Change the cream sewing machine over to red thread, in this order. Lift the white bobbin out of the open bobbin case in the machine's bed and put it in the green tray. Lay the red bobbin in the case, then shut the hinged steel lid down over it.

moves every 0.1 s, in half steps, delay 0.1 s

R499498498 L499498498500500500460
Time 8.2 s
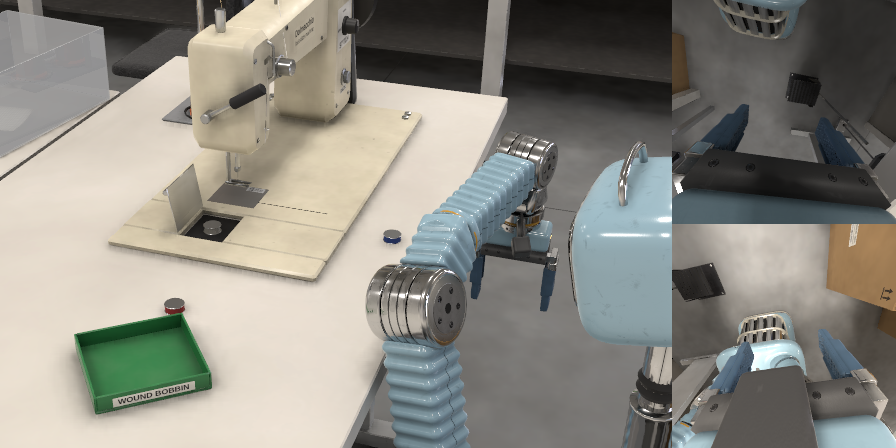C529 R662714545500600500595500470094e656673467 L565714576500600500405500530094e523674510

L503496501502502504460
L506492504503506507460
L508482512507512515460
L506472519510516522468
L503462525511520526500
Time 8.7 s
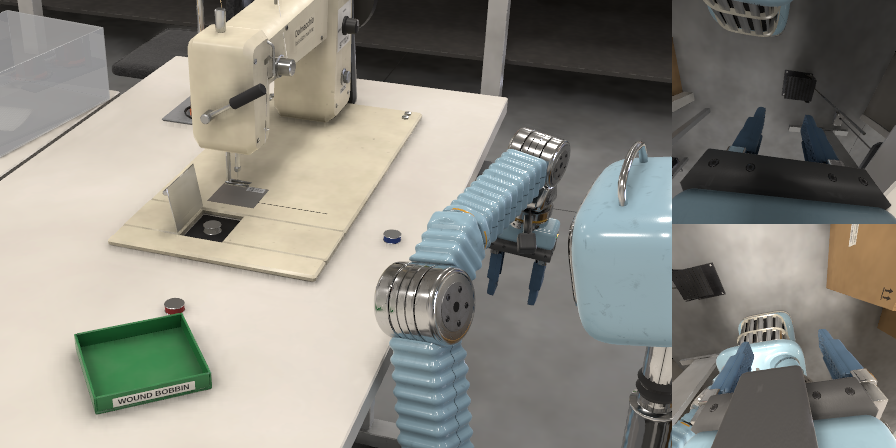C529 R662714545500600500595500470094e656673467 L566712578492600503407492536044e526674512

L495452528514522527500
R499496498 L485440531516524526500
L479430531516524526500
L476424530516524526500
L476418528518524525500
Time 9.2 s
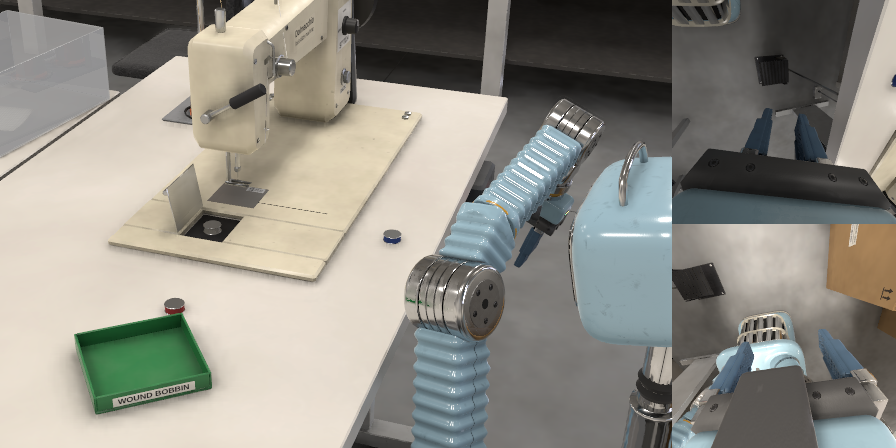C529 R662714545500600500595500470094e656673467 L564697586472594520421466551033e535674515

L478414525520526524500
L481410522519526522500
L491410515521526521500
L501412508522526521500
L509428500518522516500
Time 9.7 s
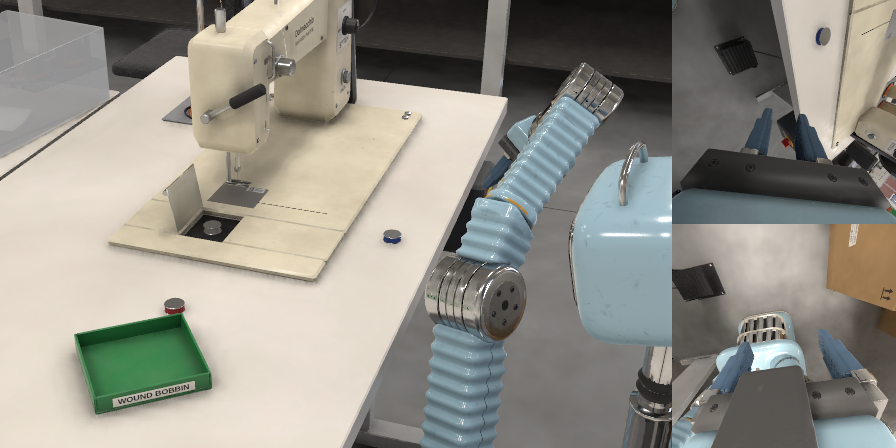C529 R662714545500600500595500470094e656673467 L560675592462582543443443559033e542675517

L510448498514516511500
L507470497510508507500
hold
hold
hold
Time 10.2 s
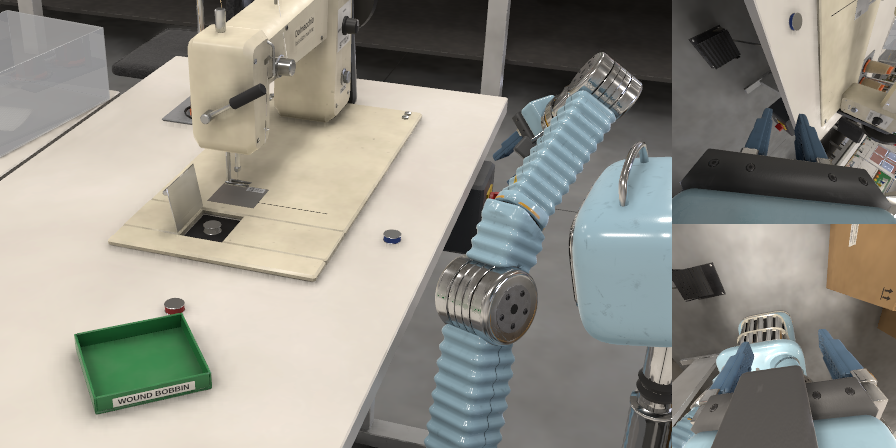C529 R662714545500600500595500470094e656673467 L562666591461575554454434559033e545675515

hold
hold
L499496498
hold
L498496496
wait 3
R499496498 L499494498
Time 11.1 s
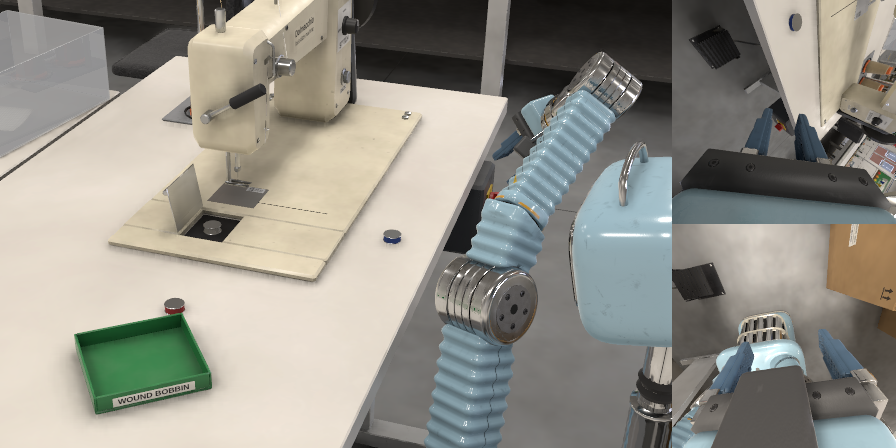C529 R662714545500600500595500470094e656673467 L562666591461575554453434559033e545675515

R499486498e500488500 L499484498e503488501
R499470498e500472500 L497470499e500472500
R499458498e499460503 L499458498e499460498
R499456498e499458503 L499458498e497458499
R499466498e499468503 L500468500e498468501
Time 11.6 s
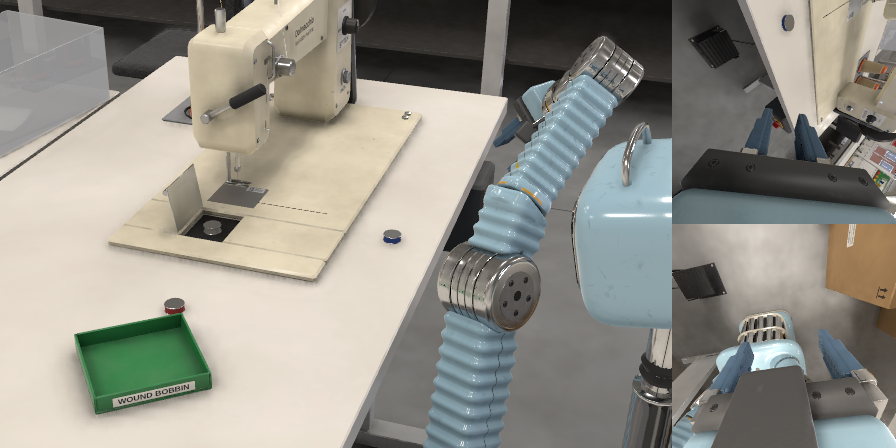C529 R662707545500600500595500470094e656669467 L562659591461575554453434559033e546670515

Le500484500
L499494498
hold
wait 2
L497498499
L496500502499502503500
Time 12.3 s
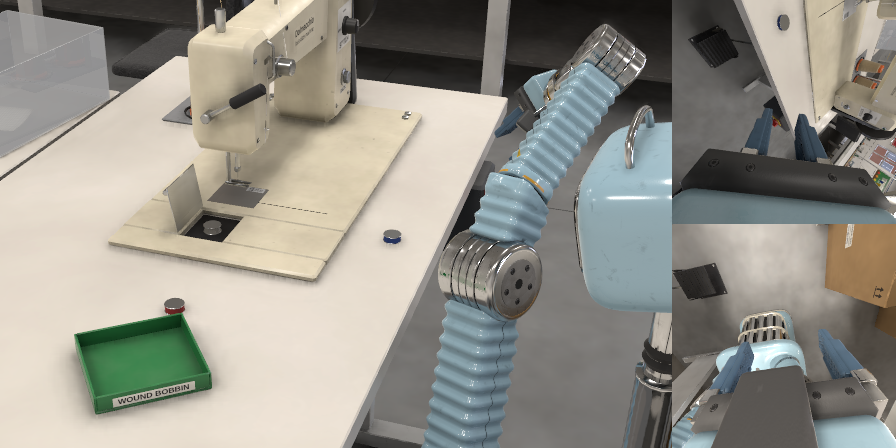C529 R662705545500600500595500470094e656664467 L562657591461575554453434559033e546665515

L491504509496504506500
L485508515494508511500
L478512523492510517500e503500501
L471516528491512519500e504500498
L464520532487514521500e504502500
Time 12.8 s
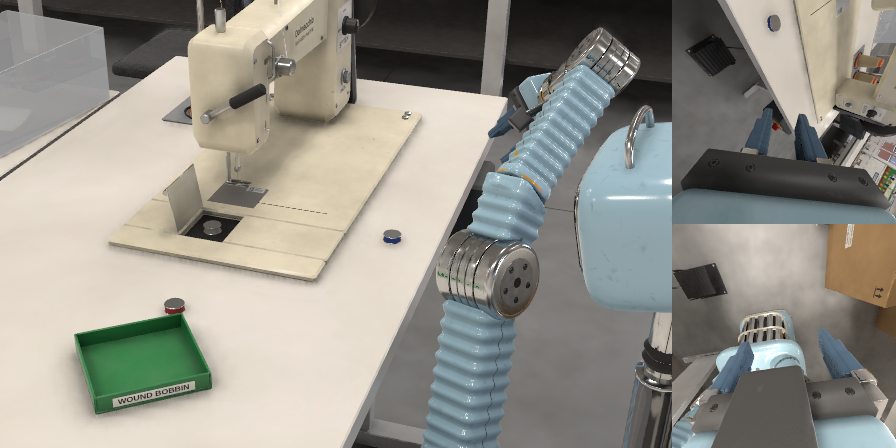C529 R662705545500600500595500470094e656664467 L559659595458574552462433564033e545666515

L452524535483516525500e502502504
L442526537482516528500e501500502
L430528536480518529500e500498500
L418528532476518528500e499500498
L406526529474518529500e500498500
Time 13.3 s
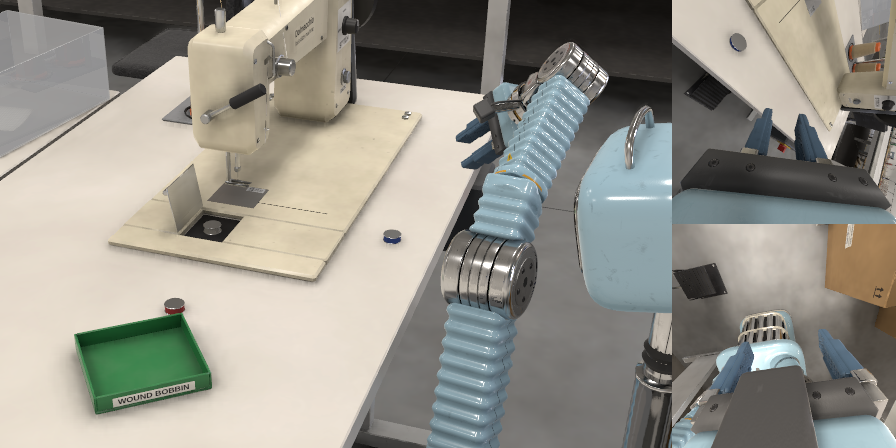C529 R662705545500600500595500470094e656665467 L546666605448570548487438577033e545666515

L396526522473516527500e499498498
L388524513472516526500e498498495
L378520502471516524500e497498493
L376516492473514523500e498498490
L373512480474512520500e498498490
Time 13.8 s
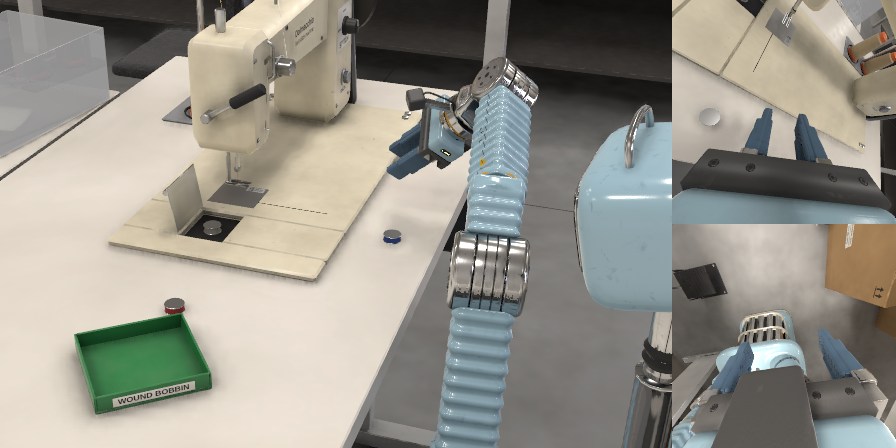C529 R662705545500600500595500470094e656664467 L518674610437567539513460591033e545665514

L373508471475510518500e500498489
L377504461477510517500e499496487
L386502455481508515500e501496487
L393500447482506513500e499496487
L404496447483504510500e500498489
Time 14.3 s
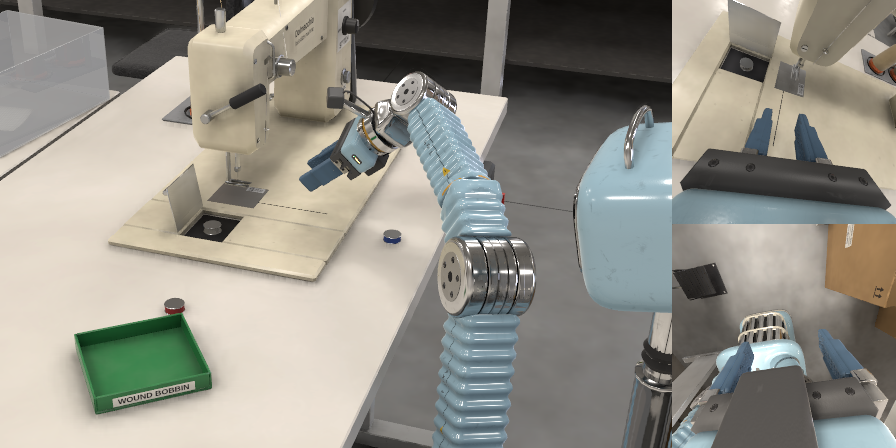C529 R662705545500600499595500470094e656664467 L485677603430564531527484595033e544664511

L415494448486504508500e500498491
L430494450489504509500e502498490
L445494456491502509500e503498492
L458494466494500505500e500500496
L472496476496500502500e501500497
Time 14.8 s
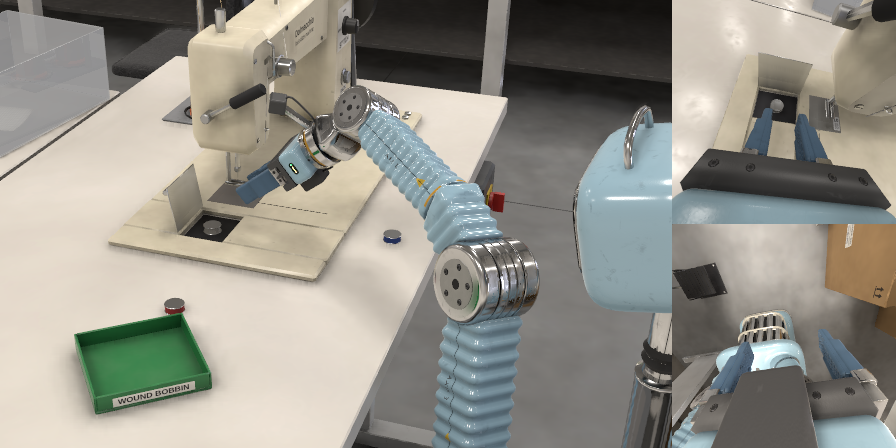C529 R662705545500600499595500470094e656664467 L465676592426562526531497595033e543664508

L485496485498500501500
hold
hold
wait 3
L504498498
hold
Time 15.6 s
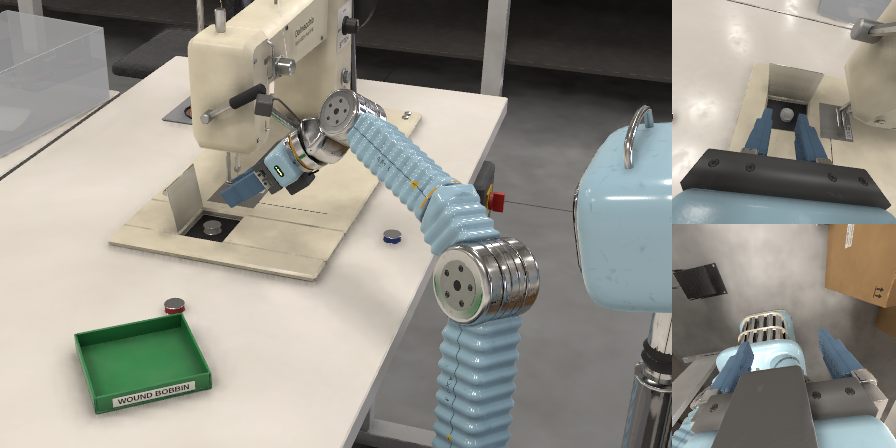C529 R662705545500600500595500470094e656664467 L460676588425562525531500595033e543663508

L501496497
hold
hold
L495508502
L491522509
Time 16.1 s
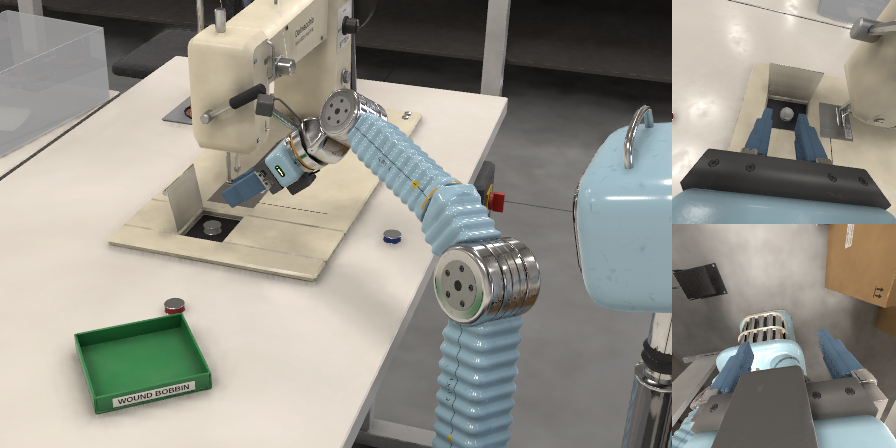C529 R662705545500600500595500470094e656664467 L460676588425562525531500595033e544663508

L482538514
L478546519500498500500
L475546518
L477538512
L479524507
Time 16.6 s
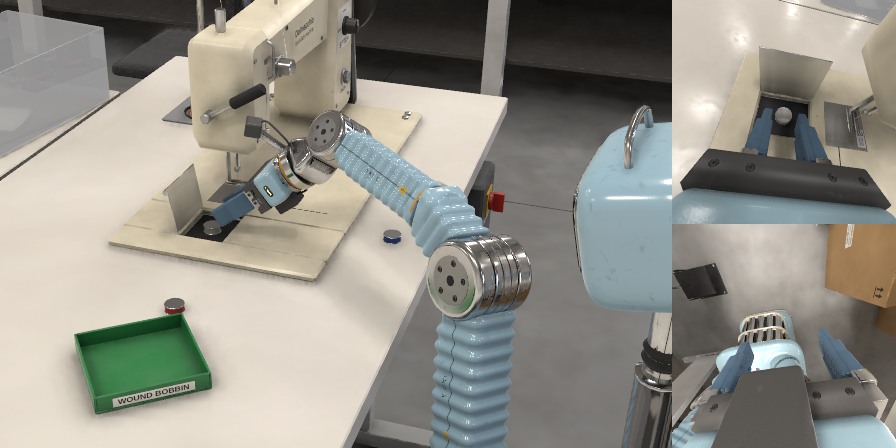C529 R662705545500600500595500470094e656664467 L455687592425562524530500595033e542664512

L482514504
L484508503
L486504502
L486504502
L487504501
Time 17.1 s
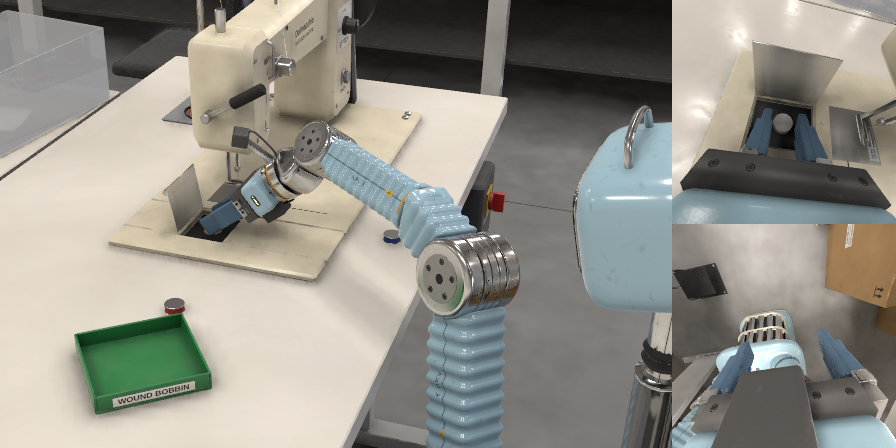C529 R662705545500600500595500470094e656664467 L450691594425562524530500595033e539665514

hold
L497498499
hold
L501496497500500500488
L501496497
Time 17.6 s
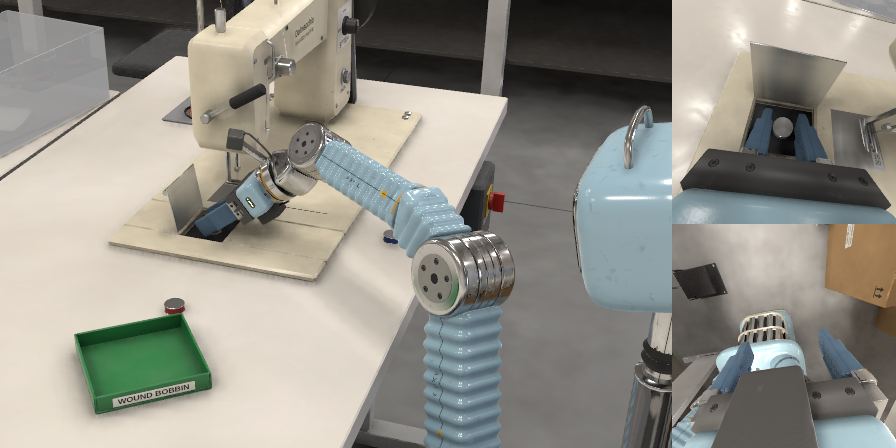C529 R662705545500600500595500470094e656664467 L449692594425562524530500595033e537665514

hold
hold
L501492497501500502494
L501484497
L503472497500500500500
L506462495
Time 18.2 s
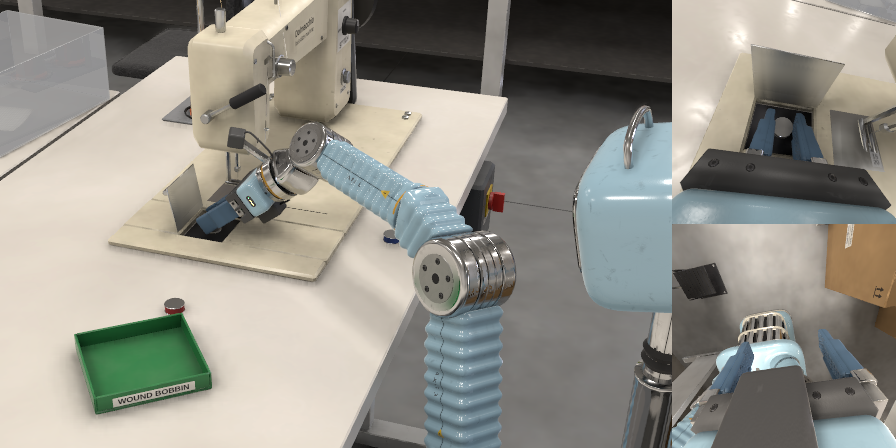C529 R662705545500600500595500470094e656664467 L449691594425561524531500595026e538665514

L508460494
L508468494
L506480495
L503490497
L501494497
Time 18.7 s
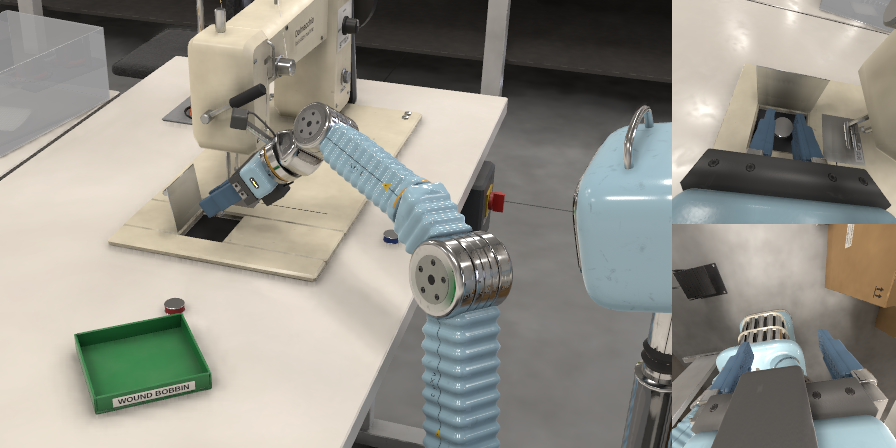C529 R662705545500600499595500470094e656664467 L451683594425562524530500595026e536665513

L501496497
hold
L500496491500496500500
L497496479500492500500
L493496459500482500500
L489494437500472500500
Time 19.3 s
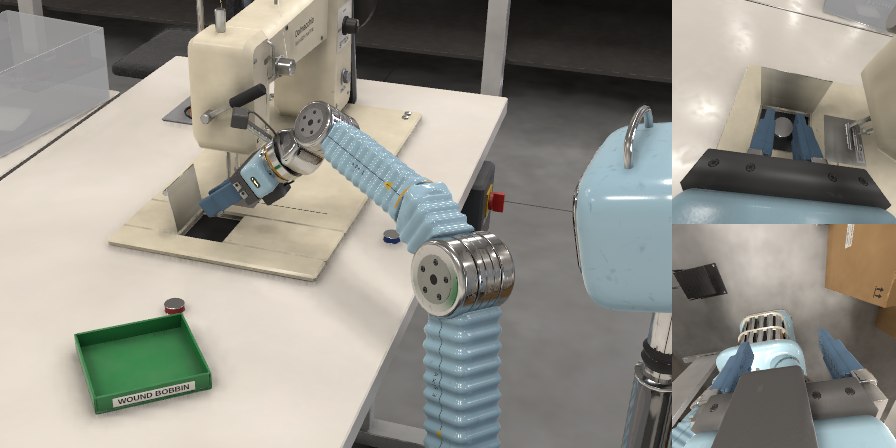C529 R662705545500600499595500470094e656664467 L451683592424562522528500596026e537665513

L486494421500466500500
L487494416500464500500
L486494414500462500500
L486494414498460501500
L487494412498460501500
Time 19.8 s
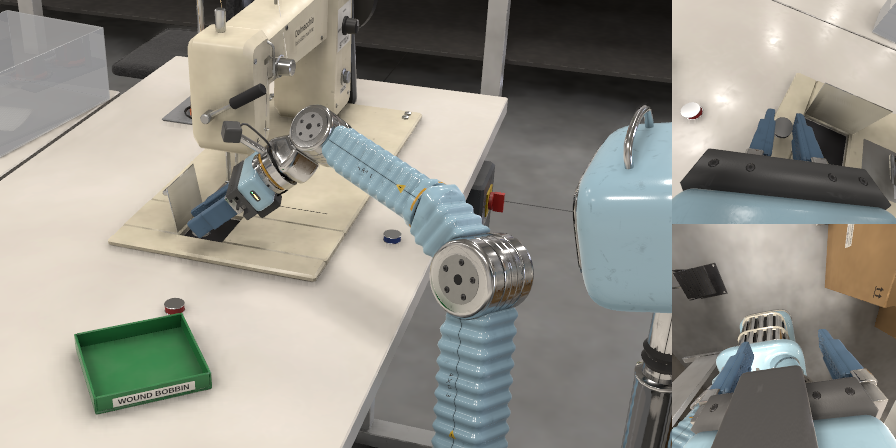C529 R662705545500600499595500470094e656664467 L447682573421562500499500600026e543665514

L488494415500462500500
L488494415500462500500
L488494415500462500500
L488494415500462500500e498508521
L490494415500462500500
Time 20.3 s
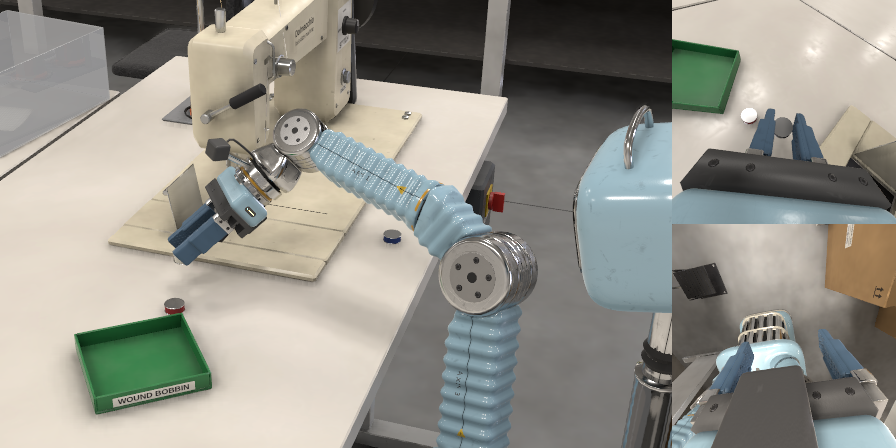C529 R662705545500600500595500470094e656664467 L443681551426561472465500594026e545666517

L491494416500462500500
L491494416497462499500
L491494416499462498500
L491494416500462500500
L491494416500462500500
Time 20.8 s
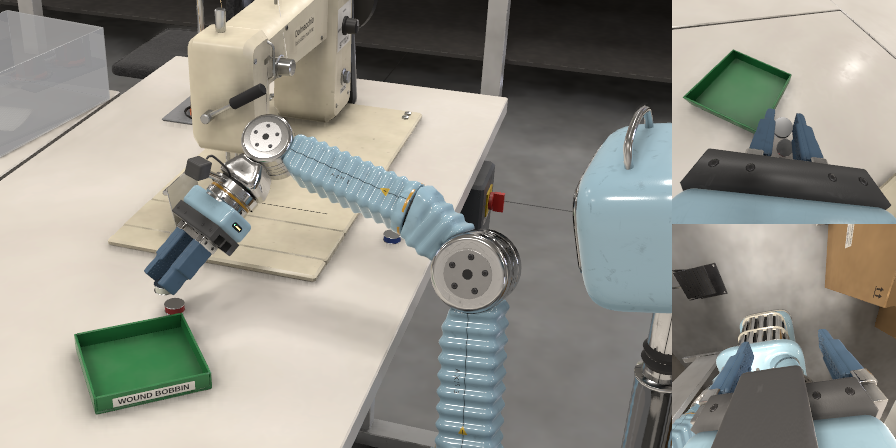C529 R662705545500600500595500470094e656665467 L441681529440562449435500576026e542668521

L492494418498462501500
L494498424498464501500
L496504436500470500500
L497514453500478500500
L498524470500488500500
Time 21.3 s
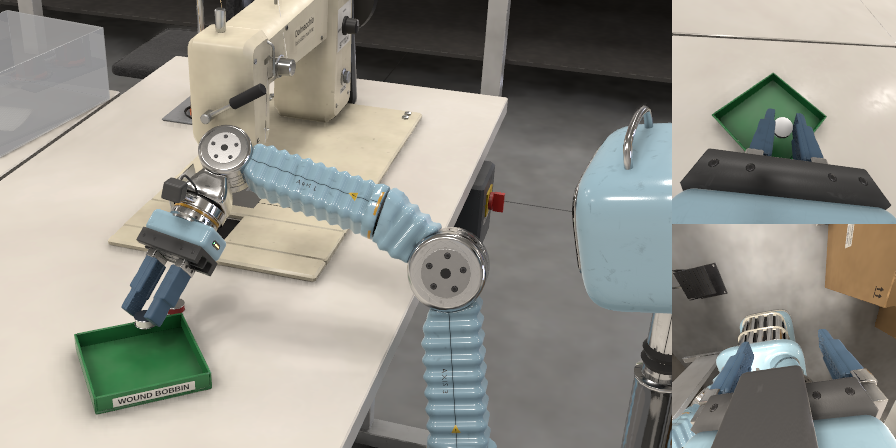C529 R662705545500600500595500470094e656665467 L438681509460561432414500551026e534668523

L500532485500494500500
L502534495
L501530497
L500522500
L500512500500502500515
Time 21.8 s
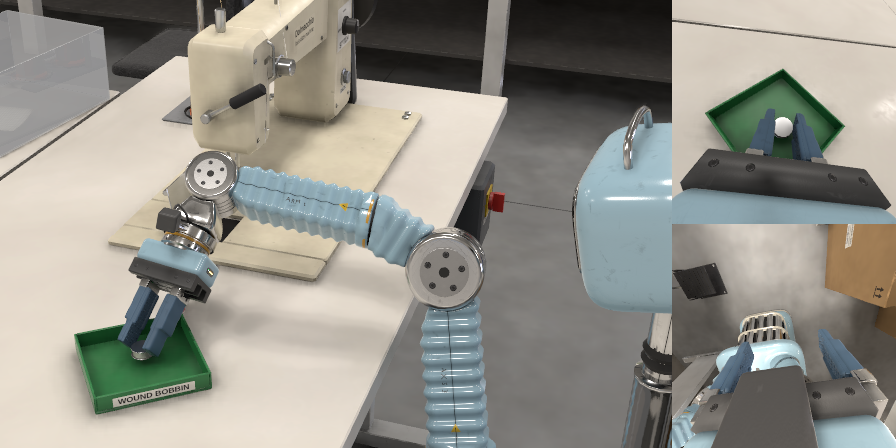C529 R662705545500600500595500470094e656665467 L438689505464561430411500546026e534669524

hold
hold
hold
hold
hold
L501486497
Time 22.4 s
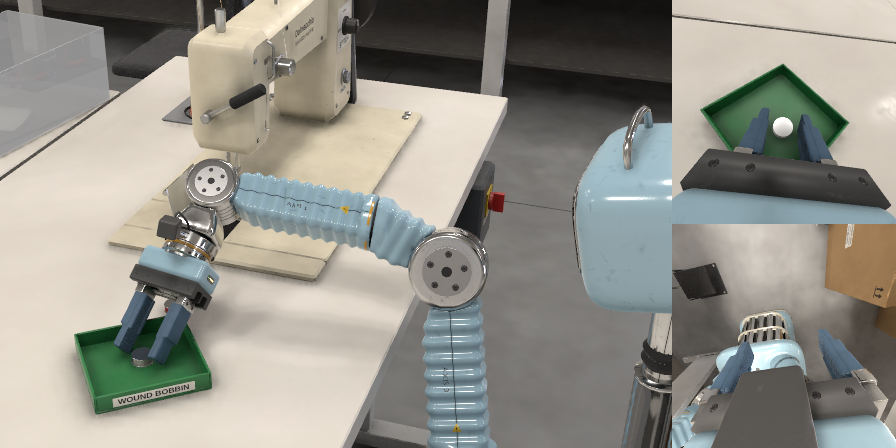C529 R662705545500600500595500470094e656665467 L438691506464561430411501546041e534669524

L501474497
L501460497
L502452499500500500495
L501454508500504500500
L504462518500510500500
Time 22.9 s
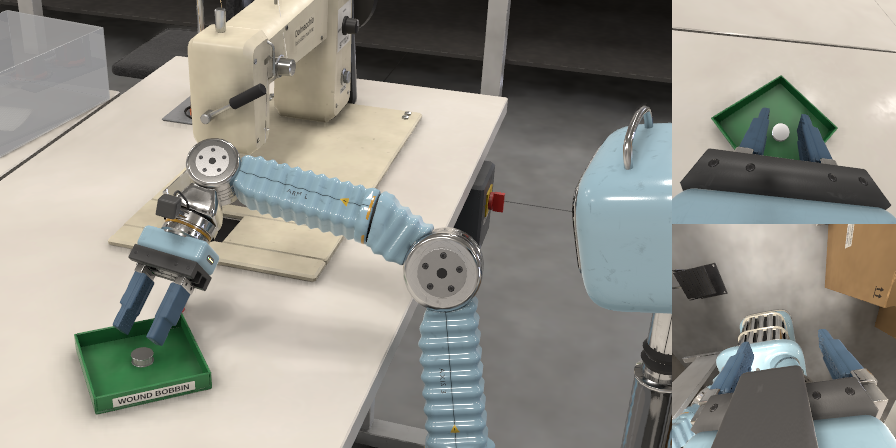C529 R662705545500600500595500470094e656665467 L438683506463561430412500547036e533669523

L508476533500516500500
L512486545501522502500
L514496560501528502500
L515500568500532500500
L516506576500532500500
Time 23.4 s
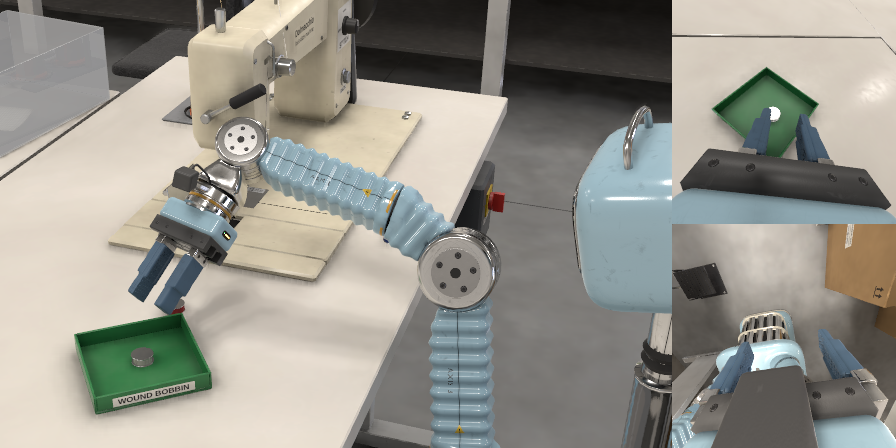C529 R662705545500600500595500470094e656665467 L441679518450561439422500563036e538668523

L517508578500530500500
L517516573502522499500
L516520561502512499500
L512518541
L506512524500502500500
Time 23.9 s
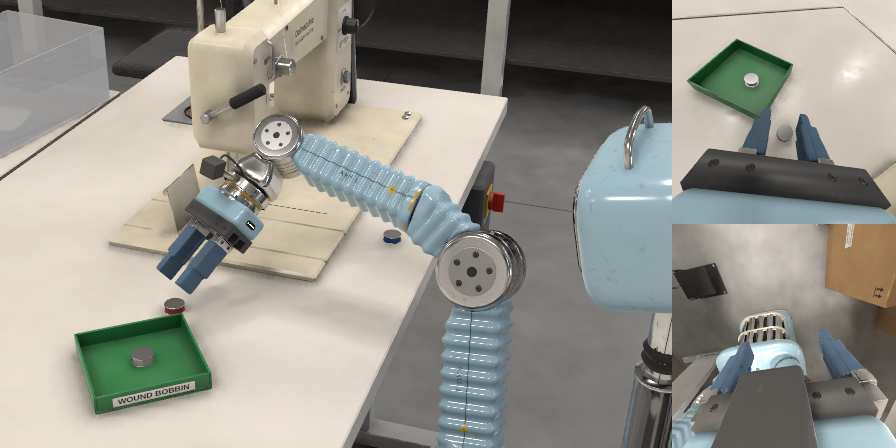C529 R662705545500600500595500470094e656665467 L445683537439561449436500577036e544669524

L502506510
L501500502
hold
hold
L497506493
L491516491
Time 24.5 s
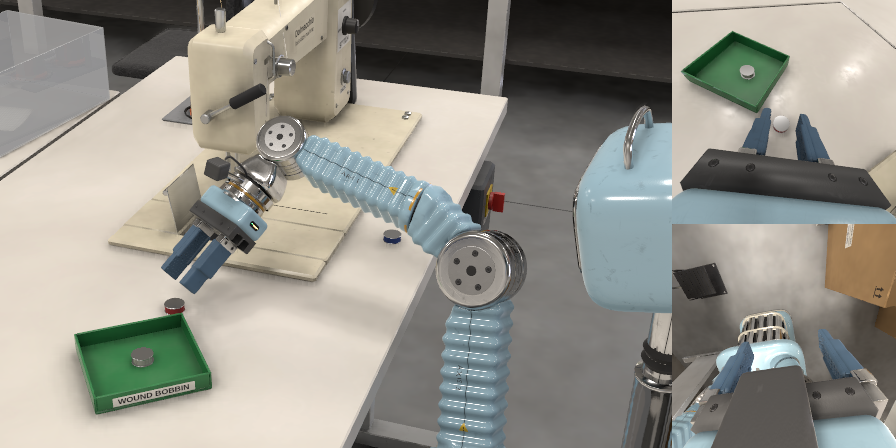C529 R662705545500600500595500470094e656665467 L446685539439561450436500577036e545669525

L488524488
L488526488
L493522490
L497514493
L498506496
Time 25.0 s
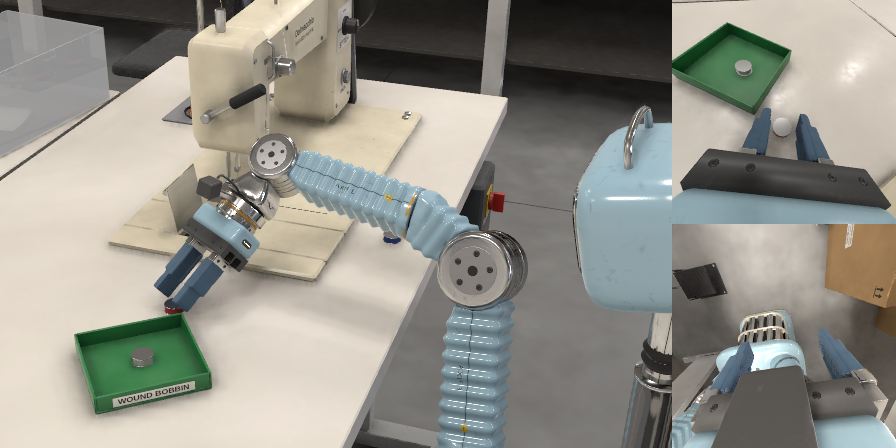C529 R662705545500600500595500470094e656665467 L443691537439561450436500577036e545669525

hold
hold
L501496497500500500485
hold
hold
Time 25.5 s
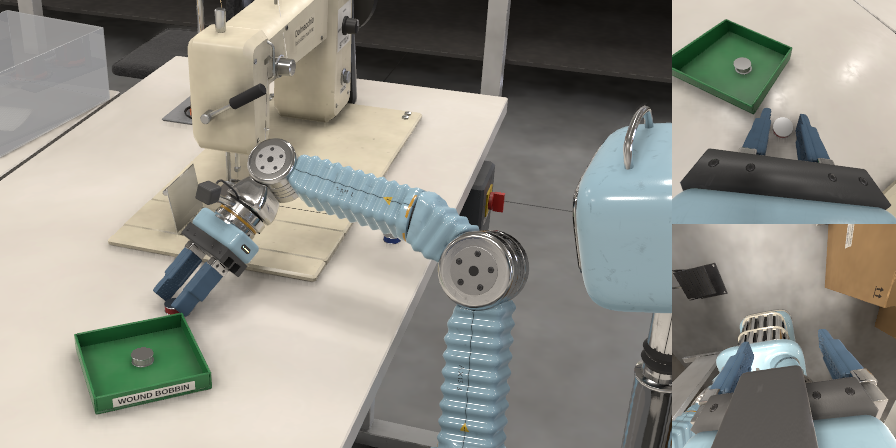C529 R662705545500600500595500470094e656665467 L443692537439561450436500577030e545669525

hold
hold
L500490500502500499495
L500480500
L501468497500500500500
L500458496
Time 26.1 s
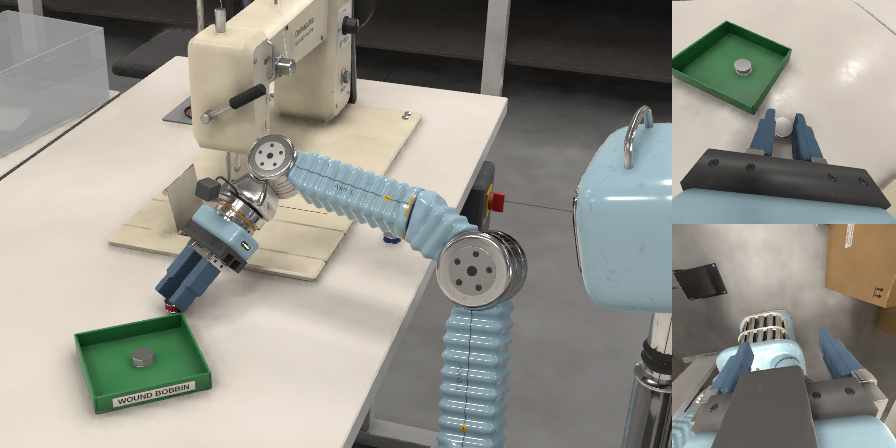C529 R662705545500600500595500470094e656665467 L443690537439562450436500577026e545669524

L500462496
L499474498
L499486498
hold
hold
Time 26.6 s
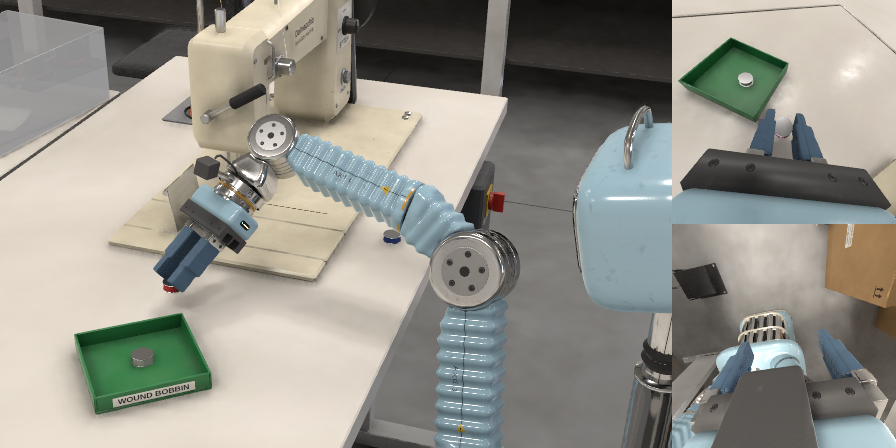C529 R662705545500600500595500470094e656665467 L443683537439562450436500577026e542669524

hold
L503496507500506500500
L505496520500512500500
L507496536500522500500
L509496549500530500500
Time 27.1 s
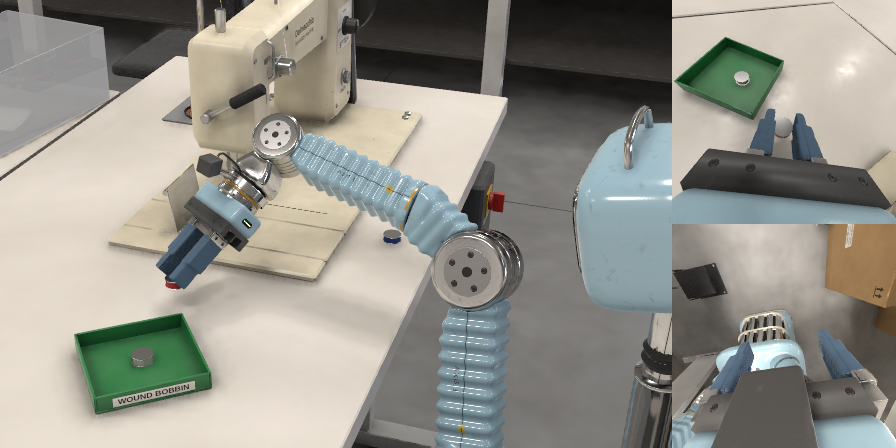C529 R662705545500600500595500470094e656665467 L443683540436561453441500581026e543669523

L509494555502536499500
L509494559502538499500
L511496559500538500500
L513496562500538500500
L511496563503538501500
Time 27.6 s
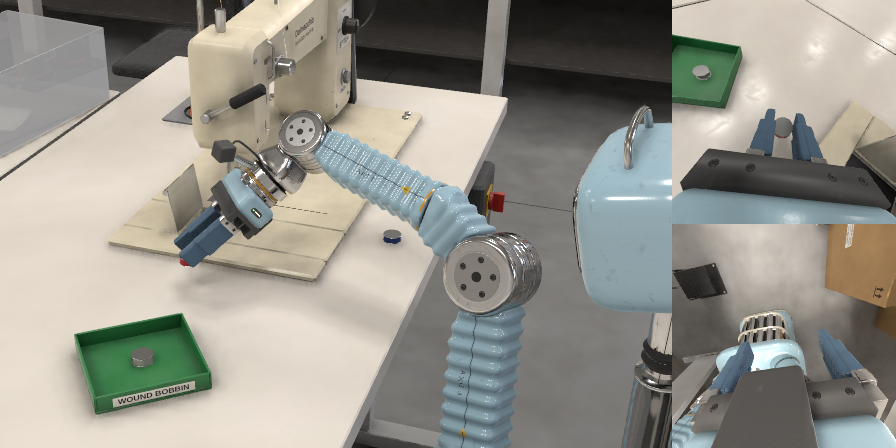C529 R662705545500600499595500470094e656665467 L446683555425562476470501596026e547667518

L508498567503536501500
L509500568500536500500
L509500573500538500500
L506502576500538500500
L506504581502538499500
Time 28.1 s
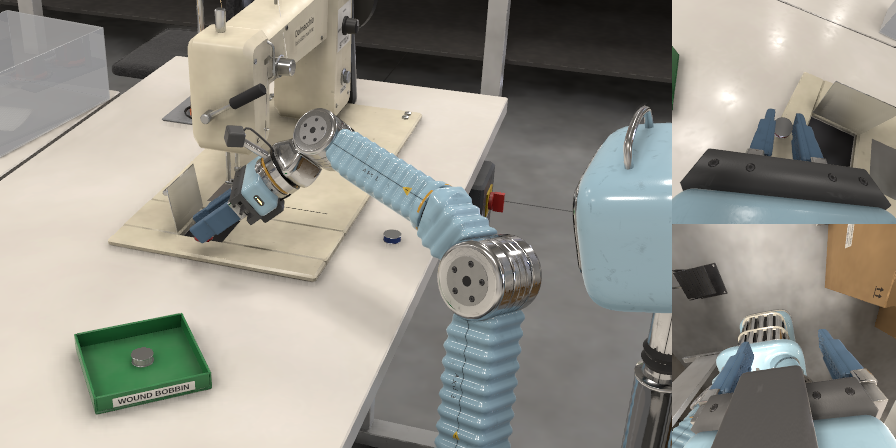C529 R662705545500600500595500470094e656665467 L449683574421561503504500600026e545665513

L506504576502534499500
L505506566502530499500
L501512546500522500500
L499518527501514502500
L499522512
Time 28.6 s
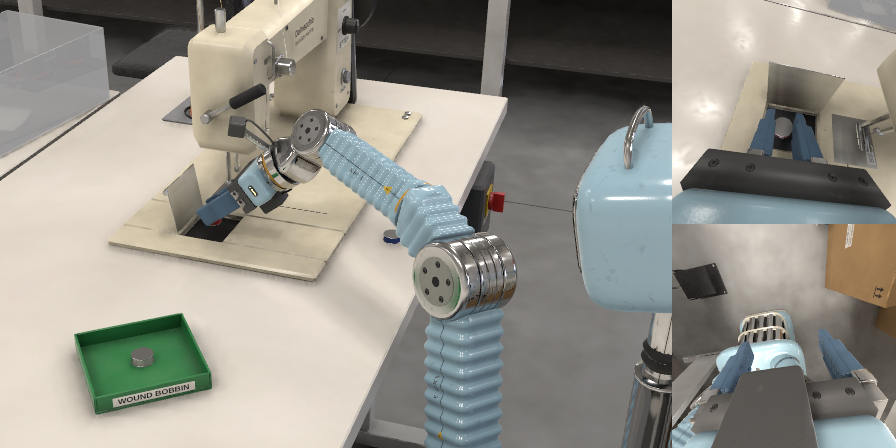C529 R662705545500600500595500470094e656665467 L450686591425562523529500596026e537664512

L498522501
L497520497e508502507
L498514496499500498512e507502506
L499506498
hold
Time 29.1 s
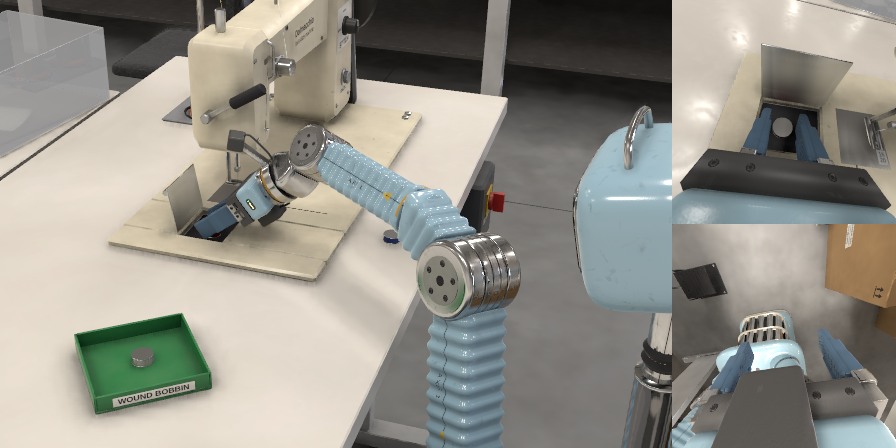C529 R662705545500600500595500470094e656665467 L449692592425562524531501595038e539665513

hold
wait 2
L501484497
L501470497501500502500
L495448494505500511500
L489432490507500521500
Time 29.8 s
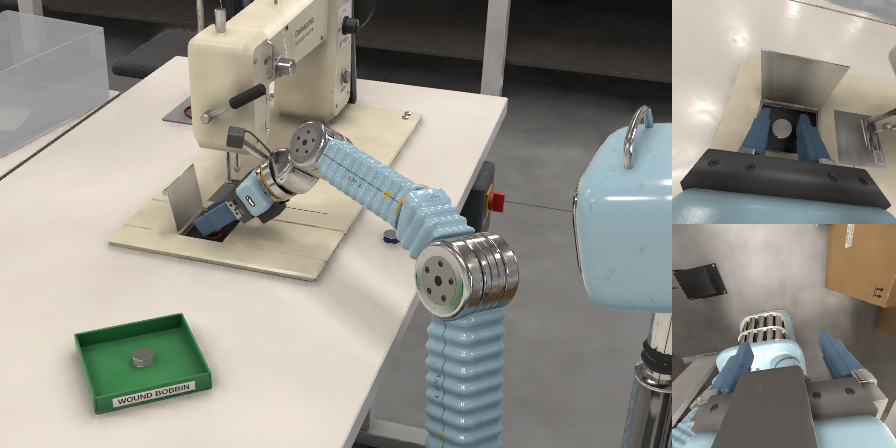C529 R662705545500600500595500470094e656665467 L449689592425562524531501595038e538665512

L485424487509500529500
L481426487509500531500
L472440491508500523500
L465456496505500515500
L459470501
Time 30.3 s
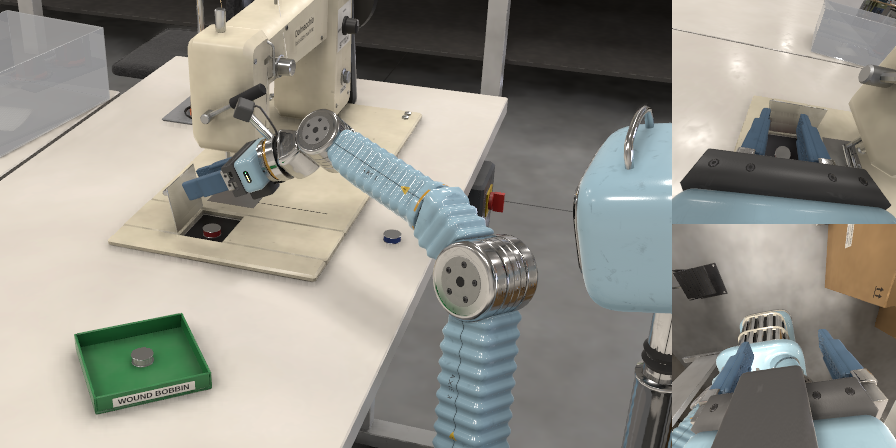C529 R662705545500600500595500470094e656665467 L445672590414542528531500595038e543665512

L459480505
L459492507
L466502507
L477510504
L492514501
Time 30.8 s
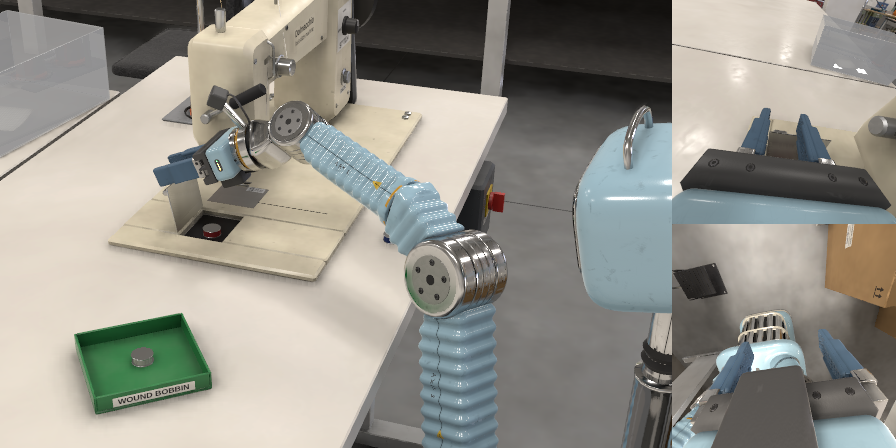C529 R662705545500600500595500470094e656665467 L434669591413540528531500595038e535665515

L504512498500500496500
L513508494498500490500
L525506491495500485500
L532510488493500479500
R500498500 L534516487491500475500
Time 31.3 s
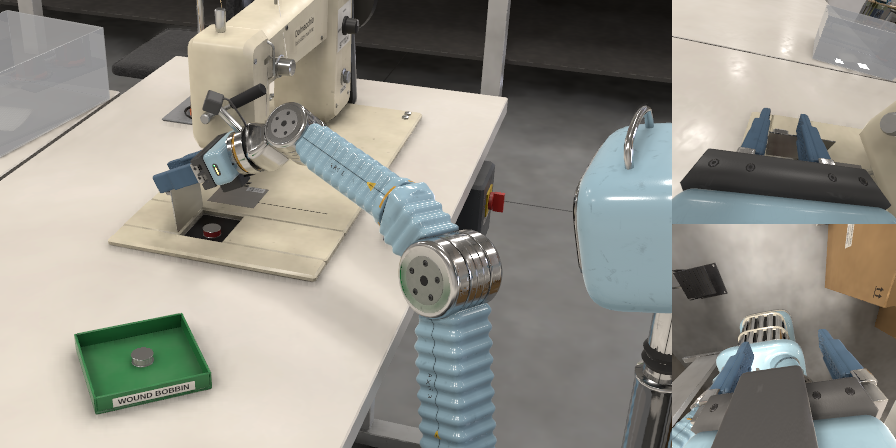C529 R662705544500600500595500470094e656664467 L436672591415545527531500595038e533665514

L532516488491500475500
L525512491494500481500
L515504493497500488500
L506500495499500494500
hold
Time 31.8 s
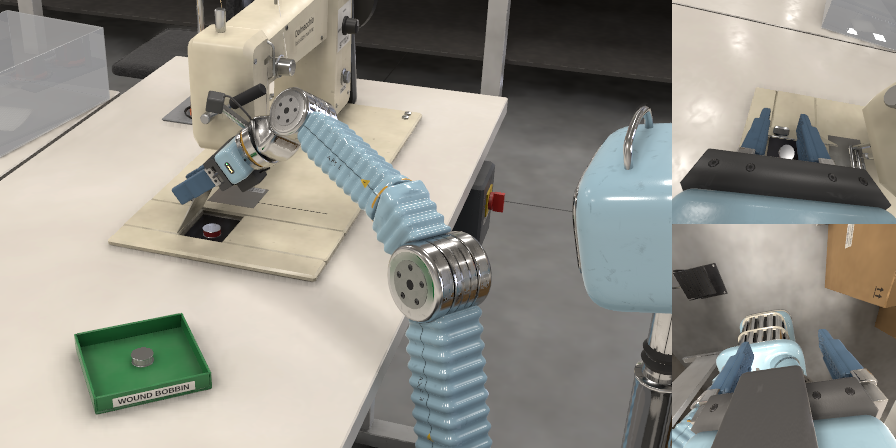C529 R662705545500600499595500470094e656665467 L442675589424561524531500595038e530665512

hold
L501496497500500500480
hold
hold
hold
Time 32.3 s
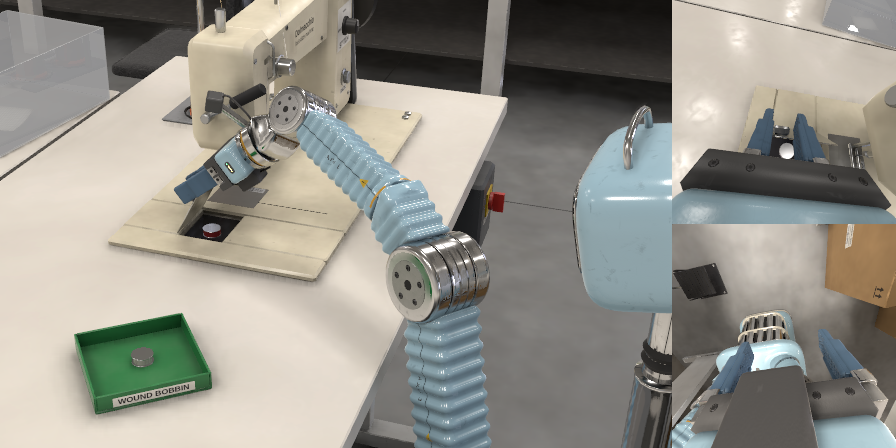C529 R662705545500600500595500470094e656665467 L443675589425562524531500595023e529665512

L504498498
L512502497
L521508493500500500496
L527514492500500500505
L531520491
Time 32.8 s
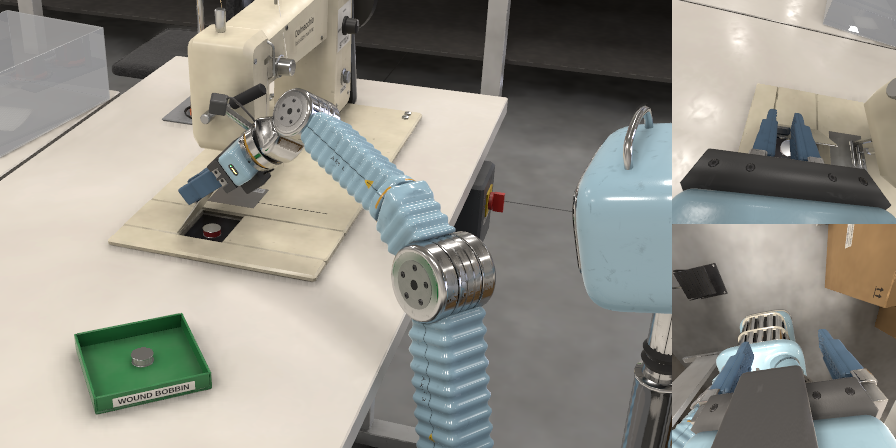C529 R662705545500600500595500470094e656665467 L445676588425561524530500595022e532664511

L528526490499500498500
L526528490
L521530493
L517530494
L511522495
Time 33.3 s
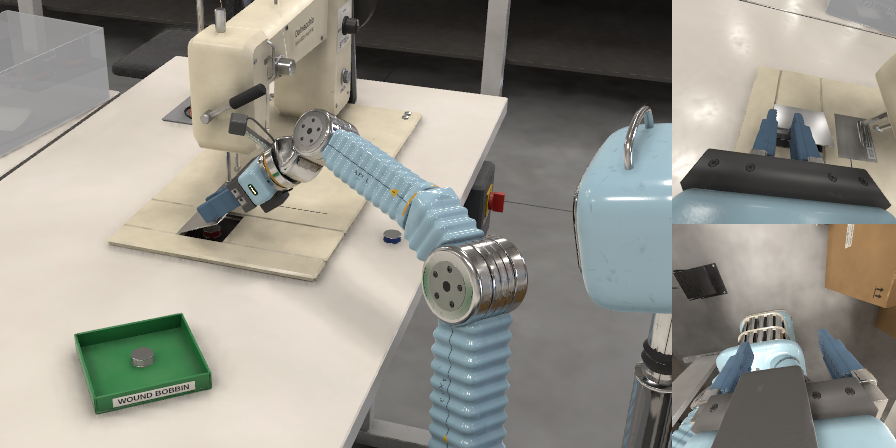C529 R662705545500600500595500470094e656665467 L451682586425561524530500595022e541663508

L507514497
L505508498
L504506498
L504502498
L504502498
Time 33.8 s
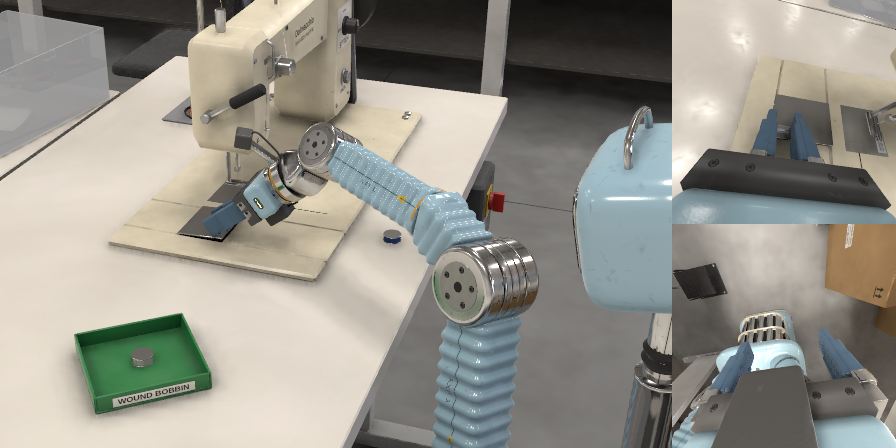C529 R662705545500600500595500470094e656665467 L452688586425561524530500595022e543663507

L504502498
hold
L502500499
hold
hold
L501496497500500500500
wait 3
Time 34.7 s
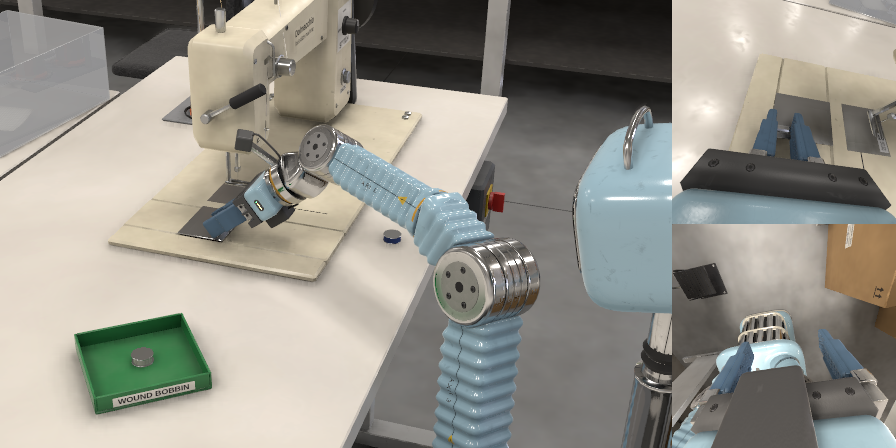C529 R662705545500600499595500470094e656665467 L453688585425561524530500595022e544664507

L501496497500500500518
hold
hold
L499498498
L499494498
L504482498
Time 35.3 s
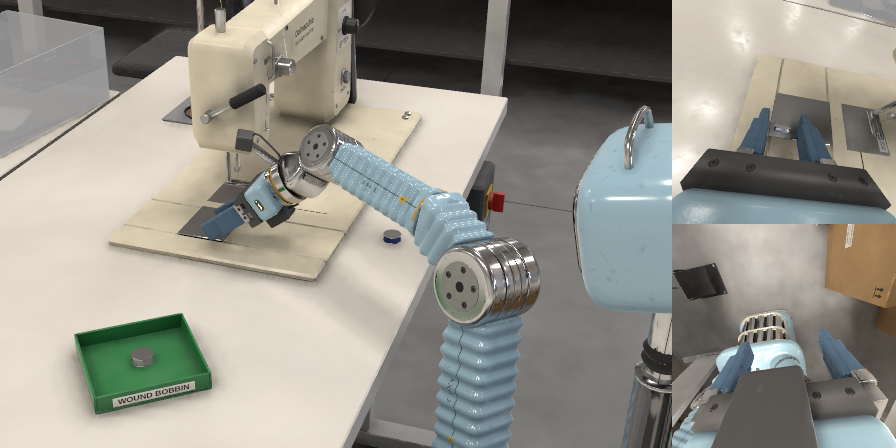C529 R662705545500600500595500470094e656665467 L453688585425561524530500595040e544664507

L509468496
L515456493
L522448490499500498540
L538448483499500498540
L557450475500500500540
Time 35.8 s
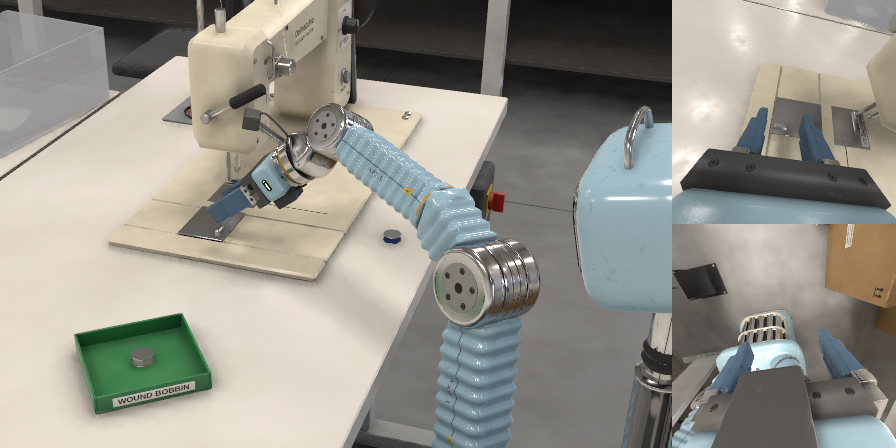C529 R662705545500600499595500470094e656665467 L457679584425562524530500595052e543663506

L576450468501500502534
L585450464
L585454464
L571460468
L551470477
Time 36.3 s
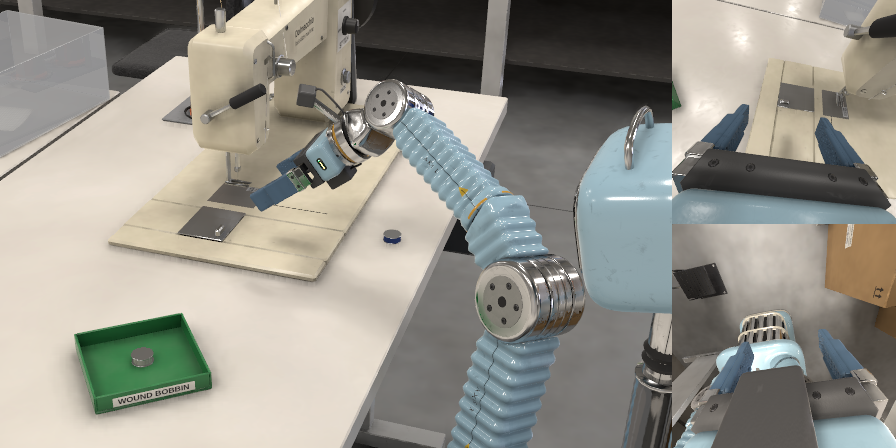C529 R662705545500600499595500470094e656665467 L477667576425561524531500595093e555664499

L529482487
L510492493
hold
L499498498
hold
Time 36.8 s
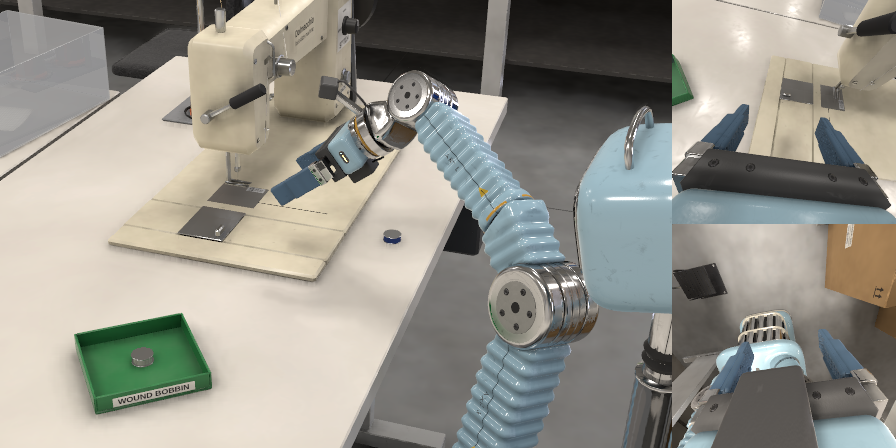C529 R662705545500600500595500470094e656665467 L482664574425561524530500595093e558664496

hold
hold
hold
hold
hold
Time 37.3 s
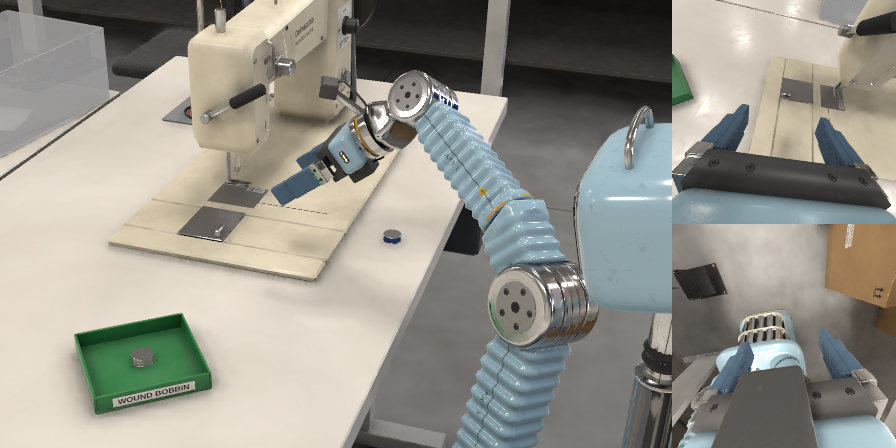C529 R662705545500600500595500470094e656665467 L482664574425561524530500595093e558664496

hold
hold
hold
hold
hold
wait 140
done
